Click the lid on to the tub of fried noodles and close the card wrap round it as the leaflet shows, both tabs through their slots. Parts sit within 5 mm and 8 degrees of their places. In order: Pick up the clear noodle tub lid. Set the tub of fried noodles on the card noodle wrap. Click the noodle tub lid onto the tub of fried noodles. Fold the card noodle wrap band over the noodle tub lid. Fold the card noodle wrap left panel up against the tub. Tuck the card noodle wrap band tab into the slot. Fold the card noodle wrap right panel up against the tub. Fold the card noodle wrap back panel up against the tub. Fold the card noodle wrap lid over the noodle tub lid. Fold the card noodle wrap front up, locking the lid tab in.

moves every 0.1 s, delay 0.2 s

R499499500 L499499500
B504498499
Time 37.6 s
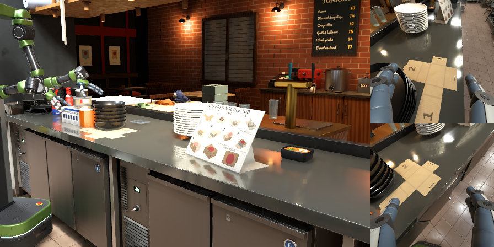C510 R309574800573568508503509400126t500425646i512574647m488574647e186545804 L341558850569560459445507417126t500575645i512426647m488426647e229541908

B515492497
B528484494
B537478492
B540477491
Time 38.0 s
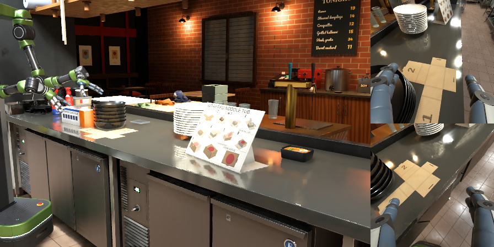C510 R310573798573568508502509400126t500425646i512574647m488574647e188545803 L343557848569559459444507417126t500575645i512426647m488426647e232541906

R503503496 B537480492
B526486495
B511493498
hold
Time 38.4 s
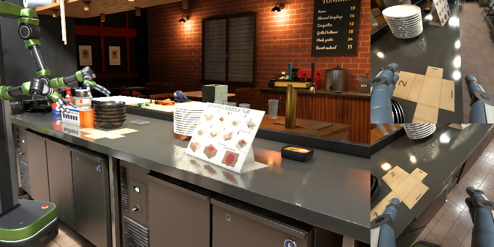C510 R324575782573568507500510400126t500425646i512574647m488574647e201545790 L357559831568560458443508419126t500575645i512426647m488426647e247541893

B499500500
B501500499
B503499499
B505498499
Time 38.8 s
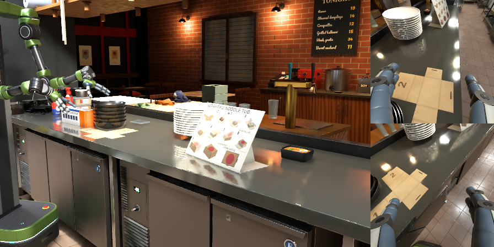C510 R323573781573568506500509400126t500425646i512574647m488574647e202545788 L356557830568559457442507419126t500575645i512426647m488426647e248541890

B506497499
B506496499
B506496499
L494497503 B506497499
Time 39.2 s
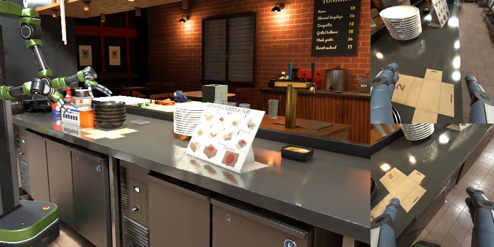C510 R327575778573568506499510400126t500425646i512574647m488574647e204545787 L361558827568560457442507419126t500575645i512426647m488426647e251541889

B506497498
B507496498
B509495498
B509495498
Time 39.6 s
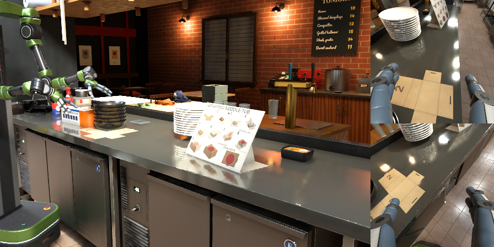C510 R328574776573568506499509400126t500425646i512574647m488574647e206545785 L361557825568560457442507419126t500575645i512426647m488426647e253541887

B509495498
B509495498
B510494498
B510494498
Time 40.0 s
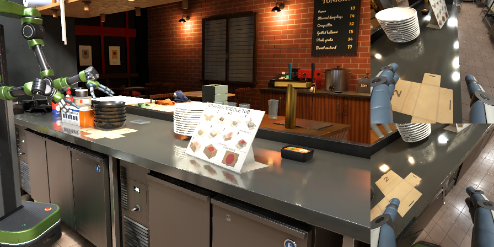C510 R331574772573568505498509400126t500425646i512574647m488574647e209545782 L366558820567560456441507419126t500575645i512426647m488426647e256541883

B510495498
B510495498
B510494498
B509494498
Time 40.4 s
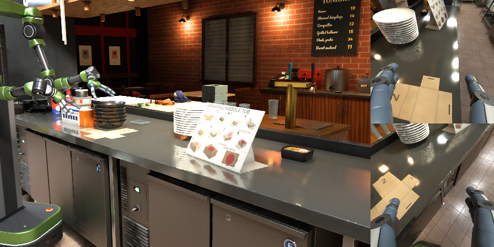C510 R334574768573568505498509400126t500425646i512574647m488574647e212545779 L368558816567560456441508420126t500575645i512426647m488426647e260541880

B509495498
B509495498
B509495498
B508496498
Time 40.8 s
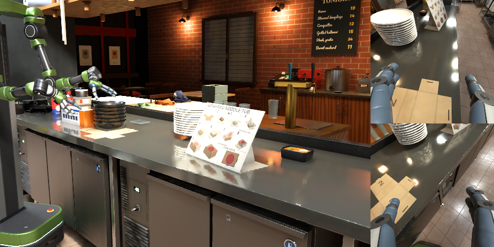C510 R337574764573568504497509400126t500425646i512574647m488574647e215545776 L372558812567560456440508420126t500575645i512426647m488426647e263541876

B507496499
B507496499
B507496499
B506497498
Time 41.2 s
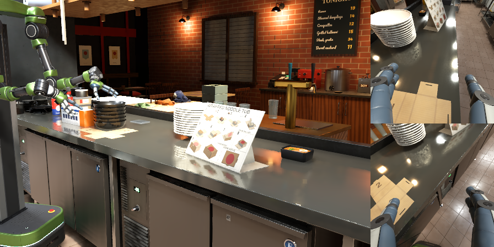C510 R339574761573568504497509401126t500425646i512574647m488574647e217545773 L374558809567560455440507420126t500575645i512426647m488426647e266541873

B505497499
B504498499
B504498499
hold
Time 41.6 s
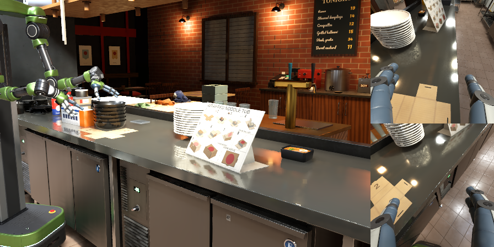C510 R341574758573568504496509401126t500425646i512574647m488574647e219545771 L376558806566560455440507421126t500575645i512426647m488426647e269541871

B502499500
hold
hold
hold
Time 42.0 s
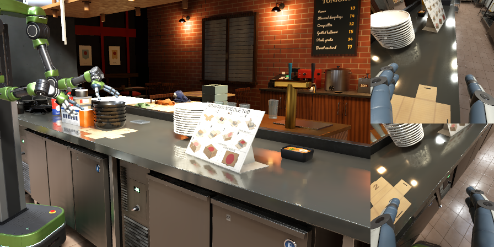C510 R342574757573568504496509401126t500425646i512574647m488574647e220545770 L377558805566560455440507421126t500575645i512426647m488426647e270541870

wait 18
B499501500
B498501500
B500500500
hold
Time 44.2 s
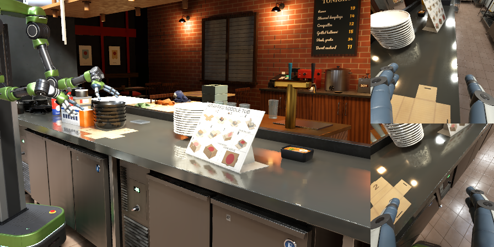C510 R342574757573568504496509401126t500425646i512574647m488574647e220545770 L377558805566560455439507421126t500575645i512426647m488426647e270541870

hold
R500501500 L500501500
R500506500e501506500 L500506500e501506500
R499514501e501515500 L499514501e501515500
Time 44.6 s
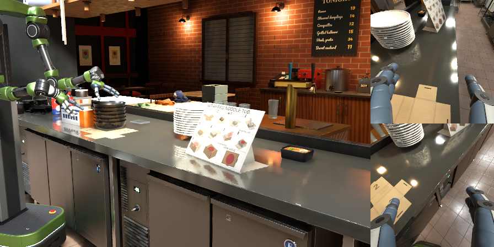C510 R342574758573568504496509401126t500425646i512574647m488574647e220545770 L377558806566560455440507421126t500575645i512426647m488426647e270541870

R499524501e501523500 L498524501e500523500
R499531501e500527500 L499531501e500527500
R499532500e500528500 L499532500e500528500
R499530500e500528500 L499530500e500528500
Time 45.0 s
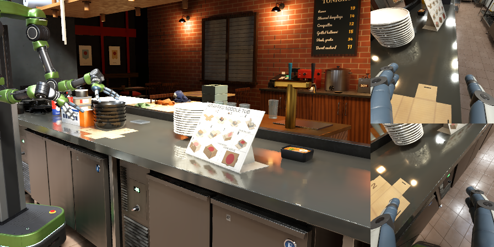C510 R342579758573568504496509401126t500425646i512574647m488574647e220549770 L377563805566560455439507421126t500575645i512426647m488426647e270545870

R499527500e501528500 L499527501e500528500
R499527501e501528500 L499527501e501528500
R499525501e501528500 L499525501e501528500
R499520501e501527500 L499520501e502527499
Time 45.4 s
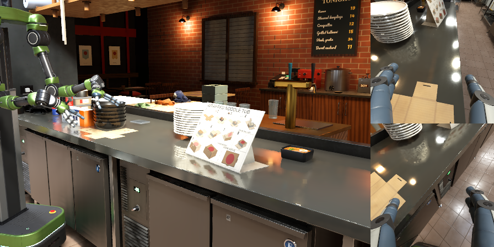C510 R342589757573568504496509401126t500425646i512574647m488574647e220558770 L377573805566560455439507421126t500575645i512426647m488426647e270554870

hold
hold
hold
hold
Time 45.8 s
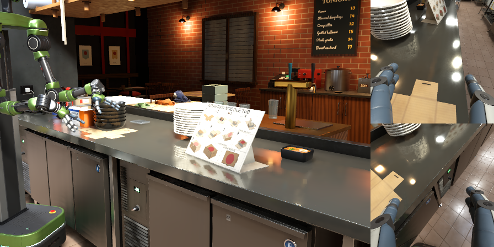C510 R342595757573568504496509401126t500425646i512574647m488574647e220566770 L377579805566560455439507421126t500575645i512426647m488426647e270562870

hold
hold
L499500500
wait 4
L498499501
hold
hold
hold
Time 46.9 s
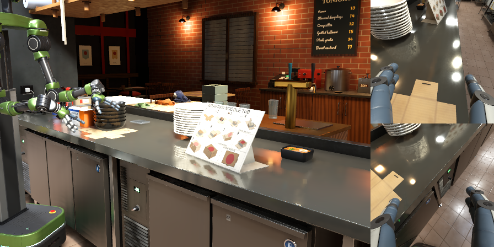C510 R342596757573568504496509401126t500425646i512574647m488574647e220567770 L377579805566560455439507421126t500575645i512426647m488426647e270563870

L499499502
L499499504 B501500499
L499499508500499500500 B501499496
L498499512500498500500 B503498492
L498500517500497500500 B504498489
L498500522500497500500 B504498487
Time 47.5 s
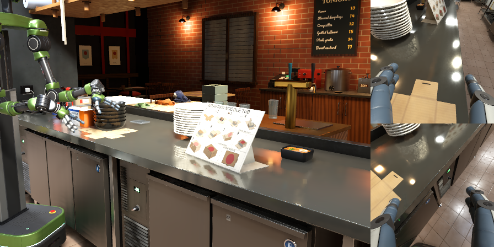C510 R342596757573568503496509401126t500425646i512574647m488574647e220567770 L377579806566560455439507421126t500575645i512426647m488426647e270563870

L497500527500496500500 B505497485
L496499532500496500500 B506496482
L496499536500495500500 B507496480
L496500539500494500500 B507496479
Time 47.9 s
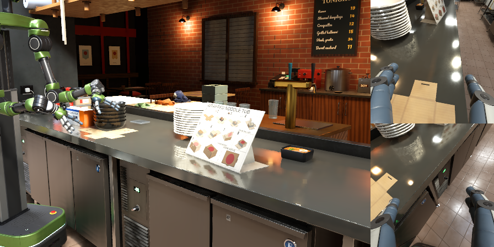C510 R340596749573568500492509401126t500425646i512574647m488574647e219567768 L377579804566560454439507421126t500575645i512426647m488426647e270564868

L495499541500494500500 B507496478
L495499543500494500500 B508495477
L495499544500494500500 B508495476
L495500544500494500500 B508495477
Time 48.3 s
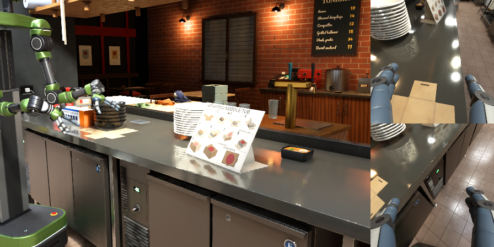C510 R337596739573568496485509402126t500425646i512574647m488574647e218567765 L377579804566560454439507421126t500575645i512426647m488426647e270565866

L495500544500493499500 B507496477
L495499543500494499500 B507495478
L495499541500494500500 B507496479
L496499538501494500500 B506496480
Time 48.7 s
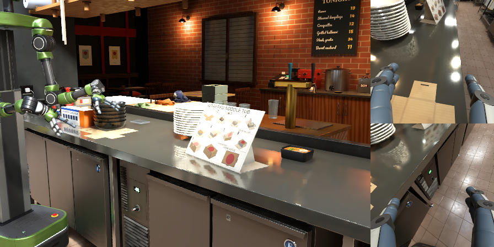C510 R333596728573568491479510403126t500425646i512574647m488574647e216567762 L377579804566559454439507421126t500575645i512426647m488426647e270566862

L497500534501495500500 B505497482
L497500531501495500500 B505497485
L497499526500496500500 B505497487
L497499522500497500500 B504498490
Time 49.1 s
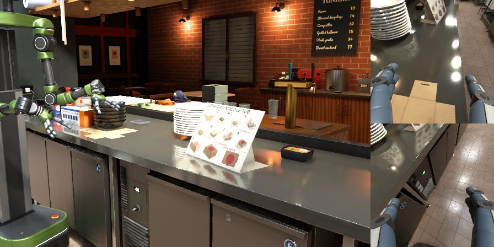C510 R329596719572568487473510404126t500425646i512574647m488574647e214567759 L377579804566560454439508421126t500575645i512426647m488426647e268567859

L498499516500498500500 B502499493
L498499511 B501499496
hold
hold
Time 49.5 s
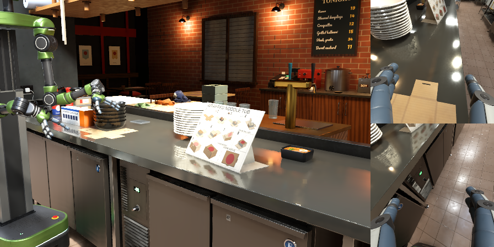C510 R328596714572568485471510405126t500425646i512574647m488574647e213567758 L377579805566560455439508421126t500575645i512426647m488426647e268567857

hold
hold
hold
hold
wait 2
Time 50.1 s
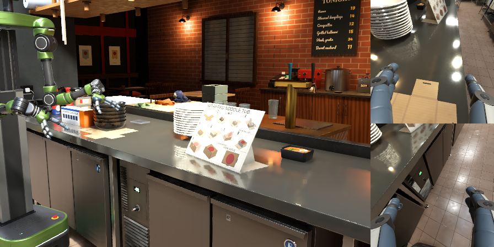C510 R327596714572568484470509405126t500425646i512574647m488574647e213567758 L377579806566560455439507421126t500575645i512426647m488426647e268567856

hold
hold
L499499500
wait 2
R497498498496497500500t500505500i500495500m500495500 L505498506502502498500t500495500i500505500m500505500
R495497496491493500500 L514497513505504496500
R492495492483487499500 L527496525510507493500t500495500i500505500m500505500
R490494489476482499500t500504500i500496500m500496500 L539494535514510491500i500501500m500501500
R488492485470478501500t500502500i500499500m500499500 L548494543517512489500t500491503i500507502m500507502
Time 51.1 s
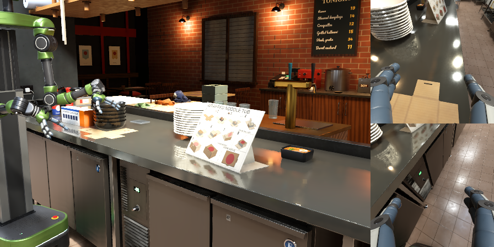C510 R327595714572567484473506404124t500429646i512570647m488570647e213567758 L378579807567560455438510422124t500571646i512430647m488430647e269567856

R487491484467476503500t500510503i500493502m500493502 L553493547519513488500t500497501i500502501m500502501
R486491483466476505500t500502500i500499500m500499500 L554493550521514487500t500492502i500506502m500506502
R485491483466476506500t500509502i500493502m500493502 L554493551523515487500t500490502i500508502m500508502
R485491482466476508500t500497498i500501499m500501499 L553494552524515487500i500508501m500508501
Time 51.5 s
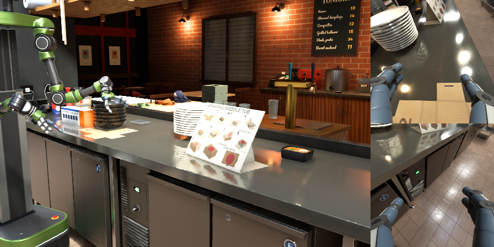C510 R324594710576563481491482402117t500432646i512567647m488567647e214567757 L390578817568559456432526431115t500566647i512434648m488434648e284565857

R485491482466475509500t500502500i500498500m500498500 L552495552526515487500t500507498i500496498m500496498
R485491482466475510500t500495498i500503498m500503498 L551496553527515488500
R485492482466476511500t500503500i500499500m500499500 L550496554528516488500
R485492482467476512500t500497499i500502499m500502499 L549497556530517489500t500504498
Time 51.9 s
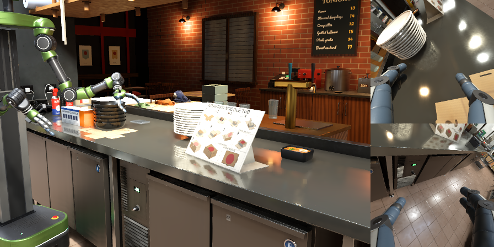C510 R319591704577560479522443421109t500437647i512563648m488563648e215567755 L410576836570560460428554456100t500558649i512441649m488441649e301559860

R485493483467476513500 L548499557531518489500
R485493483467475513500 L545500559533519490500
R486493483467475514500 L542502560535521492500
R486494482468475514500 L537503560536522493500
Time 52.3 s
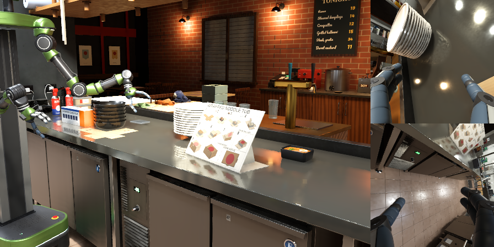C510 R315588698576561477545425451110t500436646i512564647m488564647e217566755 L424575851570562465431570485117t500568646i512434647m488434647e316550864

R485495482469475515500 L532505560537523495500
R485495481470474515500 L525507559537524497500
R485496482470473516500 L519508558536525499500
R485496482471473517500 L512510556535527501500
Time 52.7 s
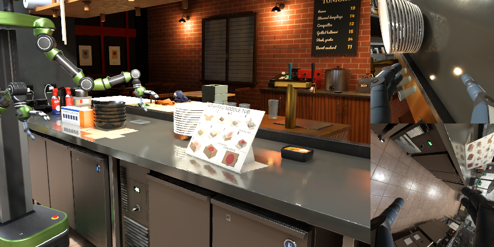C510 R311587692573564476566425500114t500434646i512565647m488565647e217566755 L439577873568568473440573533117t500568645i512433647m488433647e327541868

R485497482472472517500 L506512554534528503500
R485497482473472517500 L499514553533529505500
R485498482473471518500 L493516552531530507500
R485498481474470518500 L487518550529531509500
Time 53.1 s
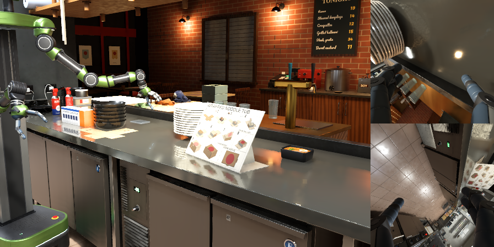C510 R306585686569569476571444543114t500434646i512565647m488565647e215567756 L445581892561577482457552573117t500568645i512433647m488433647e333534872

R485499481475469518500 L481520549527532510500
R485500481477469518500 L475522547525534512500
R485500481479468518500 L469523546523535514500
R485500481480467518500 L464524545520535515500
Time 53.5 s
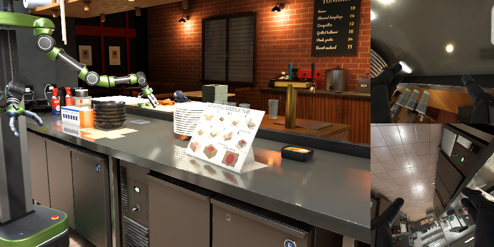C510 R302585681562575478559474577114t500434646i512565647m488565647e213567757 L442587909549587489483521596117t500568645i512433647m488433647e334533876

R485500481481466518500 L460526545517536516500
R486501481483465518500 L455528543514537517500
R486501481485464518500 L452528542512537518500
R487500481489464517500 L450529540509536518500
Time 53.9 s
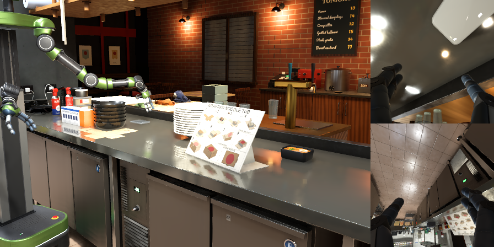C510 R298585675554582482528503596114t500434646i512565647m488565647e212567758 L431595923530595495520499598117t500568645i512433647m488433647e329536880

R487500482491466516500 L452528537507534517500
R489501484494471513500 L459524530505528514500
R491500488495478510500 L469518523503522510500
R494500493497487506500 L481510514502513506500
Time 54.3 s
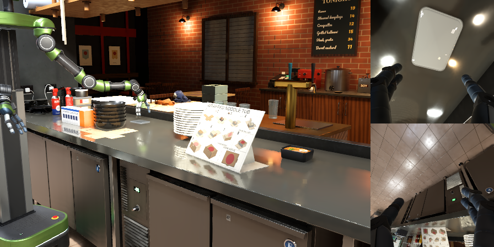C510 R294586669543590489487518598114t500434646i512565647m488565647e214567755 L416605936509600497558497582117t500568645i512433647m488433647e323540886

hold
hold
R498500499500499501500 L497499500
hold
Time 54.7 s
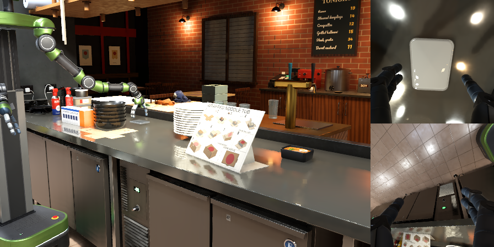C510 R292586666537593493468520592114t500434646i512565647m488565647e216566751 L408610942500600499572501570117t500568645i512433647m488433647e320540889

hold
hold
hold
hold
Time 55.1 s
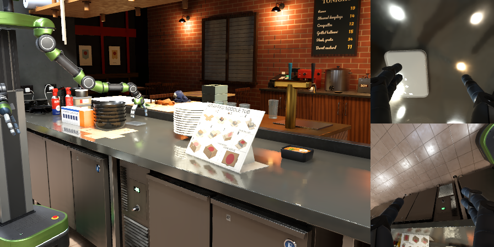C510 R291586666536593493466520592114t500434646i512565647m488565647e216566751 L407610943499600499572501569117t500568645i512433647m488433647e320541889

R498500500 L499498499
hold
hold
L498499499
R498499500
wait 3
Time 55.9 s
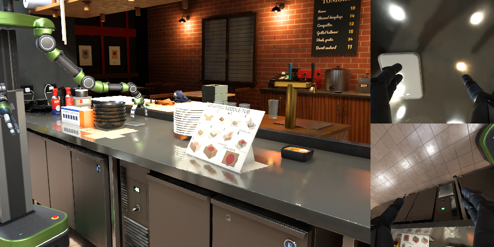C510 R291586666536593493466520592114t500434646i512565647m488565647e216566751 L407610942499600499572501569117t500568645i512433647m488433647e320541889

L500499488500499500500
L501499475500497500500
L504499457500495500500
L505498444500494500500
L502500438500494500500
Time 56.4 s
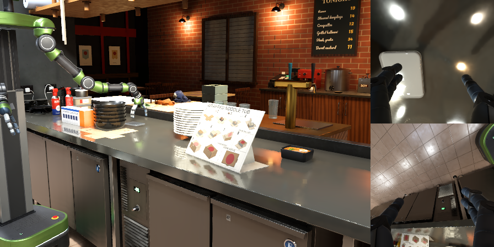C510 R291586666536593493466520592114t500434646i512565647m488565647e216566751 L407610941499600499572501569117t500568645i512433647m488433647e320542887

L498502439500495500500
L494507452500496500500
L492512467
L493518482
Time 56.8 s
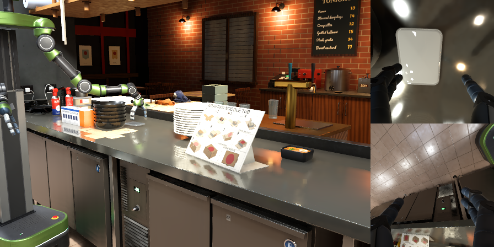C510 R291586666536593493466520592114t500434646i512565647m488565647e216566751 L409610924499600499568501574117t500568645i512433647m488433647e317547878

L496522492
L498523497
L499522499
L499515499
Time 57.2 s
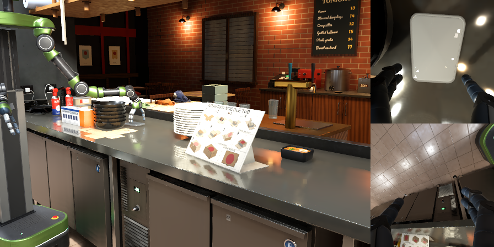C510 R291586666536593493466520592114t500434646i512565647m488565647e216566751 L407615913499600500566501576117t500568645i512433647m488433647e314550874

hold
hold
Lt500495500i500504500m500504500
Lt500487500i500512500m500512500
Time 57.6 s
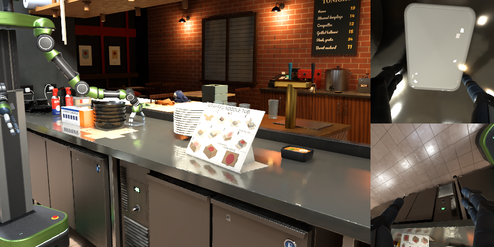C510 R291586666536593493466520592114t500434646i512565647m488565647e216566751 L407621913499600499566501576118t500568645i512433647m488433647e315550874

hold
Lt500494500i500503500m500503500
Lt500495501i500503501m500503501
Lt500489502i500507502m500507502
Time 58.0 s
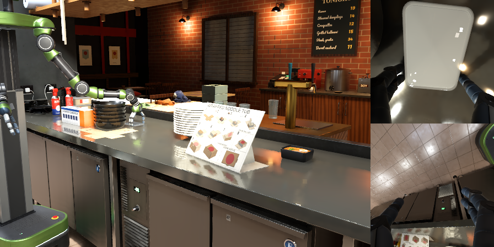C510 R291586666536593493466520592114t500434646i512565647m488565647e216566751 L407621913499600499566501576103t500560645i512440646m488440646e315550874

Lt500486502i500512502m500512502
L502498502
L507496503t500485501i500514501m500514501
L515496507
L522497509i500513501m500513501
L521500509
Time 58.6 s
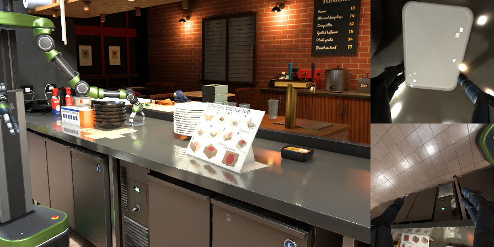C510 R291586666536593493466520592114t500434646i512565647m488565647e216566751 L408621913499600499566501576102t500559645i512440647m488440647e316549874

L517501507t500488501i500509501m500509501
L510501504t500496501i500503501m500503501
Lt500501500i500499500m500499500
Lt500502500i500498500m500498500
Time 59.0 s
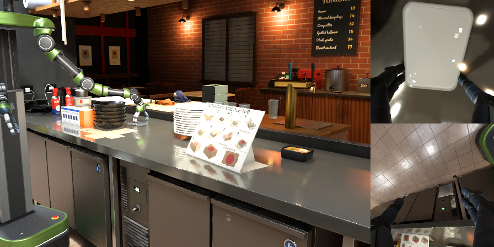C510 R291586666536593493466520592114t500434646i512565647m488565647e216566751 L415621916499600499566501576101t500559645i512440647m488440647e324542877

Lt500503500i500497500m500497500
Lt500504500i500496500m500496500
Lt500509500i500493500m500493500
Lt500509500
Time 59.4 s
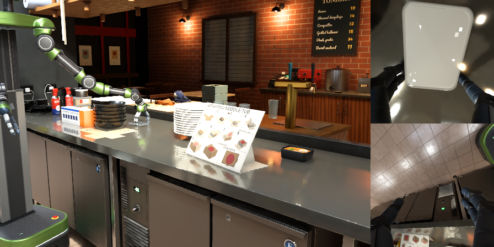C510 R291586666536593493466520592114t500434646i512565647m488565647e216566751 L416621916499600499566501576105t500561645i512438647m488438646e326539878

Lt500507500m500497500
Lt500504500
L498499500t500501500i500501500
L495497503t500495502i500504501m500504501
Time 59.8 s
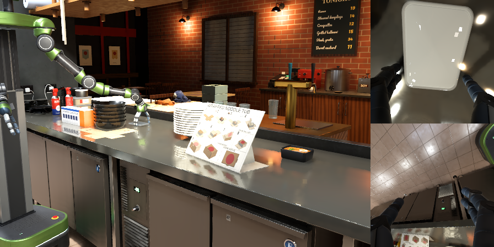C510 R291586666536593493466520592114t500434646i512565647m488565647e216566751 L416621916499600499566501576123t500571645i512431646m488431646e326540878

L491496506t500489503i500507502m500507502
L485495512t500485503i500510502m500510502
L481496515m500508502
L480498516t500505498i500496499m500496499
L483498513t500510497i500493498
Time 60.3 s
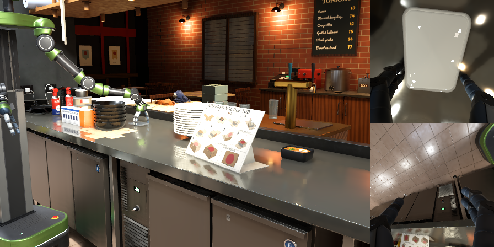C510 R291586666536593493466520592114t500434646i512565647m488565647e216566751 L415620918499600499566501575109t500563648i512437648m488437648e324542878

L488499509t500511497i500493498m500493498
Lt500504499i500497499m500497499
R499500499 L497499501
Lt500498500
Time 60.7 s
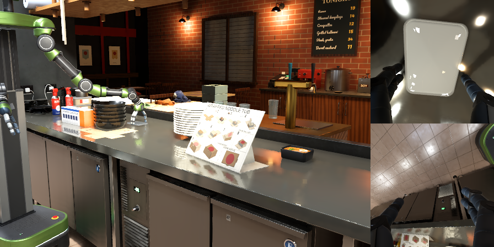C510 R291586666536593493466520592114t500434646i512565647m488565647e216566751 L410620922499600499566501576115t500567646i512434647m488435647e319545879

Li500501500
Lt500499500
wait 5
L494499502
L490499505
L488501507
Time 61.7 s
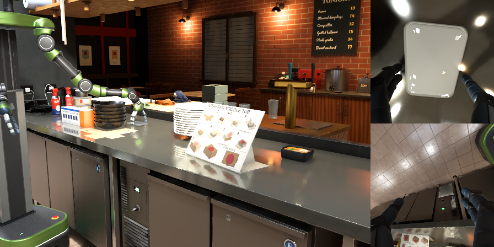C510 R291586666536593493466520592114t500434646i512565647m488565647e216566751 L409620923499600499566501576118t500568645i512433647m488433647e319546879

L488503507
hold
L495502502
hold
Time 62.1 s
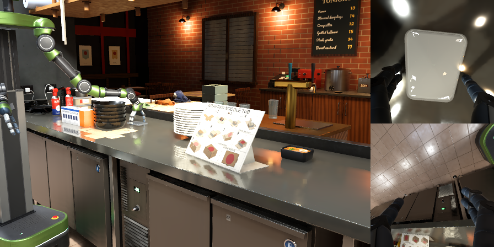C510 R291586666536593493466520592114t500434646i512565647m488565647e216566751 L406620925499600499566501576118t500568645i512433647m488433647e316547879

Lt500495500i500504500m500504500
Lt500487500i500512500m500512500
Li500512500
Lt500495500i500506500m500508500
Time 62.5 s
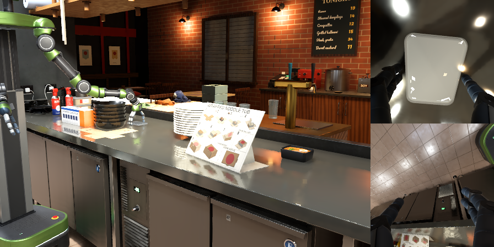C510 R291586666536593493466520592114t500434646i512565647m488565647e216566751 L405621925499600499566501575115t500567645i512435646m488434647e316548879

Lt500495501i500504501m500503501
L499500500t500489502i500508502m500506502
L499499500t500484502i500511502m500510502
L499492500t500485502
L499482498500501500500t500484501i500514501m500513501
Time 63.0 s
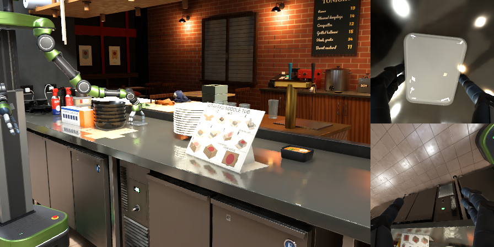C510 R291586666536593493466520592114t500434646i512565647m488565647e216566751 L405621925499600499566501575103t500560645i512440646m488440646e316548879

L505469490501503498500t500485501
L511460479501505496500
L519461464503508493500
L525466452503511491500
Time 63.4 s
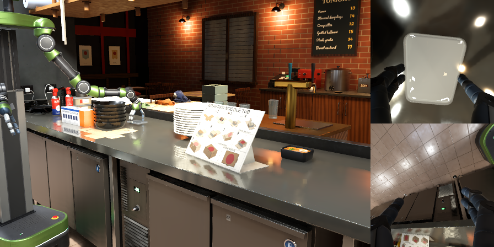C510 R291586666536593493466520592114t500434646i512565647m488565647e216566751 L406617925500600499566501575101t500559645i512440646m488440647e315549879

L527472443504514490500
L526475438504515489500
L523475435503516488500
L517476433503517488500
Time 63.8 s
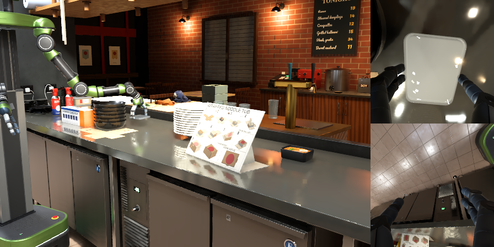C510 R291586666536593493466520592114t500434646i512565647m488565647e216566751 L413606912508600503574492567101t500559645i512441646m488440647e313551873

L512476432502517488500
L505478431502518488500
L499480430501518489500
L493481430501518490500
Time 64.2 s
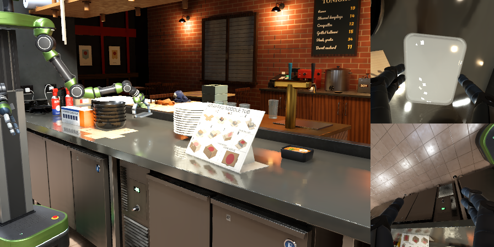C510 R291586666536593493466520592114t500434646i512565647m488565647e216566751 L420598891521598504583480552101t500559645i512441646m488440647e308555865

L486483430501517491500
L480484432500517492500
L474487433500517493500
L469488435499517494500
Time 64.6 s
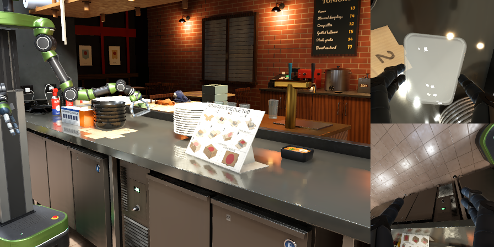C510 R291586666536593493466520592114t500434646i512565647m488565647e216566751 L420593871532595501588470537101t500559645i512441646m488440647e300559859

L464490438499517496500
L460491440499516497500
L456493443499516498500
L453495444499515499500
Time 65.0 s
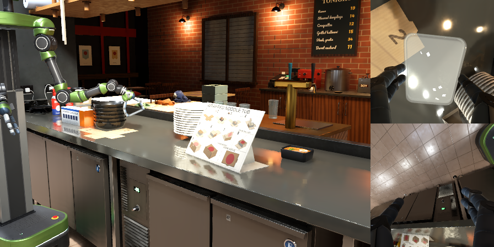C510 R291586666536593493466520592114t500434646i512565647m488565647e216566751 L411588847539592494591463518101t500559645i512441646m488440647e289563855

L450496447499514500500
L448497449499514501500
L446498451499514502500
L444499453499513502500
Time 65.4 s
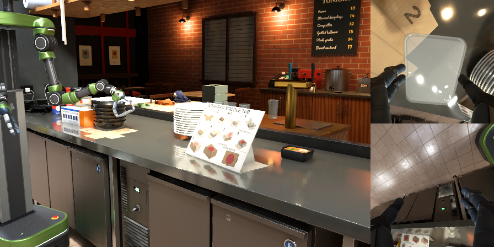C510 R291586666536593493466520592114t500434646i512565647m488565647e216566751 L397586828539591487592461503101t500559645i512441646m488440647e278566854

L443499455499513502500
L442500456499512502500
L441501458499512503500
L440502459500512503500
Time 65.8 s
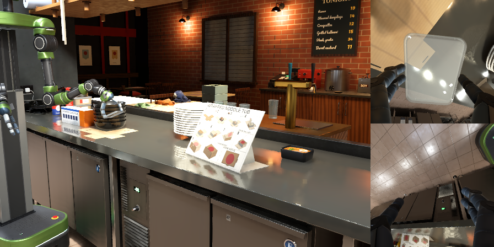C510 R291586666536593493466520592114t500434646i512565647m488565647e216566751 L380586812536592481592462490101t500559645i512441646m488440647e267567856

L439502460500512503500
L438502462500511503500
L437503463500511504500
L437503464500510504500
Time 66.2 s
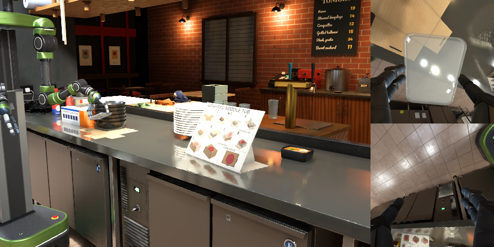C510 R291586666536593493466520592114t500434646i512565647m488565647e216566751 L361586799531592477591464478101t500559645i512441646m488440647e258567860

L439504466501510503500
L442504468501509503500
L452503474501508502500
L464502481
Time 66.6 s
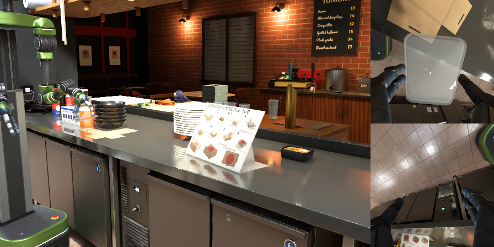C510 R291586666536593493466520592114t500434646i512565647m488565647e216566751 L343587788525593475589467468101t500559645i512441646m488440647e254566866

L478501489500503501500
hold
hold
hold
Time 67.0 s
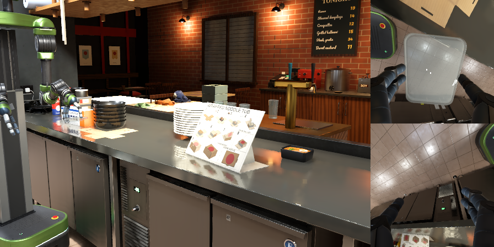C510 R291586666536593493466520592114t500434646i512565647m488565647e216566751 L327588779522594474587469461101t500559645i512441646m488440647e255566870

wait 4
L500500502
hold
hold
hold
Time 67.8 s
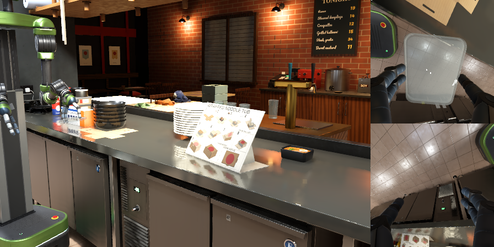C510 R291586666536593493466520592114t500434646i512565647m488565647e216566751 L327589779521594474587470461101t500559645i512441646m488440647e255566870

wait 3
B500499501
B502496503
B504491505
B505485508
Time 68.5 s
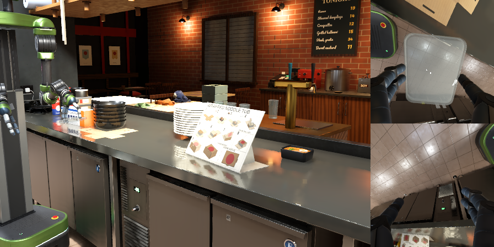C510 R291586666536593493466520592114t500434646i512565647m488565647e216566751 L327589779521594474587470461101t500559645i512441646m488440647e255566870

B507480512
B509476515
L499499499 B511471518
B512467521
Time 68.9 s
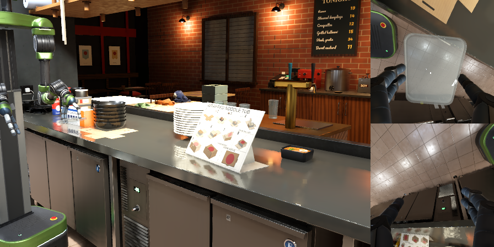C510 R293586663536593493464520591114t500434646i512565647m488565647e217566745 L327589777521594474588470462101t500559645i512441646m488440647e252566865

B514463524
B516459526
B518454529
B520450531
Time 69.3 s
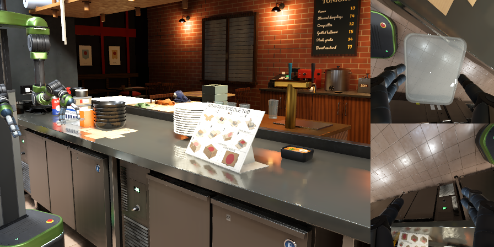C510 R301586653536593496459520589114t500434646i512565647m488565647e219566731 L327589768523594476590470468101t500559645i512441646m488440647e248566853

B521447533
B522444535
B523441537
B525438539
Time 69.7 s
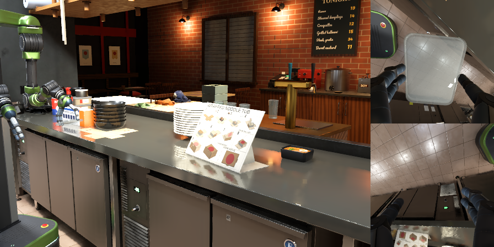C510 R311586641536593499452520585114t500434646i512565647m488565647e224566709 L328589758525594477592470475101t500559645i512441646m488440647e242566833

B526436540
B527434542
B527432543
B528431544
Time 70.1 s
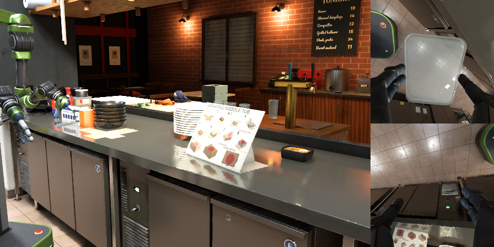C510 R329586623536593503442520579114t500434646i512565647m488565647e233566683 L332589741528594481594470487101t500559645i512441646m488440647e237566808

B528430544
B529429544
B529429545
B529429545
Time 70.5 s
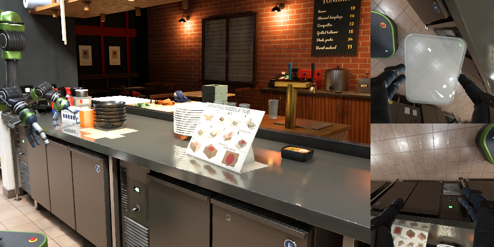C510 R350586607535593508432520571114t500434646i512565647m488565647e247566655 L337589725530594485595470499101t500559645i512441646m488440647e235566780

B528429545
B528430544
B528431544
B528432543
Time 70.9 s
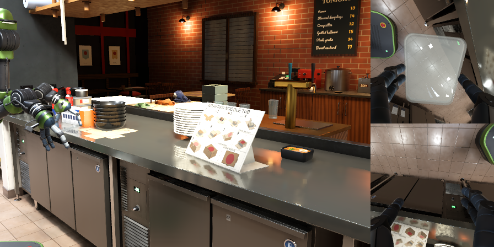C510 R373586594534593513423520561114t500434646i512565647m488565647e265566628 L345589709531594489595470511101t500559645i512441646m488440647e236566750

B527433542
B526436541
B525438539
B524440537
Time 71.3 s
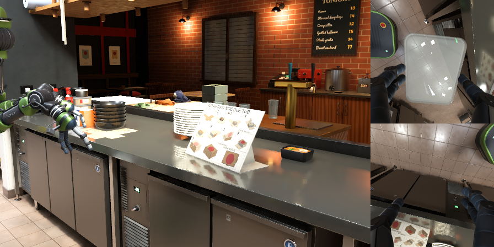C510 R394586586532593516417520552114t500434646i512565647m488565647e285566605 L353589697533594492593470522101t500559645i512441646m488440647e241566722

B522443536
B521447534
B520450531
B518454529
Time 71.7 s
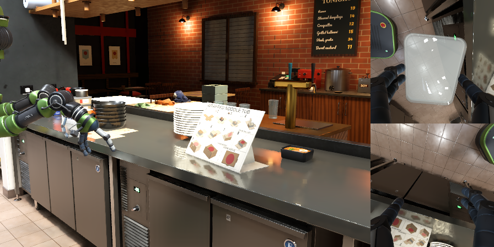C510 R416586579530593520412520542114t500434646i512565647m488565647e305566587 L363589685533594496590470532101t500559645i512441646m488440647e249566698

B516458527
B515462524
B513466521
B511470519
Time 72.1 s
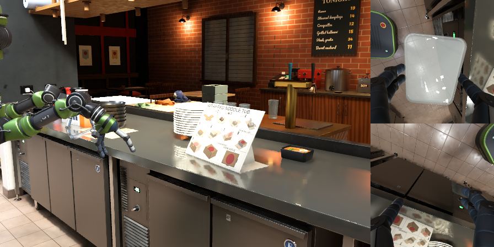C510 R436586576528593523408520533114t500434646i512565647m488565647e322566574 L373589676533594499586470541101t500559645i512441646m488440647e256566680

B509475516
B508480512
B506485509
B504489507
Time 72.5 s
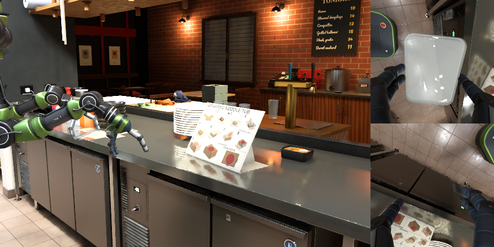C510 R447586575527593524406520528114t500434646i512565647m488565647e334566567 L378589672533594501584470546101t500559645i512441646m488440647e262566669

hold
B501497502
B501496502
B503491505
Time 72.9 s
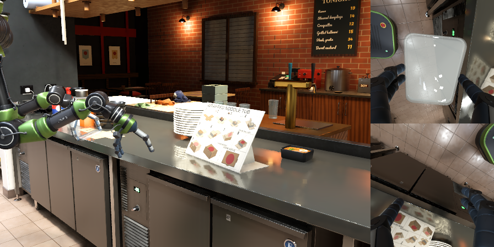C510 R452586575526593525406520526114t500434646i512565647m488565647e338566564 L381589670533594502583470547101t500559645i512441646m488440647e264566665

B505486508
L501500498 B507481511
R501501498501500500500 B508476514
R500500498 B510472516
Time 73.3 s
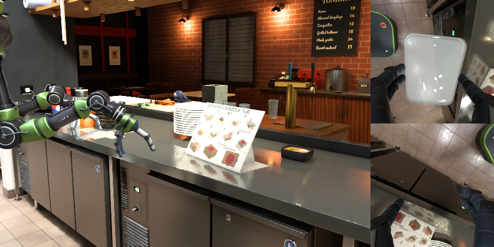C510 R453586576526593525405520525114t500434646i512565647m488565647e341566562 L381589670534594502582470549101t500559645i512441646m488440647e266566662

B512467519
B513464521
B514460524
B516456526
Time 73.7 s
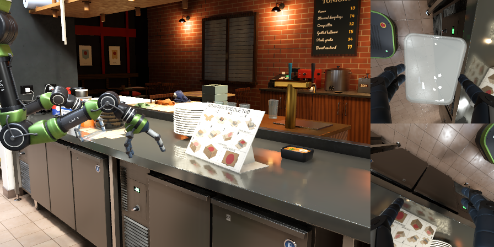C510 R464586574525593527404520521114t500434646i512565647m488565647e352566556 L387589665533594504580470552101t500559645i512441646m488440647e272566652

B518451528
B519448530
B521445532
B522443534
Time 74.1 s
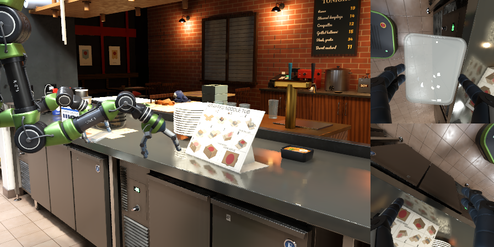C510 R479586574523593529403520513114t500434646i512565647m488565647e369566548 L396589659533594506576470558101t500559645i512441646m488440647e282566638

B523440536
B524438537
B525435538
B525433539
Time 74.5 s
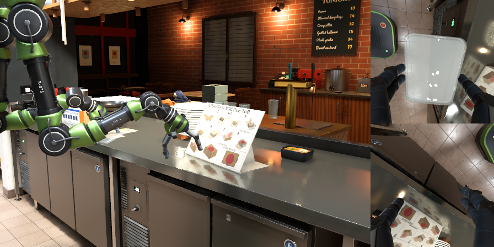C510 R497586575520593531402520505114t500434646i512565647m488565647e393566539 L408589653532594509570470564101t500559645i512441646m488440647e298566620

B526432540
B527431541
B527429542
B527428542
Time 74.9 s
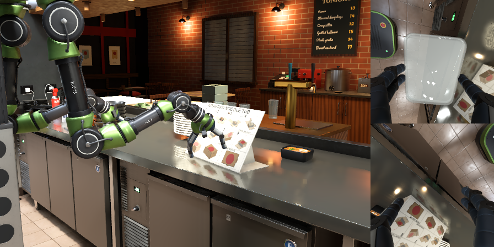C510 R524586580516593533402520493114t500434646i512565647m488565647e422566531 L425589645531594513562470573101t500559645i512441646m488440647e318566601

B527429542
B528429542
B528429542
B527429542
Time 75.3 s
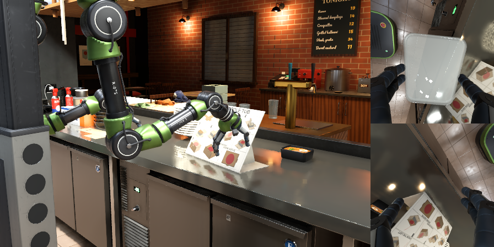C510 R546586587513593535404520482114t500434646i512565647m488565647e453566527 L440589641529594516553470579101t500559645i512441646m488440647e341566583

B526430541
B526431541
B526433540
B525435538
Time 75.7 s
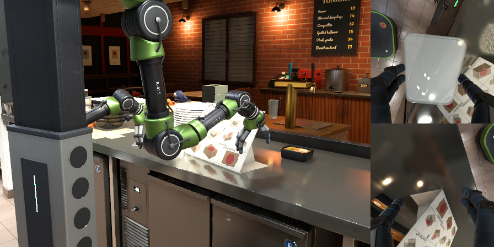C510 R572586598508593536407520469114t500434646i512565647m488565647e485566526 L460589638527594520542470586101t500559645i512441646m488440647e367566568

B524437537
B523440536
B522442534
B521445532
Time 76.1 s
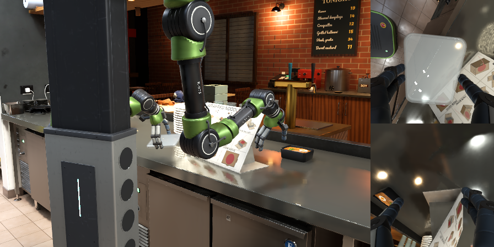C510 R593586611504593537411520459114t500434646i512565647m488565647e514566529 L477589637524594523532470590101t500559645i512441646m488440647e392566558

B519448531
B518451529
B516455526
B515459524
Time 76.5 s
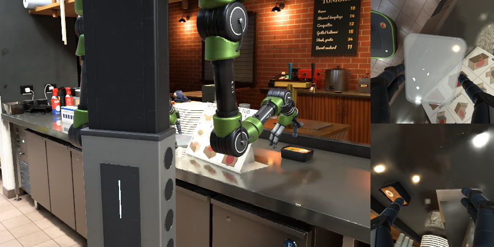C510 R609586623500593537416520450114t500434646i512565647m488565647e538566534 L491589638522594525523470592101t500559645i512441646m488440647e414566551

B514463522
B512467520
B510471517
B509476514
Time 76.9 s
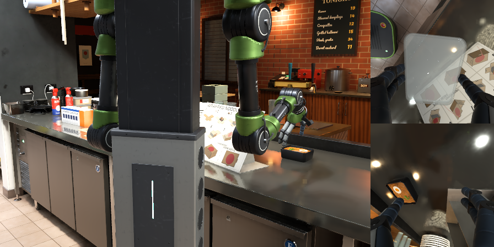C510 R620586633497593537419520444114t500434646i512565647m488565647e556566539 L502589640520594527516470594101t500559645i512441646m488440647e432566547

B507480511
B505485509
B503490506
B502495503
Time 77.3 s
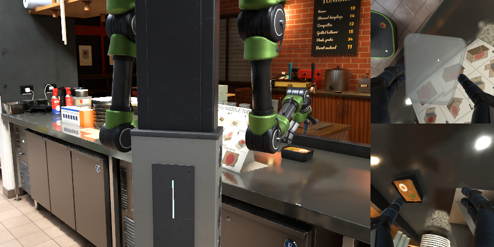C510 R626586640496593537422520441114t500434646i512565647m488565647e567566543 L508589641519594528513470594101t500559645i512441646m488440647e442566546

hold
hold
hold
hold
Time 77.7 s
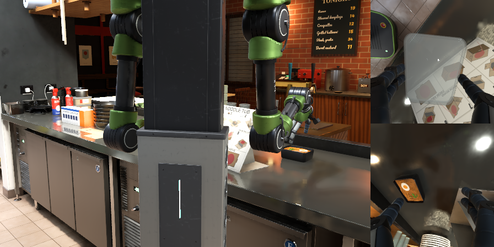C510 R628586642495593537423520440114t500434646i512565647m488565647e570566544 L510589642518594528511470595101t500559645i512441646m488440647e445566545

hold
hold
hold
hold
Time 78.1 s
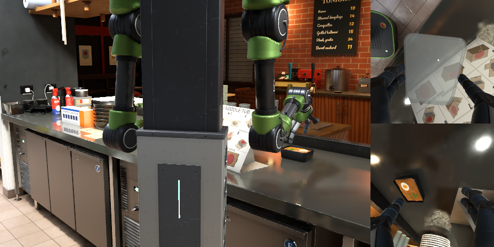C510 R628586642495593537423520440114t500434646i512565647m488565647e570566544 L509589642519594528511470595101t500559645i512441646m488440647e445566545

R502501507
R505503516500499500500
R511508531
R517512544500498500500
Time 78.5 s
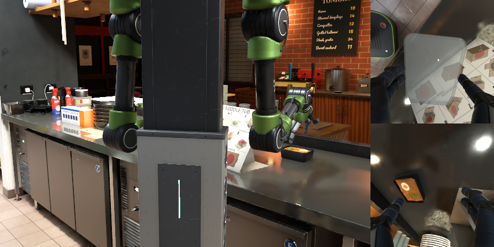C510 R628586643495593537423520440114t500434646i512565647m488565647e570566545 L509589642519594528511470595101t500559645i512441646m488440647e445566545

R521517553500498500500
R522521558500497500500
R521525557
R519526553501498499500
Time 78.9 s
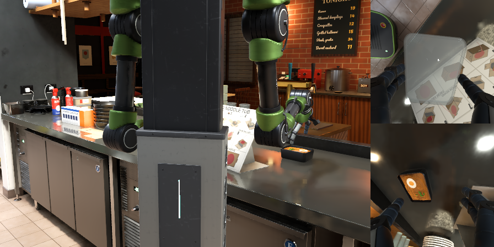C510 R634591657494593536424519438114t500434646i512565647m488565647e576564554 L510589642518594528511470595101t500559645i512441646m488440647e445566545

R516522543501498499500
R512517532
R507510519
hold
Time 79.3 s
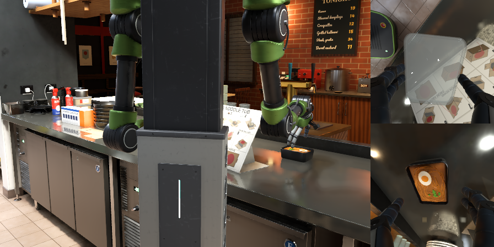C510 R640599673493593536425519436114t500434646i512565647m488565647e584558568 L510589642518594528511470595101t500559645i512441646m488440647e445566545

hold
hold
hold
hold
hold
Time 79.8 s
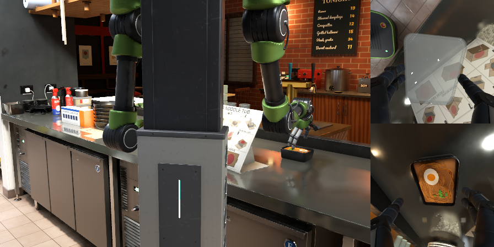C510 R641601677494593536426520436114t500434646i512565647m488565647e586556572 L510589642519594528511470595101t500559645i512441646m488440647e444566545

R498499499
R498499500
hold
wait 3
R499498499
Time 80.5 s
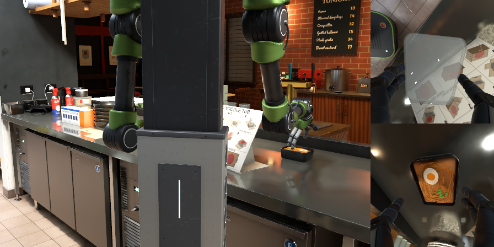C510 R641601677494593536426520436114t500434646i512565647m488565647e586556572 L510589642518594528511470595101t500559645i512441646m488440647e444566545

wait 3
R499507499
R498516499
R498528500
R498534500
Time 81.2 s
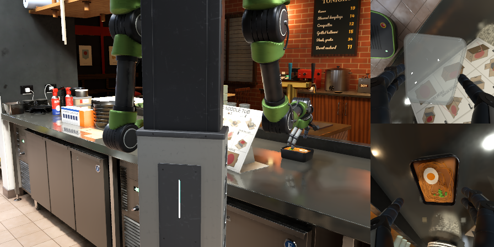C510 R641601677494593536426520436114t500434646i512565647m488565647e586556572 L510589642518594528511470595101t500559645i512441646m488440647e444566545

R498534500
R498529499
R499518499
hold
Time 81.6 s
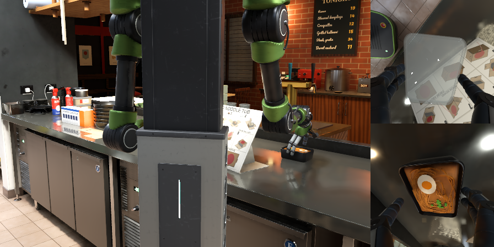C510 R641611677493593536426520436114t500434646i512565647m488565647e586556572 L510589642518594528511470595101t500559645i512441646m488440647e444566545

hold
R499500499500501500500t500504500i500496500m500496500
Rt500512500i500488500m500488500
Ri500488500m500488500
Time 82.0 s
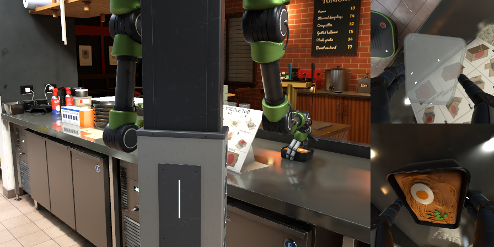C510 R640616677494593536426520436114t500434646i512565647m488565647e586556573 L510589642518594528511470595101t500559645i512441646m488440647e444566545

Rt500511500i500488500m500488500
Rt500501500i500499500m500499500
Rt500507501i500496501m500495501
Rt500513501i500492501m500491501
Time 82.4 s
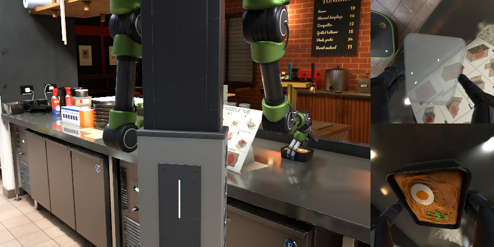C510 R640616677494593536425519436098t500442645i512557647m488557646e586556573 L510589642518594528511470595101t500559645i512441646m488440647e444566545

Rt500515501i500490501m500489501
R499497499t500516501i500487501m500486501
R499492499
R499484499t500514501
R499470500i500486501m500485501
R498457500
R497443499
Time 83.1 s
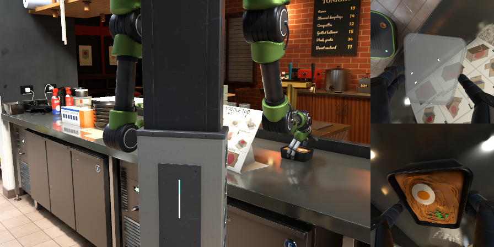C510 R640615677494593536425519436096t500444645i512557647m488557646e586556572 L510589642518594528511470595101t500559645i512441646m488440647e444566545

R495434498
R494428498
R492426498
R489426498
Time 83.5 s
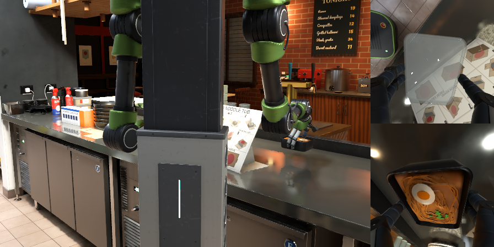C510 R640600677494593536425520437095t500444645i512556647m488557646e585556572 L510589642518594528511470595101t500559645i512441646m488440647e444566545

R486426498
R483426498
R479427497
R477428497
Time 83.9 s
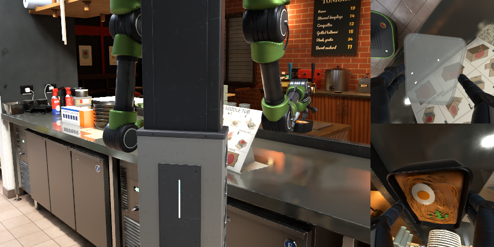C510 R637577677494593536425520437095t500444645i512556647m488557646e586555574 L510589642518594528511470595101t500559645i512441646m488440647e444566545

R475430497
R475436497
R478444497
R483456497
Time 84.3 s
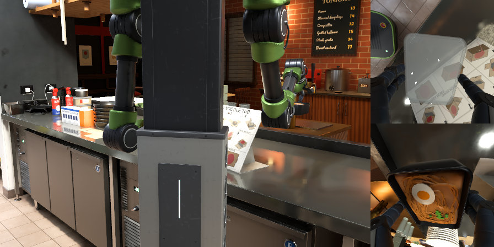C510 R631555676494593536425520437095t500444645i512556647m488557646e586552580 L510589642518594528511470595101t500559645i512441646m488440647e444566545

R487467498
R492480498
hold
R498495499
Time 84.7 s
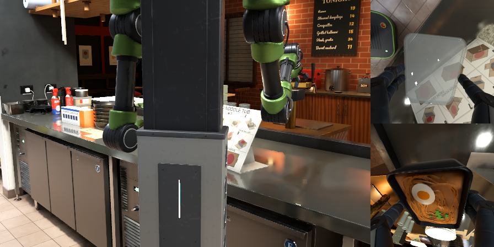C510 R625541676494593536425520437095t500444645i512556647m488557646e587548586 L510589642518594528511470595101t500559645i512441646m488440647e444566545

hold
hold
hold
hold
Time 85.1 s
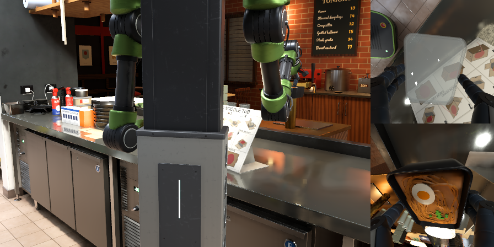C510 R624538676494593536425520437095t500444645i512556647m488557646e587547587 L510589642518594528511470595101t500559645i512441646m488440647e444566545

hold
B501501500
B502503500
B504507500
B506511500
B509515500
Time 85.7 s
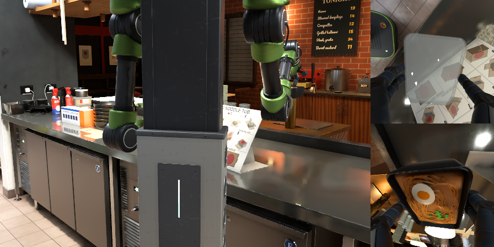C510 R624538676494593536425520437095t500444645i512556647m488557646e587547587 L509589642518594528511470595101t500559645i512441646m488440647e444566546

R496497500 B511519500
B513523500
B514527500
B517530500
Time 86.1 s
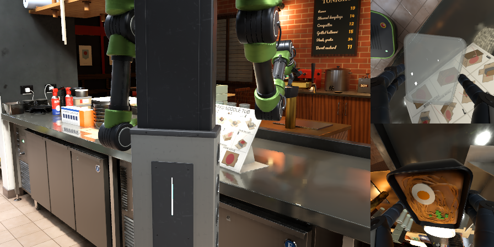C510 R618538682494593536425520436095t500444645i512556647m488557646e582547592 L503589648518594528511470595101t500559645i512441646m488440647e439566550

B519533500
B521536500
B522540500
B524543500
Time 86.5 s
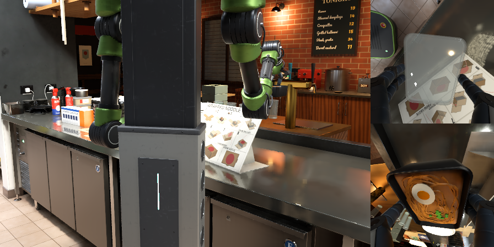C510 R606537691494593536425520437095t500444645i512556647m488557646e571547601 L492589657518594528511470595101t500559645i512441646m488440647e428566559

B526546500
B528549500
B529551500
B531554500
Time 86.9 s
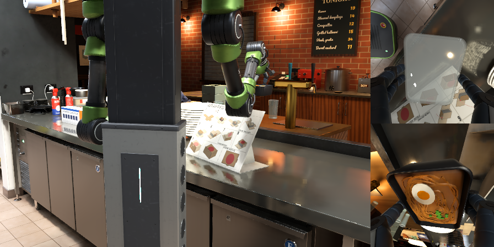C510 R590537705494593536425520437095t500444645i512556647m488557646e556547615 L476589671518594528511470595101t500559645i512441646m488440647e413566573

B532556499
B533558499
B534560500
B535562500
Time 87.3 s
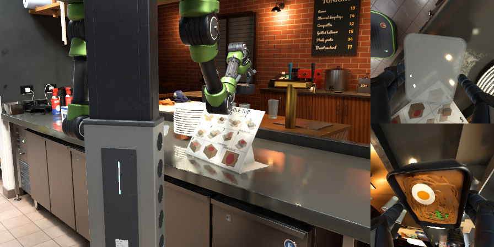C510 R571538723494593536425520437095t500444645i512556647m488557646e536547632 L457589689518594528512470595101t500559645i512441646m488440647e394566590

B536564500
B537565500
B538566500
B538567500
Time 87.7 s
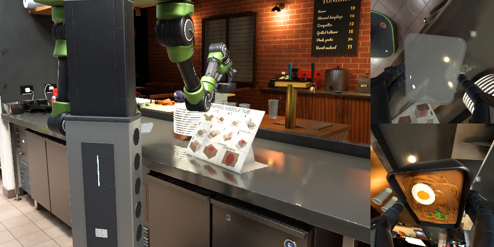C510 R548537743494593536425520437095t500444645i512556647m488557646e514547651 L434589709518594528511470595101t500559645i512441646m488440647e372566610

B538568500
B539568500
B539568500
B539568500
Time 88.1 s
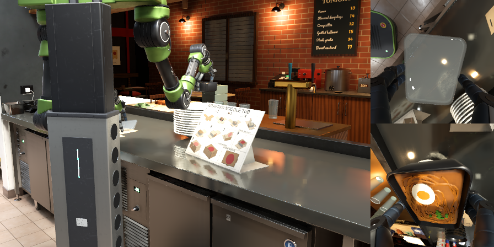C510 R524538765494593536425520437095t500444645i512556647m488557646e490547673 L410589731519594528511470595101t500559645i512441646m488440647e347566631

B538568499
B538567499
B538567500
B538566500
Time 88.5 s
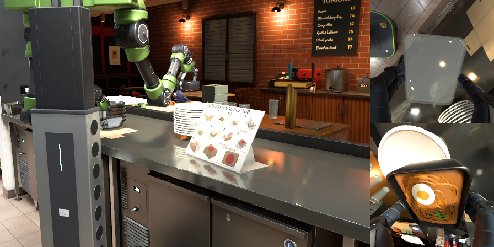C510 R502538784494593536425520437095t500444645i512556647m488557646e465547695 L388589750519594528512470595101t500559645i512441646m488440647e323566653

B537565500
B536563500
B535562500
B534560500
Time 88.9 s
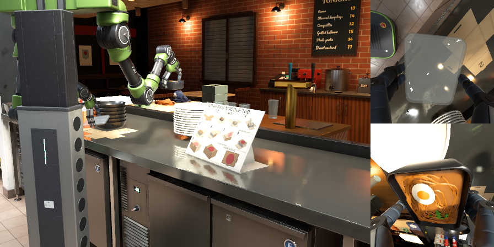C510 R476537808494593536425520437095t500444645i512556647m488557646e442547716 L361589774519594528512470595101t500559645i512441646m488440647e299566675

B533558500
B532556500
B531554499
B529552500
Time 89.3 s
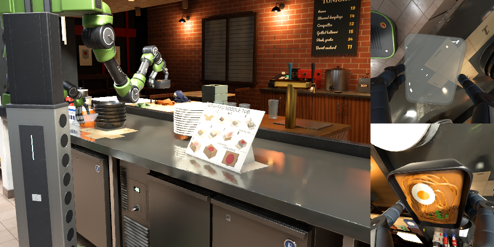C510 R454537827494593536425520437095t500444645i512556647m488557646e420547735 L340589793519594528512470595101t500559645i512441646m488440647e277566694

B527549500
B526546500
B525542500
B523539500
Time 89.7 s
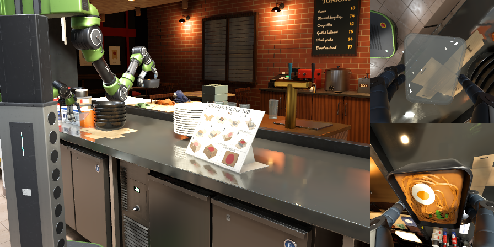C510 R438538841494593536425520437095t500444645i512556647m488557646e401547752 L324589808519594528512470595101t500559645i512441646m488440647e258566711

B521536500
B519534499
B517530500
B514526500
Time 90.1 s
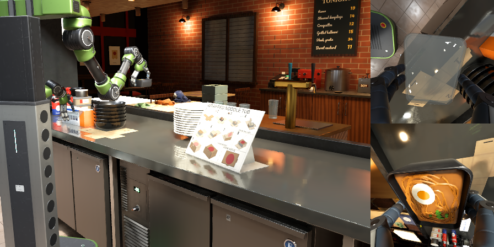C510 R422538856494593536425520437095t500444645i512556647m488557646e387547765 L308589822519594528512470595101t500559645i512441646m488440647e244566724

B512522500
B511519500
B509515500
B506511500
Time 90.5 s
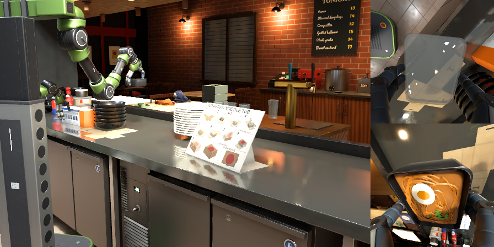C510 R413537864494593536425520437095t500444645i512556647m488557646e377547774 L298589830519594528512470595101t500559645i512441646m488440647e234566733

B504507500
hold
hold
hold
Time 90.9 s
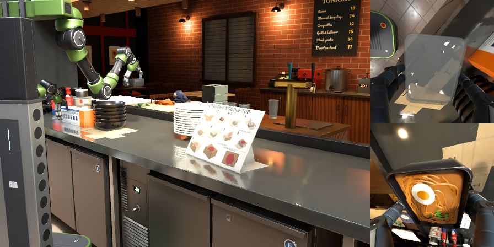C510 R409537867494593536425520437095t500444645i512556647m488557646e372547778 L295589834519594528512470595101t500559645i512441646m488440647e230566737

hold
hold
hold
hold
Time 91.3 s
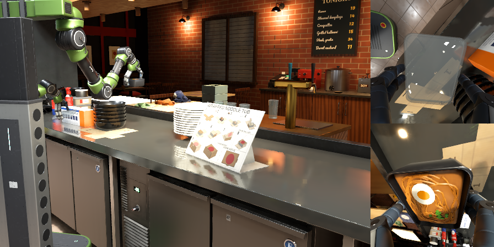C510 R410537866494593536425520437095t500444645i512556647m488557646e372547778 L295589833519594528512470595101t500559645i512441646m488440647e230566737

hold
hold
hold
R496502495
R492507491
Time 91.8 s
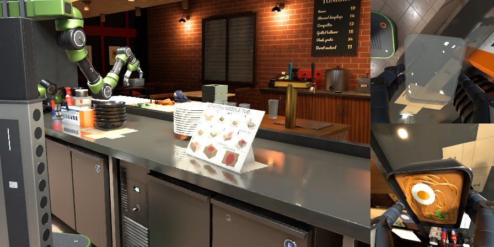C510 R410537867494593536425520437095t500444645i512556647m488557646e372547778 L295589833519594528512470595101t500559645i512441646m488440647e230566737

R485515485
R479522479500499500500
R473531473
R468537468
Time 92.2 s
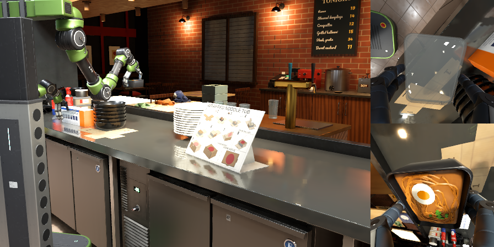C510 R409539865494593536425520437095t500444645i512556647m488557646e371549776 L295589833519594528512470595101t500559645i512441646m488440647e230566737

R465541464500499500500
R463543462500498500500
R463544462
R463545462500498500500
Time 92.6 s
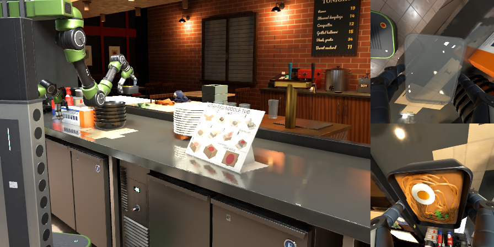C510 R399551856494593536426520436095t500444645i512556647m488557646e363558763 L295589833519594528512470595101t500559645i512441646m488440647e230566737

R462545462
R462545462
R463546463500499500500
R463547464500498500500
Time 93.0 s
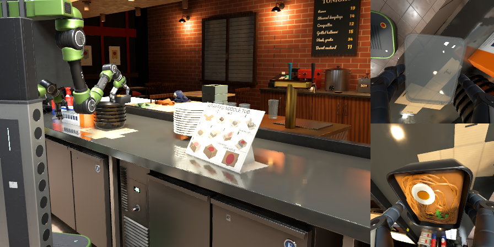C510 R387566844493593536427520435095t500444645i512556647m488557646e354565744 L295589833519594528512470595101t500559645i512441646m488440647e230566737

R465550469
R466553474
R469557481
R472558487
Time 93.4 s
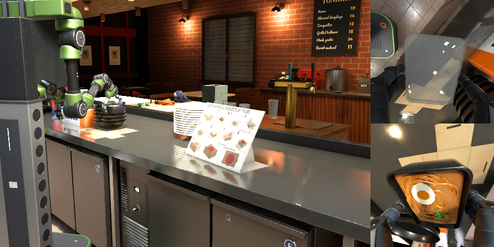C510 R376582833493593536428520434095t500444645i512556647m488557646e347567724 L295589833519594528512470595101t500559645i512441646m488440647e230566737

R479555491
R486549494
R493538496
R497528497500500501500
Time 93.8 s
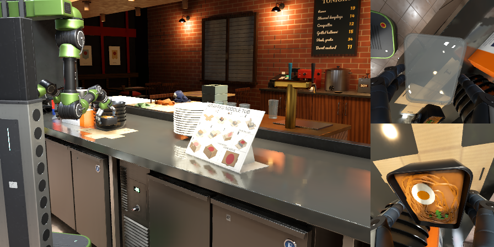C510 R367598829493593536428520434095t500444645i512556647m488557646e346566712 L295589833519594528512470595101t500559645i512441646m488440647e230566737

R499516498
hold
hold
hold
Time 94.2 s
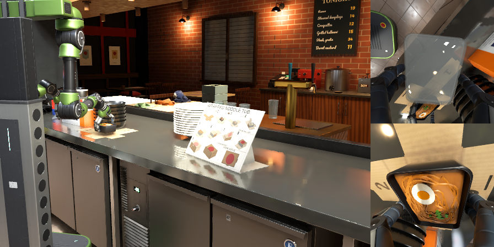C510 R365611828492593536428519433095t500444645i512556647m488557646e346566710 L295589833519594528512470595101t500559645i512441646m488440647e230566737

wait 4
R499502499
R499507500501500499500
R499509500
R499510499t500511501i500490501m500489501
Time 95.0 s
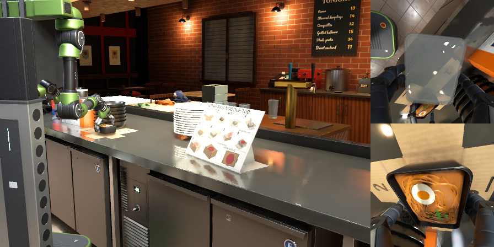C510 R365613828492593536428519434095t500444645i512556647m488557646e346566710 L295589833519594528512470595101t500559645i512441646m488440647e230566737

R499506499t500504500i500497500m500496500
Rt500499500i500501500m500501500
Rt500498500i500502500m500502500
Rt500497500i500503500m500503500
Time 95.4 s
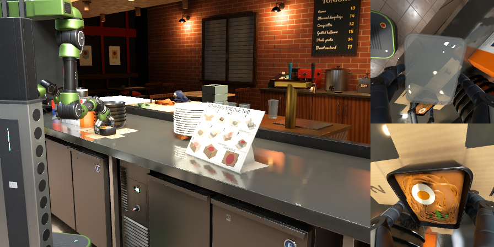C510 R365616828493593536428520434097t500443645i512557646m488558646e346566710 L295589833519594528512470595101t500559645i512441646m488440647e230566737

Rt500496500i500504500m500504500
Rt500491500i500507500m500507500
Ri500505500m500505500
Rt500496500
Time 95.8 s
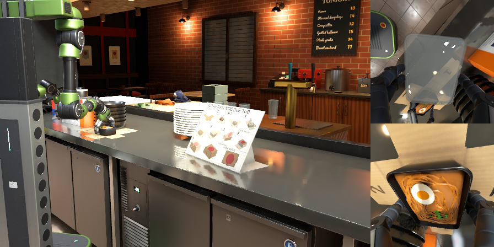C510 R365616828493593536428520434103t500440645i512560647m488561646e346566710 L295589833519594528512470595101t500559645i512441646m488440647e230566737

hold
R500498499
R500493499
R500485499
R500474499
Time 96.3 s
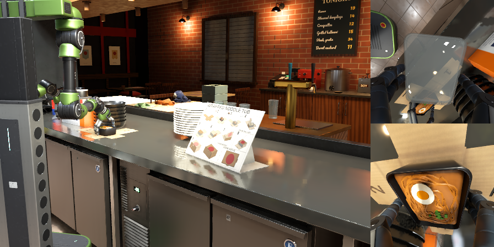C510 R365616828493593536428520434114t500434645i512565647m488565646e346566710 L295589833519594528512470595101t500559645i512441646m488440647e230566737

R500466499
R500466499
R499471499
R499481499
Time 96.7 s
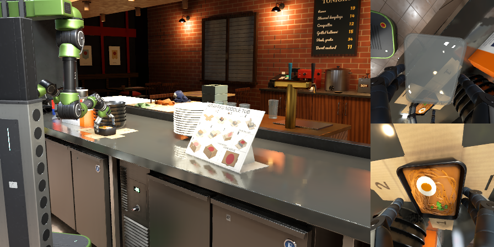C510 R365609828493593536428521434114t500434645i512565647m488565646e346566710 L295589833519594528512470595101t500559645i512441646m488440647e230566737

hold
hold
hold
hold
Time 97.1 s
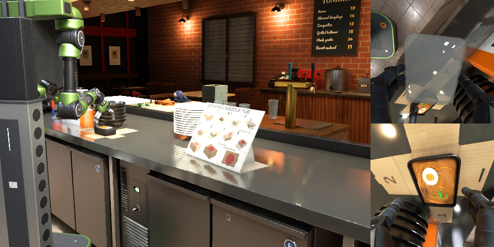C510 R365602828493593536428520434114t500434645i512565647m488565646e346566711 L295589833519594528512470595101t500559645i512441646m488440647e230566737

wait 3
R502494498500502501500t500510500i500492500m500491500 L505500499501501500500t500477501i500519502m500517502
R504489495500505503500t500513500i500488500m500487500 L511500498501503499500t500474500i500522501m500520501
R509487490500513508500t500513500i500488500m500488500 L521500497502506498500t500473500i500523501
R514489485500521513500t500513500i500488500m500488500 L530501496502508498500m500521501
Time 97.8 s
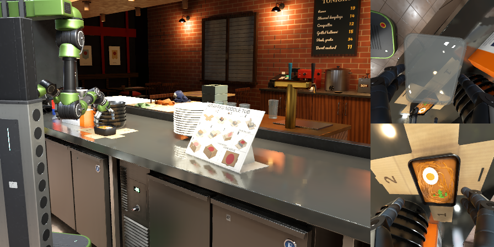C510 R365601828493593536427520434106t500438645i512561647m488561646e346566711 L296589833519594528512469594101t500559645i512441646m488440647e230566737

R519491480500528518500t500513500i500488500m500487500 L540502495503510498500
R523493477499532520500t500513500i500488500m500487500 L547503495503512498500
R524494476498533521500t500513500i500488500m500488500 L551504494503513498500
R524497476498534522500t500512500i500488500m500488500 L553505494501514499500
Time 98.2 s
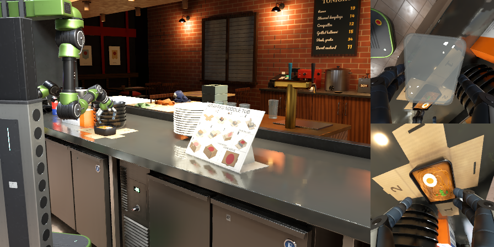C510 R368598824489592538415511449079t500452645i512549647m488548646e345566710 L304589833522593529518467593100t500558645i512441646m488440647e231566740

R524500476497534522500t500512500i500488500m500488500 L554506494500514501500
R524503476496534523500t500512500i500488500m500488500 L554507495498514503500
R524506476495533523500t500512500i500488500m500488500 L554508495497514505500
R524509476495533523500t500512500i500488500m500488500 L553508495495514507500
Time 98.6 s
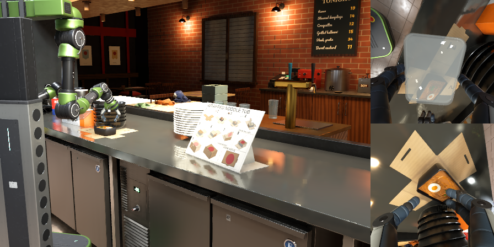C510 R377597816481588543402484488047t500468645i512533647m488532646e343566711 L323591831527593526533466588100t500558645i512441646m488440647e237567746

R524512475494532524500t500510500i500488500m500488500 L552509495494514509500
R523515475494532524500t500505500i500495500m500495500 L550510496493513510500
R522516476494530524500t500503500i500495500m500495500 L548510496492512511500
R521516478493528522500t500502499i500498499m500498499 L546510496492511512500
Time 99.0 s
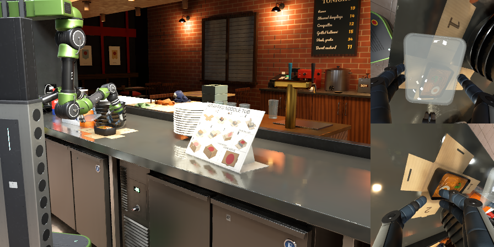C510 R384600809475585546410462520023t500480645i512521647m488521647e341566714 L338594830524595519547472584100t500558645i512441646m488440647e249566755

R517514482494522518500t500506498i500495499m500495499 L543510496492511513500
R513510486495517513500t500501500i500499500m500499500 L540510496492511513500
R507506492497510508500t500504499i500497499m500497499 L535511497493509512500
Rt500497502i500500501m500501501 L529512497494508510500
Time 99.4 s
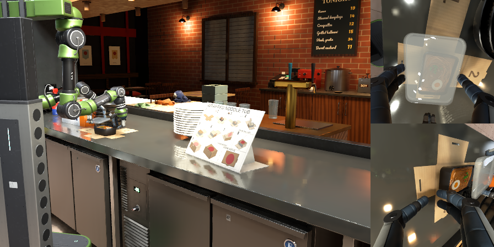C510 R391605802468581550435443551013t500486644i512516646m488515646e342567719 L355599828510599506562489578100t500558645i512441646m488440647e264562765

Rt500498501 L519513497
Rt500497501 L510513498498503503500
L503510499
hold
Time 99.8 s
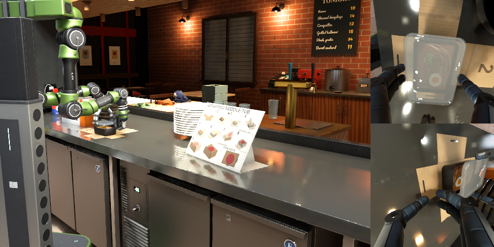C510 R393606801467580550441441556013t500485645i512515647m488515646e343567720 L363602828500600500568500573100t500558645i512441646m488440647e277557771

hold
hold
hold
hold
hold
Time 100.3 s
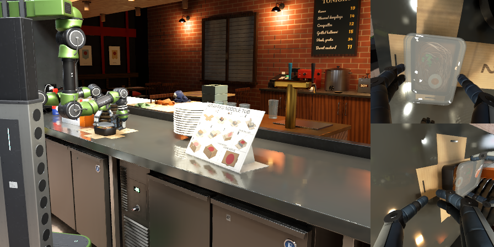C510 R393606801467580550441441556015t500483645i512516647m488516647e343567720 L364605828499600499569501572100t500558645i512441646m488440647e278556771

L498499500
hold
L498499500
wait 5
L497501499501499496500
L496503499502499493500
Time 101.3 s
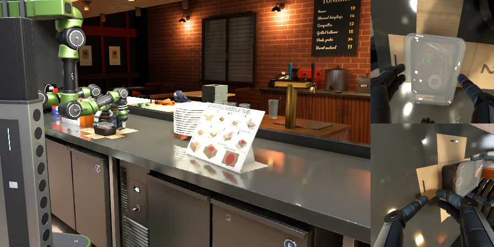C510 R393606801467580550441441556015t500483645i512516647m488516647e343567720 L364605828499600499569501572100t500558645i512441646m488440647e278556771

L496506499502499493500
L498506500
L501505500
L503503500
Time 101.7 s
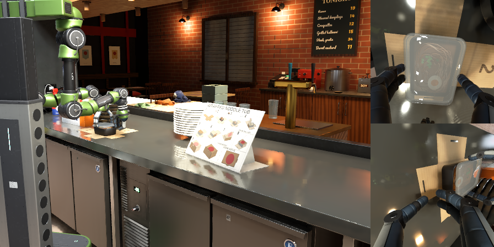C510 R393606801467580550441441556015t500483645i512516647m488516647e343567720 L364606828505600501568496573100t500558645i512441646m488440647e275558770

L504503499500500502500
L502503499499500505500
L501505499499500505500
L500506499499500505500
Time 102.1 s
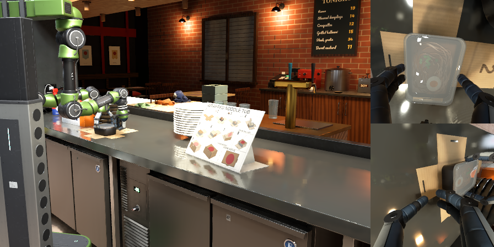C510 R393606801467580550441441556015t500483645i512516647m488516647e343567720 L365608828505600501568496573100t500558645i512441646m488440647e275558770

L499507499
L499508499
L499508499
L498510499
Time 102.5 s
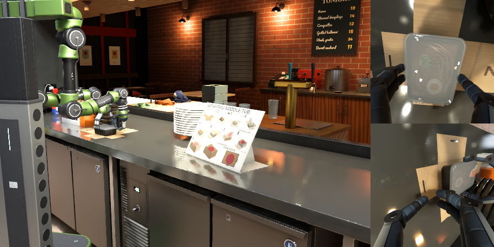C510 R393606801467580550441441556015t500483645i512516647m488516647e343567720 L365610828500600500568500573100t500558645i512441646m488440647e278556771

L498511499
L498512499
hold
hold
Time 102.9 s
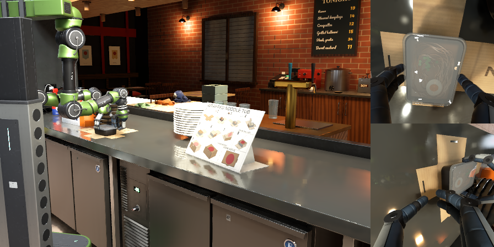C510 R392606801467580550441441556015t500483645i512516647m488516647e343567720 L365610828500600500568500573100t500558645i512440646m488440646e279555772

L497506498
L497502498
L497498498i500523502
L498495498
L498494498
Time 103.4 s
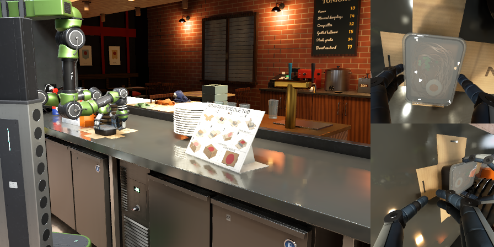C510 R392606801467580550441441556015t500483645i512516647m488516647e343567720 L365610828499600499568501573100t500557645i512440646m488439646e279555772

L498494498
L498494499
hold
hold
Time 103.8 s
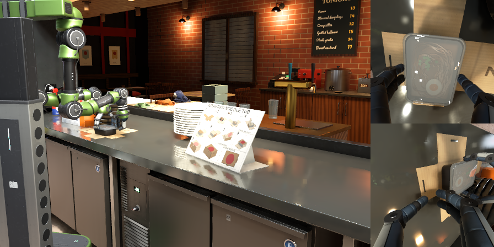C510 R393606801467580550441441556015t500483645i512516647m488516647e343567720 L365610828499600500568501573100t500557645i512440646m488439646e278556771

hold
hold
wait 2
L500504500
L501510500500501500500
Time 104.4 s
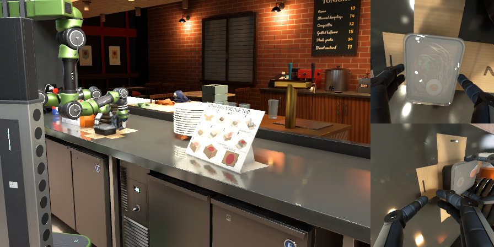C510 R393606801467580550441441556015t500483645i512516647m488516647e343567720 L365609828499600500568500573100t500557645i512440646m488439646e278556771

L501514501
L501514500t500481501i500517502m500516502
L500514500t500494501i500506501m500506501
Lt500502500i500500501m500500501
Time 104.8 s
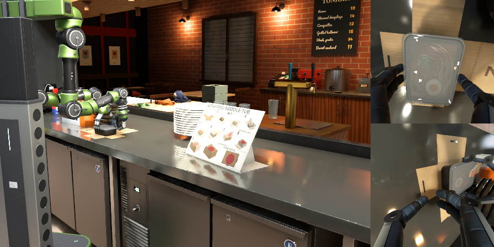C510 R392606801467580550441441556015t500483645i512516647m488516647e343567720 L365610828499600500569501573101t500557645i512439646m488439646e279555772

Lt500503500i500499501m500499501
Lt500504500i500498501m500498501
R499499499 Lt500505500i500497500m500497500
Lt500510500i500494500m500494500
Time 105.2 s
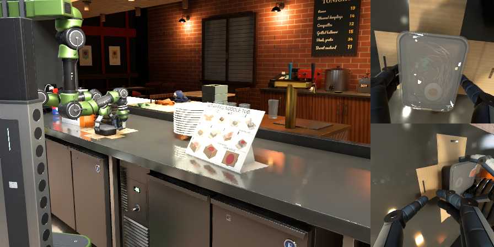C510 R393607801467580550441441556015t500483645i512516647m488516647e343567720 L366614829499600499569501572105t500558645i512436646m488436646e279555772

Lt500508500
Lt500505500i500499500m500499500
hold
Li500503501m500503501
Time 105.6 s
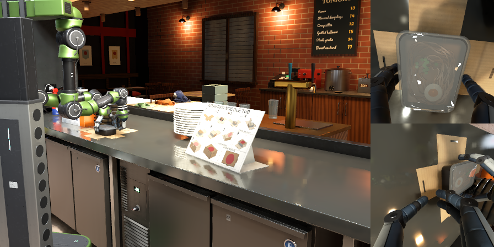C510 R393606801467580550441441556015t500483645i512516647m488516647e343567720 L366614828499600500569501572119t500567645i512430646m488431646e279555772

L499496500
L499492499
L499485499
L499480499
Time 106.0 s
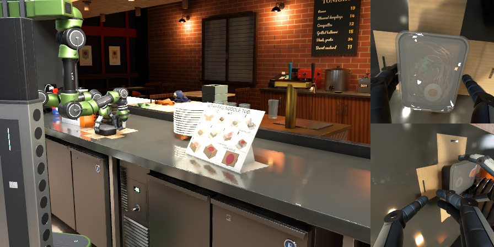C510 R393606801467580550441441556015t500483645i512516647m488516647e343567720 L366614828499600500569501572119t500568645i512432647m488432646e279555772

L499476499
L498476500t500495500i500503500m500504500
L495479500500498498500t500487501i500511500m500511500
L488482502500495496500t500487500i500511500m500511500
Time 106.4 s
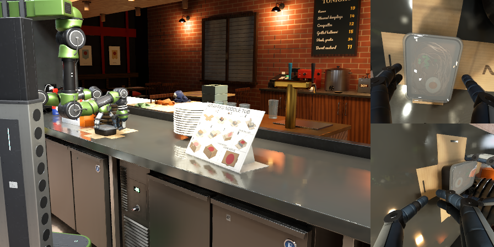C510 R392606801467580550441441556015t500483645i512516647m488516647e343567720 L366608828500600500569500572118t500568645i512433647m488433647e279555772

L475488504500487491500t500488500i500511500m500511500
L462492507500479485500t500489500i500511500m500511500
L450496509499473481500t500488500i500511500m500511500
L444497511498469479500t500488500i500511500m500511500
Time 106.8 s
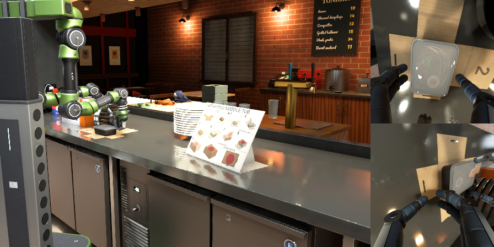C510 R393607801467580550441441556015t500483645i512516647m488516647e343567720 L362602829505600500563497578091t500554646i512445647m488445647e276557771

L443498514496467479500t500489500i500511500m500511500
L445499517494466479500t500488500i500511500m500512500
L447500522491466480500t500488500i500511500m500512500
L450501526488466482500t500495500i500512500m500511500
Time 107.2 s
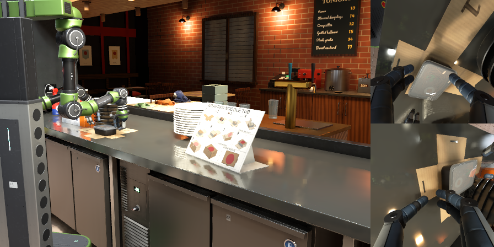C510 R392606801467580550441441556015t500483645i512516647m488516647e343567720 L347602833525597503536488592068t500542646i512456647m488457647e259564763

L453502531484466484500t500495500i500505500m500505500
R499500500 L457503535481467486500i500505500m500504500
R496505503 L462504540478468488500t500494499i500502499m500503499
R491511507 L467504545476469490500t500499500i500501500m500501500
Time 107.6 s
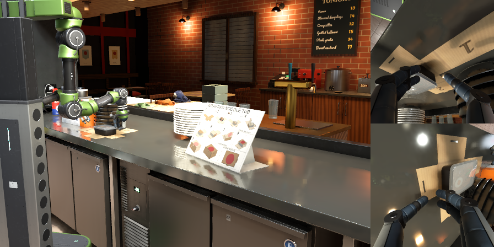C510 R392606801467580550441441556015t500483645i512516647m488516647e343567720 L331602841544590504497497600047t500532646i512468647m488469647e249566759

R485520513 L472505549474471492500i500502500m500501500
R482526516 L475505551472473494500i500501500
R485528513 L478506553470474496500
R490525508 L481508552469476497500
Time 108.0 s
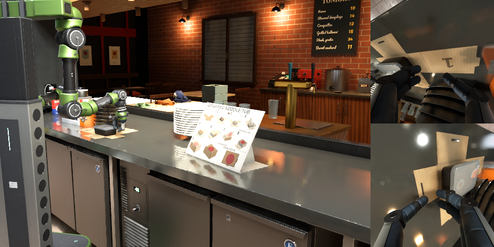C510 R390610804467580550441441556015t500483645i512516647m488516647e343567720 L320604856555583497462528588042t500529646i512470647m488470647e251565767

R495517502 L485517543474480498500
L489527531481486498500
L493531517489492499500
L496528507
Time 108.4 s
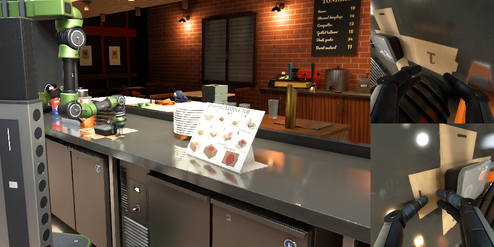C510 R387618807467580550441441556015t500483645i512516647m488516647e343567719 L315606871560579487445553565042t500530646i512471647m488471647e256557787

R499500499 L498518502
L499509500
hold
Rt500498501
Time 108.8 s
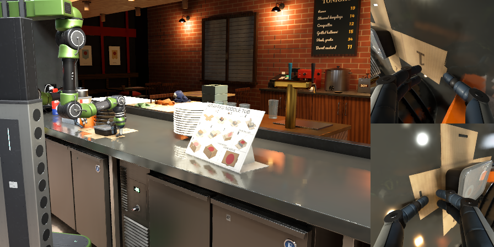C510 R387618806467580550441441556014t500484645i512516647m488516647e343567719 L313616875562576483442559556042t500530646i512471647m488471647e257554794

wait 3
Lt500501500
L500501499
Rt500497501
hold
Lt500502500
hold
Lt500503500
Rt500497501
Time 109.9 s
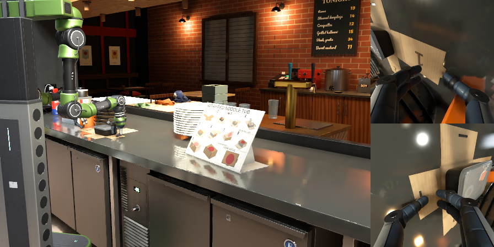C510 R387618806467580550441441556015t500484645i512516647m488516647e343567719 L313616875562577484442559556041t500529645i512471647m488471647e257554794

hold
Lt500503501
hold
Rt500496501
hold
Lt500504501
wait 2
L501500498
L502499497
L503499496t500504501
L503500496
L504501495
L503500495
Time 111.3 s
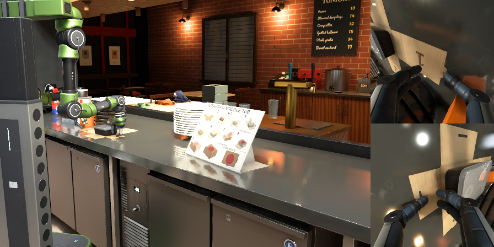C510 R386618807467580550441441556015t500484645i512516647m488516647e343567719 L314616875562577484441559556043t500531646i512471647m488471647e258554794

L503494496
L503485496t500501500
Rt500496502 L504471495498500499500
L506456493497500497500t500497500
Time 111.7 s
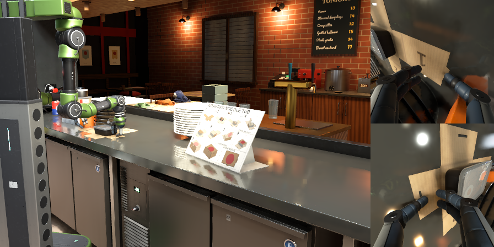C510 R386618807467580550441441556015t500484645i512516647m488516647e343567719 L314616874562577484441559556045t500533646i512471647m488471647e258554793

L510447489496500495500t500495500
Rt500496501 L515443485495500494500t500494499
L521444479493500493500t500492499
L527447474492501492500t500492499
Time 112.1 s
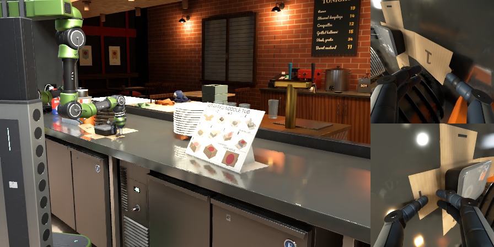C510 R387618806467580550441442556015t500483646i512516647m488516647e343567719 L316604873563575483442561555048t500536646i512471647m488471647e258554792

L532453468492501492500t500492499
L537460464492501492500
L541469461492501492500
L543479458492501492500
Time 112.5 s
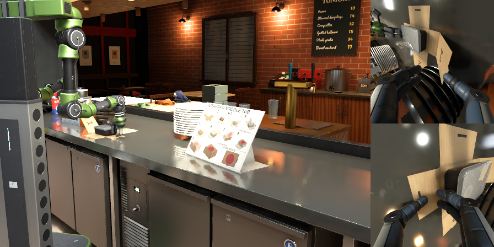C510 R387618806468580550441442556016t500483646i512516647m488516647e343567719 L322589867568570479446567551042t500530645i512471647m488471647e259554792

L546491456491500491500t500502501
Rt500497501 L547501455491500491500t500503501
L548510456491500490500t500503501
L545518459491500490500t500503500
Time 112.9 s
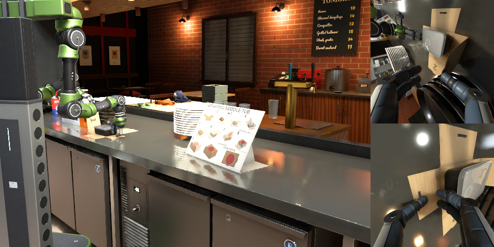C510 R387618806467580550441441556015t500483645i512516647m488516647e343567719 L337579853574562473453576545038t500526645i512471647m488471647e262555788

L536530466492500492500
L523540477494500493500
L503548495
L485551512499500499500
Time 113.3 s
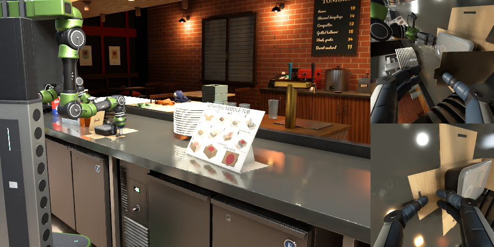C510 R387618806467580550441441556015t500483645i512516647m488516647e343567719 L350583841579552468460584538041t500529646i512471647m488471647e264557783

L473551524502500501500
L468548528504500503500
L468540526506500506500
L471532522508500508500
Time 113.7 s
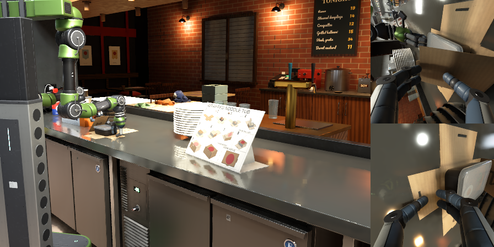C510 R387618806467580550441441556015t500483645i512516647m488516647e343567719 L350599841581548465464587534042t500530645i512471647m488471647e263558783

L479526515507499507500
L489522507
L499516499
L505507493501500501500
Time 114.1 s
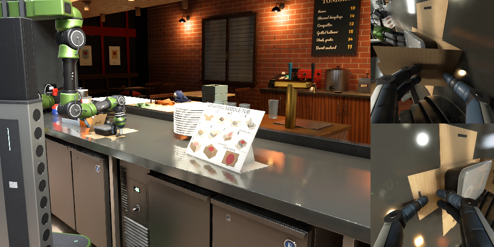C510 R387618806467580550441442556015t500483645i512516647m488516647e343567719 L341611849577555469458582540042t500530645i512471647m488471647e261557785

L507497492
L505488494
L506480493500500501500
L508475491501500502500
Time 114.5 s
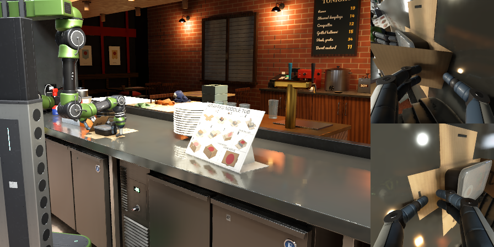C510 R387618806467580550441442556015t500483645i512516647m488516647e343567719 L341615848577557470457580542042t500530645i512471647m488471647e262557785

L512476487503500504500t500498500
L515480484505500505500
L517487484508500508500t500497500
L517493485509500509500
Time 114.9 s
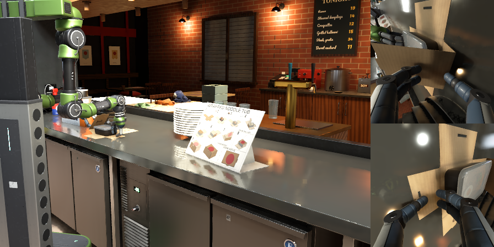C510 R387618806468580550441442556015t500483645i512516647m488516647e343567719 L343608847575559471455578543044t500532645i512471647m488471647e262558783

L517499486511500511500
L517503487512501512500
L516506487513501514500t500504502
L515508487513500515500t500507502
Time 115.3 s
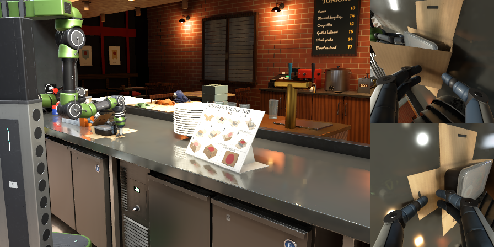C510 R387618806468580550441442556016t500483646i512516647m488516647e343567719 L348605843569569478447569550038t500526644i512471647m488471647e264559779

L512506490514500515500
L507504492514500514500t500501500
L504503494512500512500
L502502495509500509500
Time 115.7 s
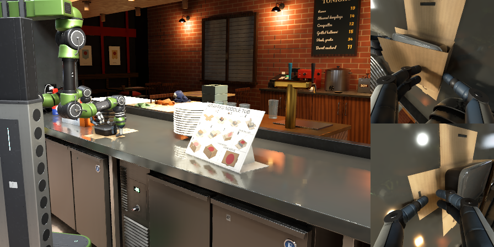C510 R387618806467580550441442556015t500484645i512516647m488516647e343567719 L352607840558580487439554558042t500530646i512471647m488471647e269558776

R500494499 L501501497
R501489498501500501500 L500501498503500503500
R505488494505500504500
R510491490508500508500t500501500
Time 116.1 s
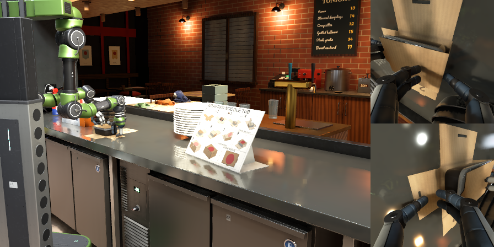C510 R387618806467580550441441556016t500483646i512516647m488516647e343567719 L354608838547588498433537564043t500531646i512471646m488471647e272558774

R514496485510500510500t500502499
R515499484510500511500t500503499
R511506488508500508500
R506511493 Li500501501
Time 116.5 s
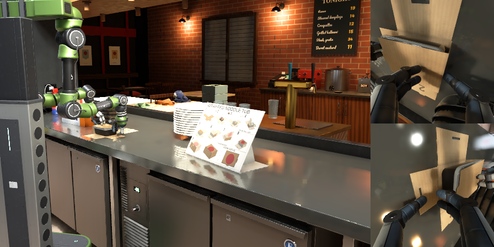C510 R388615805463576554445436553018t500481646i512516647m488516647e342567719 L354608838546589499433536564043t500531646i512470646m488471647e272558774

R502511497
hold
hold
hold
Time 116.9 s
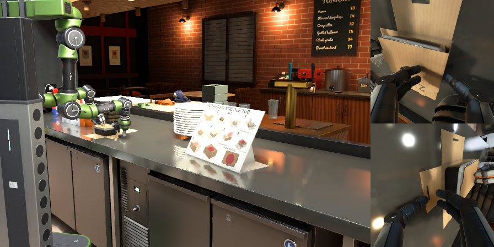C510 R392617801457568560450427547015t500483645i512516647m488516647e341567720 L354608838546589499433536564043t500531646i512470646m488471647e272558774

hold
Li500502501
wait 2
R499500500 Li500502500
hold
R498501501
R497500502 Li500503500
R496500502
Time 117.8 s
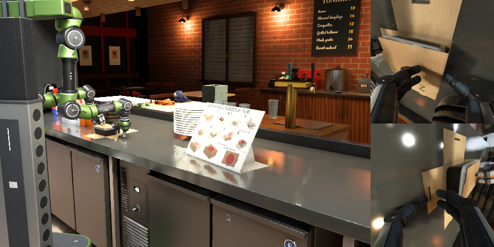C510 R392618801457568560450427547015t500483645i512516647m488516647e341567720 L354608838546589499433536564043t500530646i512470647m488471647e272558774

R496499502
R497494502
R497488502
R494479504500500499500 Li500503500
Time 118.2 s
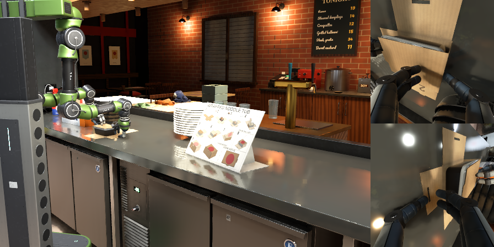C510 R391618802457568560450427547015t500483645i512516647m488516647e341567720 L354608838546589499433536564043t500530646i512471647m488471647e272558774

R491472508499500499500
R486469512499500499500
R481469516499500499500
R477473520
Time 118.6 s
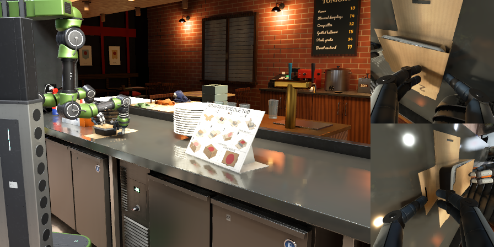C510 R391613803458568560450428548017t500481646i512516647m488516647e341567720 L354608838546589499433536564042t500531646i512471647m488471647e272558774

R475478522499500500500t500503500
R475485522 Lt500499499
R478490519t500499501
R482494515500500500500t500497502
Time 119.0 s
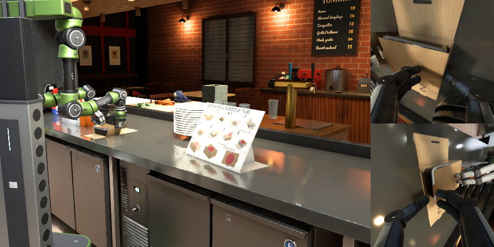C510 R384603809459570558449429549012t500486644i512516647m488516647e343567720 L354608838546589499432536564043t500531646i512471647m488471647e272558774

R486496512t500495502
R490498508 Li500504499
R494498504t500495501
R496496502t500495501
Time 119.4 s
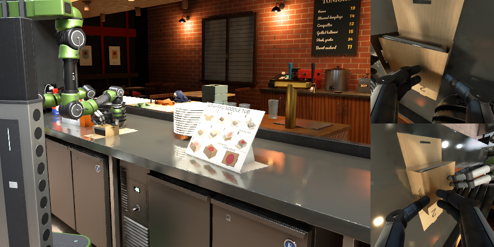C510 R379601814459570558449430549012t500487645i512516647m488516647e344567721 L354608838546589499433536564042t500530645i512470647m488471647e272558774

R497494501t500495501 Lt500500501
R497491501 Li500504500
R497489501t500499500
R498488500t500502500
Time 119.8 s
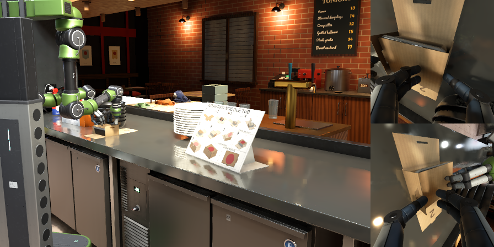C510 R378600815459570558449429549017t500482646i512516647m488516647e345567721 L354608838546589499432536564042t500530645i512470646m488471647e272558774

R499489500
R500492499 Li500505500
R500495499
hold
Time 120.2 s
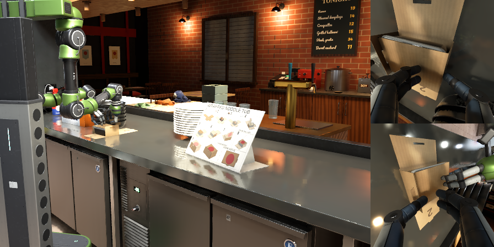C510 R377597815459570558449429549016t500483646i512516647m488516647e345567722 L354608838546589499432536564043t500530646i512470646m488471647e272558774

Lt500500499
hold
Lt500499499
R499495500t500493500i500507500m500507500 L498501500
R500487501501499499500t500487500i500513500m500513500 L497498500
R504484509504494495500 L497494501
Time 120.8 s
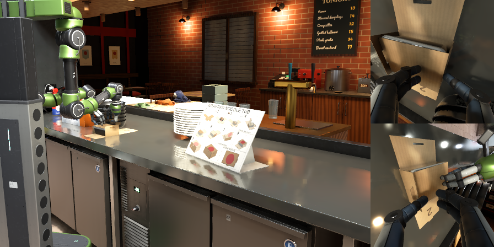C510 R377596815459570558449429549015t500483646i512516647m488516647e345567722 L354608838546589499433536564042t500530645i512471647m488471647e272558774

R510489522508487487500 L496491501
R517497536511480481500 L496486501t500493501i500508500m500509500
R521504545513474476500 L496481500500499499500t500489501i500510500m500512500
R524508550512470475500 L490478497497493497500t500489500i500505500m500512500
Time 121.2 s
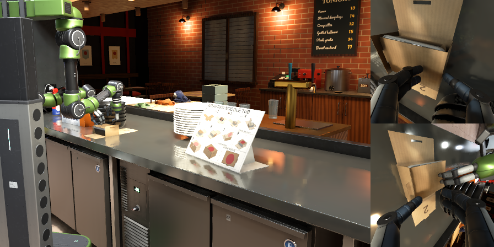C510 R378593817459570559446430546038t500472646i512526647m488527647e347567724 L353607838546589499432536564040t500530645i512474647m488471647e272558774

R526511552510467475500 L478480492493484494500t500494500i500505500m500506500
R526513553506464477500 L468484486489474491500t500496499i500503499m500503499
R526514553502462480500 L462488482487468488500t500489496i500510497m500508497
R526515553497461485500 L463492478484465486500t500496499i500502499m500503499
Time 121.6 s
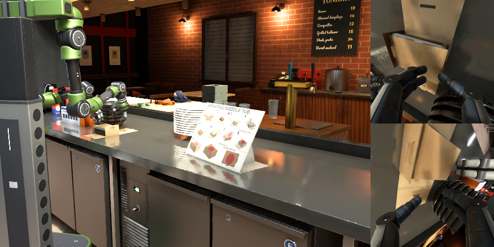C510 R386595833459573555418444513041t500470646i512528647m488529647e352567733 L351601838548588500429539559020t500519646i512482647m488482647e270559774

R526516552494460489500 L469495473483465485500t500492497i500505498m500507498
R525516550491460494500 L478498470481466485500t500504502i500497502m500498502
R523516547490462498500 L487501467481468485500
R520518541490465500500 L495503464480470485500
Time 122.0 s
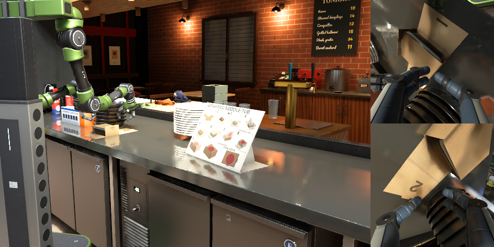C510 R394600850453581535412460476041t500470646i512528647m488529647e363562752 L340598832559580506421557523008t500513644i512487645m488487645e259563767

R516525533491472501500 L504507460480471484500
R511532523493479501500 L510511457479472484500m500499500
R506534512496487501500 L515520459480474484500
R502529504 L517530465482478486500
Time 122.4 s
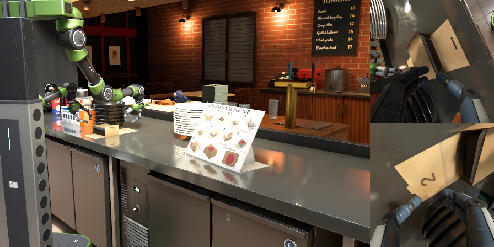C510 R401607864445584506427456448041t500470646i512528647m488529647e376547776 L338598821569571513431570483014t500516645i512485647m488485647e250566759

R500519500 L516540480488485490500
R499509499500500499500 L512545493493492494500
L507542501
Rt500499500 L503534502
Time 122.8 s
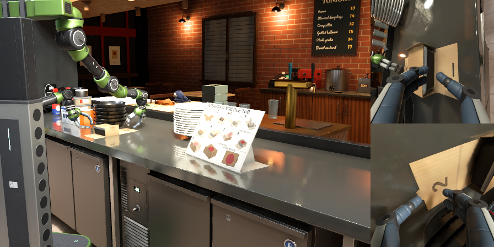C510 R403617867444583496434453441041t500470646i512529647m488529647e382537786 L344606810575563519450573453014t500516645i512485647m488485647e244567753

L501521501
Rt500498500
Rt500497500
Rt500497500 Lt500503501
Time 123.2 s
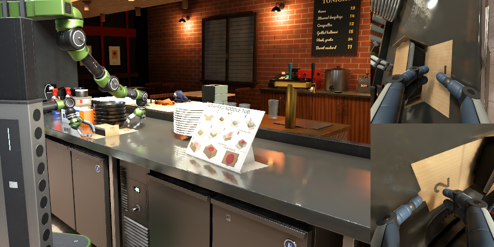C510 R403617867445583496434453442039t500472646i512529647m488529647e382536786 L346618810576562519453573450014t500516645i512485647m488485647e245567753

Rt500497500
Rt500497500 Lt500505502
hold
Rt500496501 Lt500506502
Lt500506502
Lt500507502
hold
Rt500496501 Lt500508503
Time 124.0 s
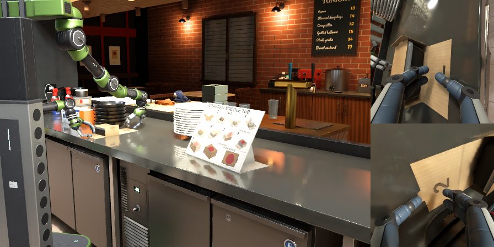C510 R403617867445583496433454442041t500471645i512529647m488529647e382536786 L346618810576562519453573450012t500514645i512485647m488485647e245567753

hold
Rt500495501 Lt500508503
hold
R498500499 Lt500509503
R497499498
R497499497
R496499496 Lt500509502
R496500496
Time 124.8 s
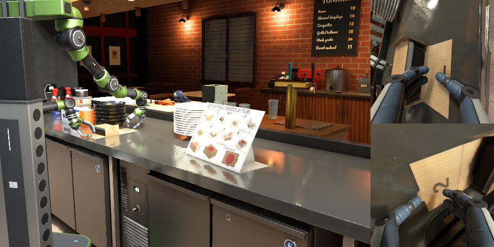C510 R403617867445583496433454442041t500470645i512529647m488529647e381537786 L346618810576562519453573450013t500515645i512485647m488485647e245567753

R495499496 Lt500510502
R495492496
R495482496498500502500t500499500
R495467495496500504500t500501500
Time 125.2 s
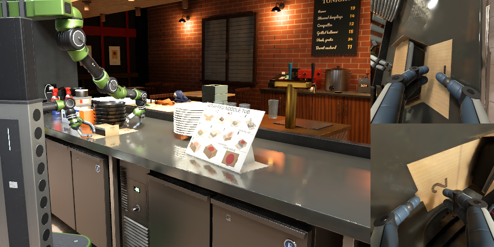C510 R402617866445584497433454442044t500467646i512529647m488529647e380539785 L346618810576562519453573450013t500516645i512485647m488485647e245567753

R493454492493500507500t500503500
R487447487489500511500t500505500 Lt500510503
R481446480486500513500t500507499
R474451473484500515500t500509499
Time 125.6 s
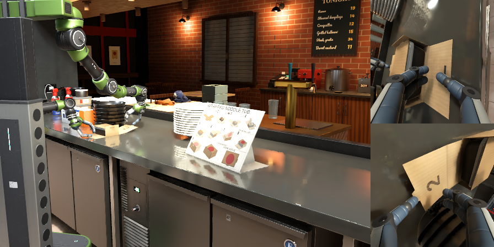C510 R401606864442581493435449444049t500463646i512529647m488529647e380540783 L346618810576562519453573450014t500516645i512485647m488485647e245567753

R467460466483499517500t500510499
R461476459482499518500t500509499 Lt500510503
R455491455482499518500t500505500
R452507454482499517500
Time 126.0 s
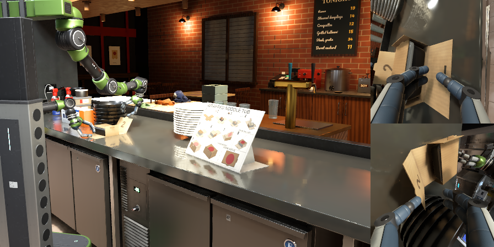C510 R393590857431570482444432453039t500472645i512529647m488529647e380540783 L346618810576562519453573450014t500516645i512485647m488485647e245567753

R455519458484500515500t500494502 Lt500511503
R468534471487500512500t500489503
R485543487t500491502
R504547505498500503500t500493501
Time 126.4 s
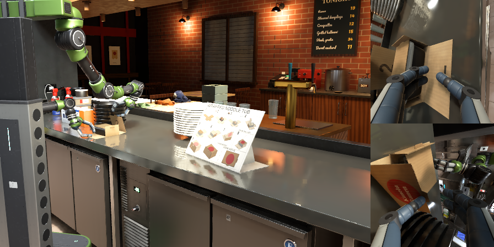C510 R379592843420552470457416467035t500476645i512529647m488529647e376546778 L346618810576562519453573450014t500516645i512485647m488485647e245567753

R517545517503500498500t500495500
R524536521507500493500
R523528519509500491500
R516524512508500492500
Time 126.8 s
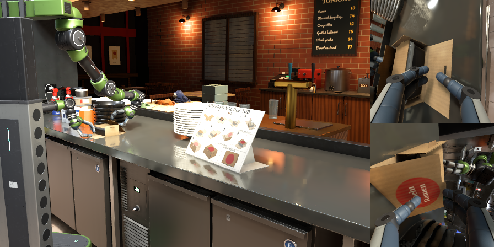C510 R379604843418548468461413470042t500469646i512529647m488529647e378543781 L346618810576562519453573450014t500516645i512485647m488485647e245567753

R508521505505500494500t500501500
R499515498t500502500
R494507494500500499500i500500499
R493496493t500502500
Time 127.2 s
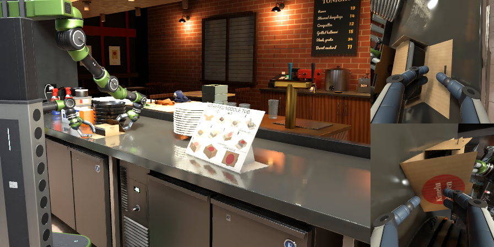C510 R385614848422556472454419463044t500468646i512529647m488529647e381537786 L346618810576562519453573450014t500516645i512485647m488485647e245567753

R494487495499500501500
R492479493i500501500
R489474489501500500500
R485475485503500497500t500503500
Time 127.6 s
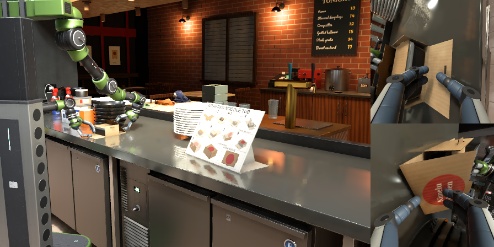C510 R384613847422557472454419463044t500468646i512528646m488529647e380540784 L346618810576562519453573450014t500516645i512485647m488485647e245567753

R482480482506500495500t500504500
R480488482508500492500
R479495483510500491500t500503500
R480500484511500490500t500501500
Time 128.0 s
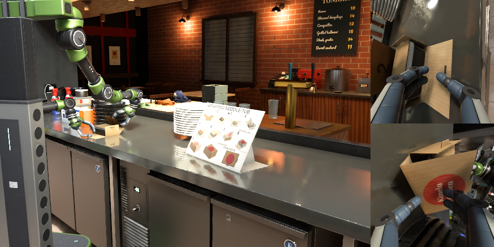C510 R381605843425562476450424459042t500470646i512529646m488529647e374549775 L346618810576562519453573450014t500516645i512485647m488485647e245567753

R481504485512499489500 Lt500511503
R482507485513499487500t500496501
R485507487515500486500t500495501
R489505489516500486500
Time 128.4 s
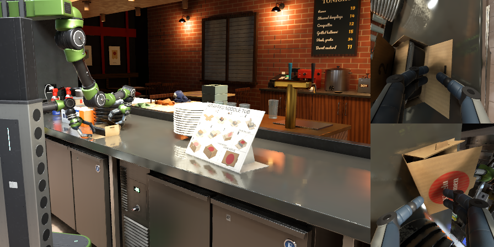C510 R375605839434573484441436450038t500473645i512529646m488529647e366557763 L346618810576562519453573450014t500516645i512485647m488485647e245567753

R492504492515500486500t500498501
R495503494512500489500i500500501
R496502496509500491500t500499500 L499502499
R498502497506500495500 L498497499
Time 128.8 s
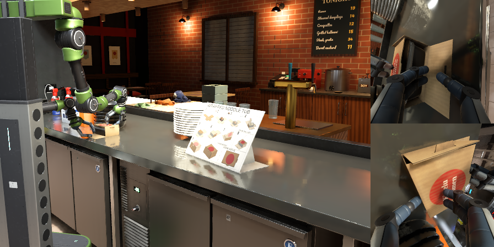C510 R372608836446584497433456441042t500469646i512529646m488529647e358563749 L346618810576562519453573450015t500517646i512485647m488485647e245567753

L496492496
Rt500501500 L488492488t500510502
Rt500501500 L482496481t500507501
L483504482t500502500
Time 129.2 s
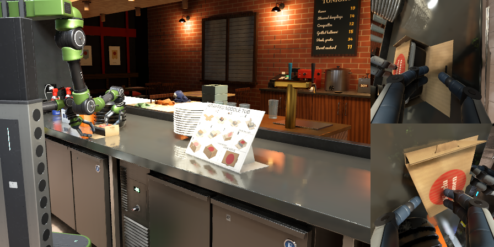C510 R372608836451587503430463438043t500469646i512530647m488529647e355565744 L346617810576562519453573450019t500521647i512485647m488485647e245567753

Ri500498500 L489511488t500499499
L495510495t500495499
L498508498t500497499
Lt500499500
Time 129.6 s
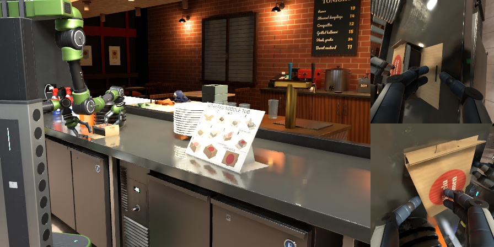C510 R372607836451587503430463438042t500470646i512529646m488529647e355565744 L341617805576562519453573450019t500521646i512485647m488485647e240567749

hold
R499502499i500498501
hold
hold
Lt500504502
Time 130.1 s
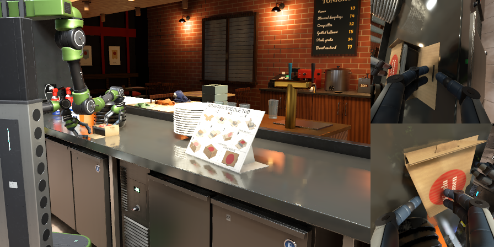C510 R372607836451587503430463438042t500470646i512530647m488529647e355565744 L340619805576562519453573450013t500515645i512485647m488485647e239567749

hold
Ri500498500 Lt500505502
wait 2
L501500501t500506502
L502499502
L503499503
L503500503t500506502
Ri500497501 L503501503t500505501
Ri500497500 L503500503
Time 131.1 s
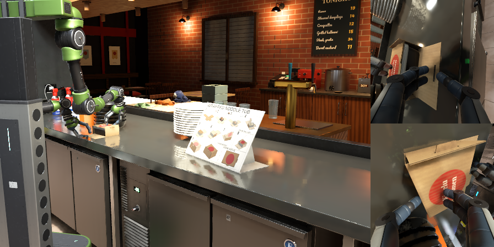C510 R372607836451587503430463438042t500470646i512529647m488529647e355565744 L341618806576562519453573450015t500517646i512485647m488485647e240567749

L503495503
L503489503
L506479506500500500500
L509471509499500501500t500501500
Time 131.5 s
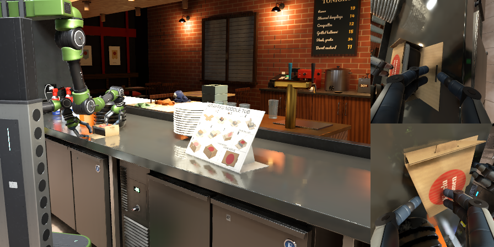C510 R372607836451587503430463438042t500470646i512529647m488529647e355565744 L342618806576562519453573450017t500519646i512485647m488485647e241567750

L513467513t500497499
L517468518499500501500t500494499
L521472522t500492498
L523478523499500501500t500494499
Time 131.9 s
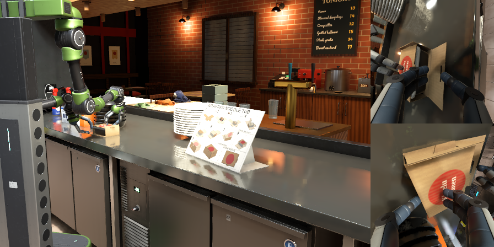C510 R372607836451587503430464438043t500469646i512528646m488529647e355565744 L344609809575563518452571449022t500524647i512485647m488485647e244567752

Rt500502500 L521483521
Rt500502499 L518488518
Rt500501500 L514493515
L511496511
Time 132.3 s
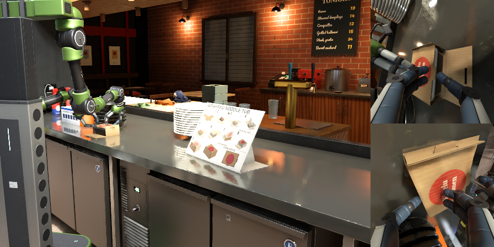C510 R372608836451587503430463438043t500469646i512530646m488529647e355565744 L351603816575564517451571449015t500517646i512485647m488485647e252566759

L507497507
L503497504
Ri500496501 L501495502
L501493501
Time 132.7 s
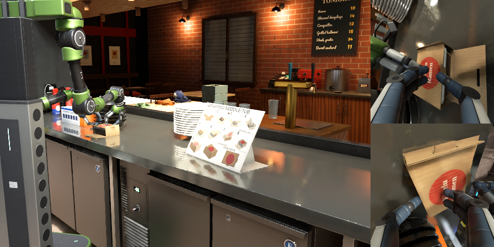C510 R372608836451587503430463438042t500470646i512530646m488529647e355565744 L355601820575564517451571449014t500516646i512485647m488485647e257564763

Rt500501499 L501490501
L501489501
L500489500
L499489500
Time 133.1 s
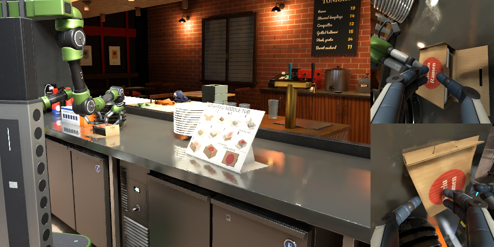C510 R372607836451587503430463438042t500470646i512529647m488529647e355565744 L355599821575564517451571449014t500516646i512485647m488485647e257564764

Ri500496500 L499492499
hold
Ri500496499 L499498499
Rt500501500
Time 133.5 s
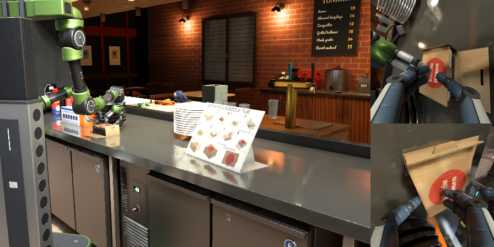C510 R372607836451587503431463438042t500470645i512529647m488529647e355565744 L355596821575564517451571449014t500516646i512485647m488485647e258564765

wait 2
L495502494
L489504488
L480509479
Rt500501501 L473514472
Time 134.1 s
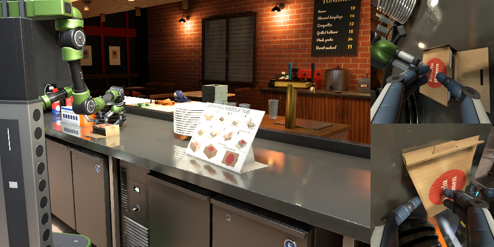C510 R372607836451587503430463438042t500470645i512529646m488529647e355565744 L355596821575564517451571449014t500516646i512485647m488485647e258564764

L469524467
L469533467501500499500
L474540473502500498500
Ri500496500 L480543479502500498500
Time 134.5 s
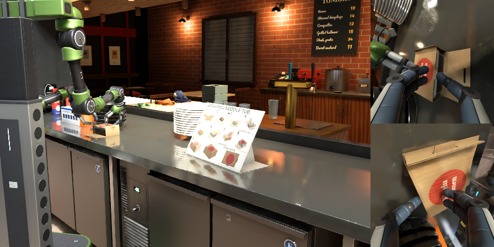C510 R372607836451587503430463438042t500470646i512529646m488529647e355565744 L348600813575564518451571449014t500516646i512485647m488485647e250566757

L488538488502500498500
Rt500501499 L494530494
L498518498
L500509500
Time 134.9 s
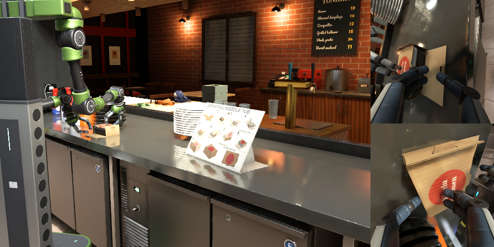C510 R372607836451587503430464438042t500470646i512529646m488529647e355565744 L341613806576562519453572450014t500516646i512485647m488485647e240567749

L500503500
Rt500502500
hold
hold
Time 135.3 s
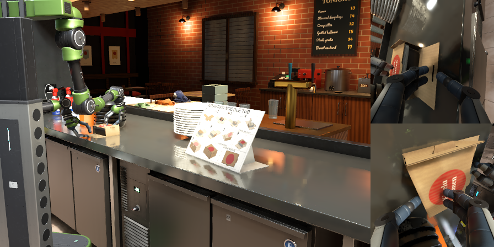C510 R372607836451587503430463438042t500470645i512529646m488529647e355565744 L341618805576562519453573450014t500516646i512485647m488485647e240567749

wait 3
L501499501
L503499503
L504499504
L504499504
L503498503
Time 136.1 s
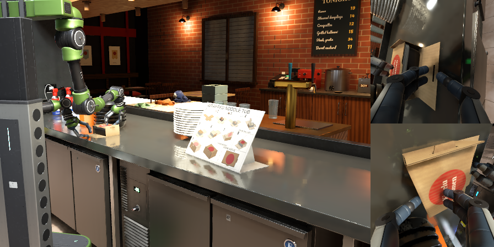C510 R372607836451587503430463438042t500470646i512529646m488529647e355565744 L342618806576562519453573450014t500516646i512485647m488485647e240567749

L502496502
L502491502
Ri500495501 L503485504500500500500
L507477507499500501500
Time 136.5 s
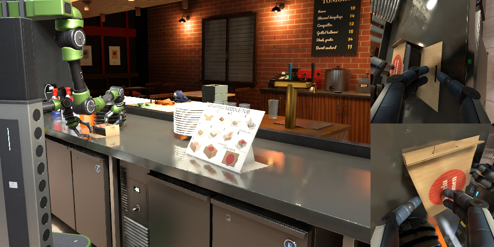C510 R372607836451587503430463438042t500470646i512529646m488529647e355565744 L342617807576562519453573450015t500517646i512485647m488485647e241567750

Ri500495500 L510472511
L515471516499500501500t500498499
L519473520t500497499
Rt500502499 L522477522t500497499
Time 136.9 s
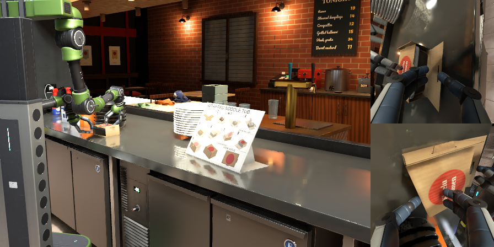C510 R372607836451587503430463438042t500470646i512529647m488529647e355565744 L344611808575563518452572450017t500519646i512485647m488485647e244567752

Ri500497500 L522482523500500501500t500498500
L520488521
L517492518
L513495514500500500500t500502501
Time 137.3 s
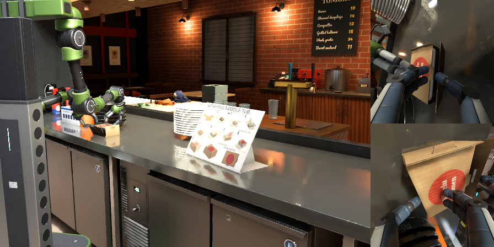C510 R372607836451587503430463438042t500470645i512529647m488529647e355565744 L350603815575564518451571449012t500514644i512485647m488485647e251566758

L510497510t500502501
L507497507t500502501
L504497503
Rt500502500i500496499 L503495503
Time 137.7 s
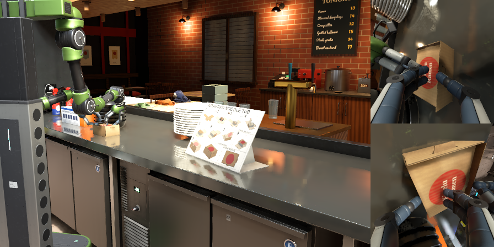C510 R372607836451587503431463438042t500470645i512529647m488529647e355565744 L355601820575564517451571449014t500516645i512485647m488485647e256564763

L503493503t500499500
L503491503
L503488503t500496499
Rt500502500 L502487502t500494498
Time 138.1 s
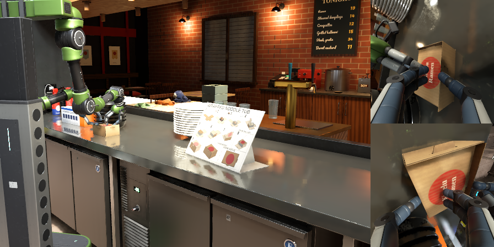C510 R372607836451587503430463438042t500470645i512529646m488529647e355565744 L355600821574565517451570449019t500521647i512485647m488485647e258564764

L501487501t500492498
Ri500497500 L500492499
L499495498t500499500
Lt500501500
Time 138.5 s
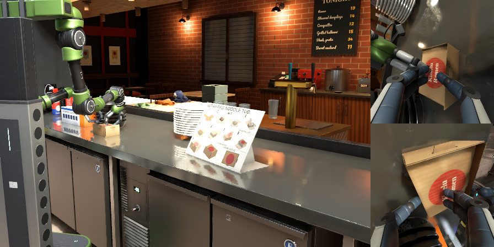C510 R372608836451587503430463438042t500470645i512529646m488529647e355565744 L356597822575564517451571449014t500516645i512485647m488485647e259564765

Ri500496501
hold
hold
R499496499 L498494499
R501488499t500498500i500501500m500504499 L496488498501500499500t500504500i500496500m500496500
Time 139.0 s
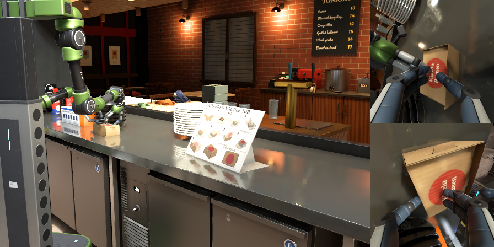C510 R372607836451587503430464438042t500470645i512529647m488529647e355565744 L356596821575564517451571449014t500516645i512485647m488485647e258564765

R506477493i500502500m500504500 L489481499502500498500t500512500i500487500m500488500
R513468486t500497501i500505500 L479478500503500497500t500517500i500483500m500483500
R521466473t500497500 L466480503503500497500
R528468462t500498500i500503500 L455483507503500496500
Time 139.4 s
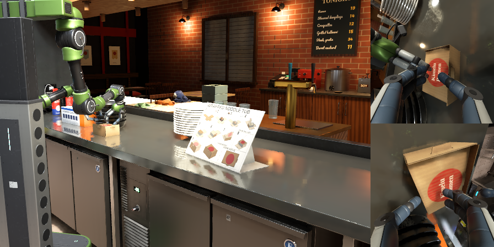C510 R373604835451587503430464438045t500468645i512529647m488532646e355565744 L354592821575563518452572450027t500523646i512479647m488479647e258564765

R532471454 L448487510503500497500
R534472452 L446488512504500496500
R533474453 L449490511504500497500
R530475457 L454491509503500497500
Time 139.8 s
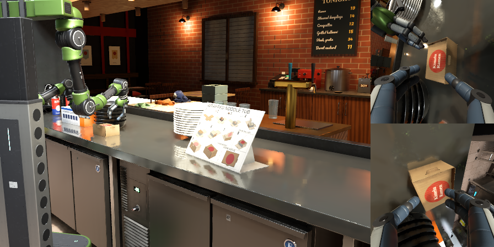C510 R382593824451587504430464438049t500466646i512532647m488533647e356566740 L341587824578560520455575452049t500534645i512468647m488467647e251566760

R524480464 L464493507502500498500
R518485473 L473495505502500498500
R511491484 L484497503
hold
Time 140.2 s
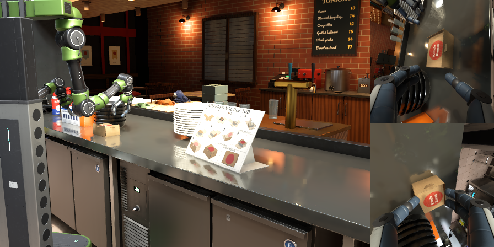C510 R392586811451587504430464438049t500466646i512533647m488533647e356566737 L327584827580556522457578455049t500534645i512468647m488467647e244567755

R501498497
hold
hold
hold
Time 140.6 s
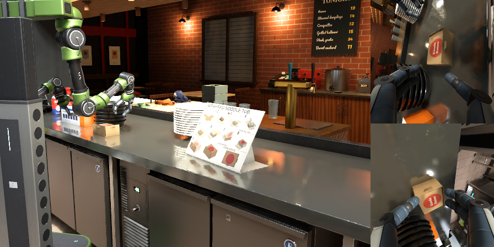C510 R394585808451587503430464438049t500466646i512533647m488533647e357566736 L324583828580555522458579456049t500534645i512468647m488467647e243567754

hold
hold
hold
hold
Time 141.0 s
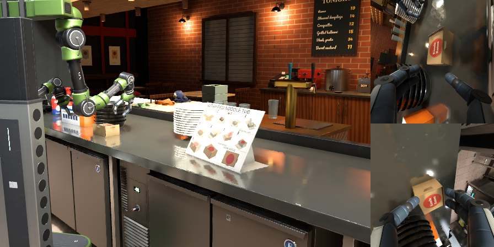C510 R394585808451587503430464438049t500466646i512533647m488533647e357566736 L324583828580555522458579456049t500534645i512468647m488467647e243567754

hold
hold
hold
hold
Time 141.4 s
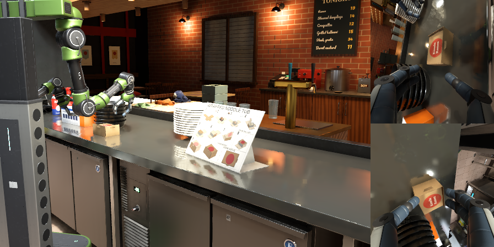C510 R394585808451587503430464438049t500466646i512533647m488533647e357566736 L324583828580555522458579456049t500534645i512468647m488467647e243567754

done
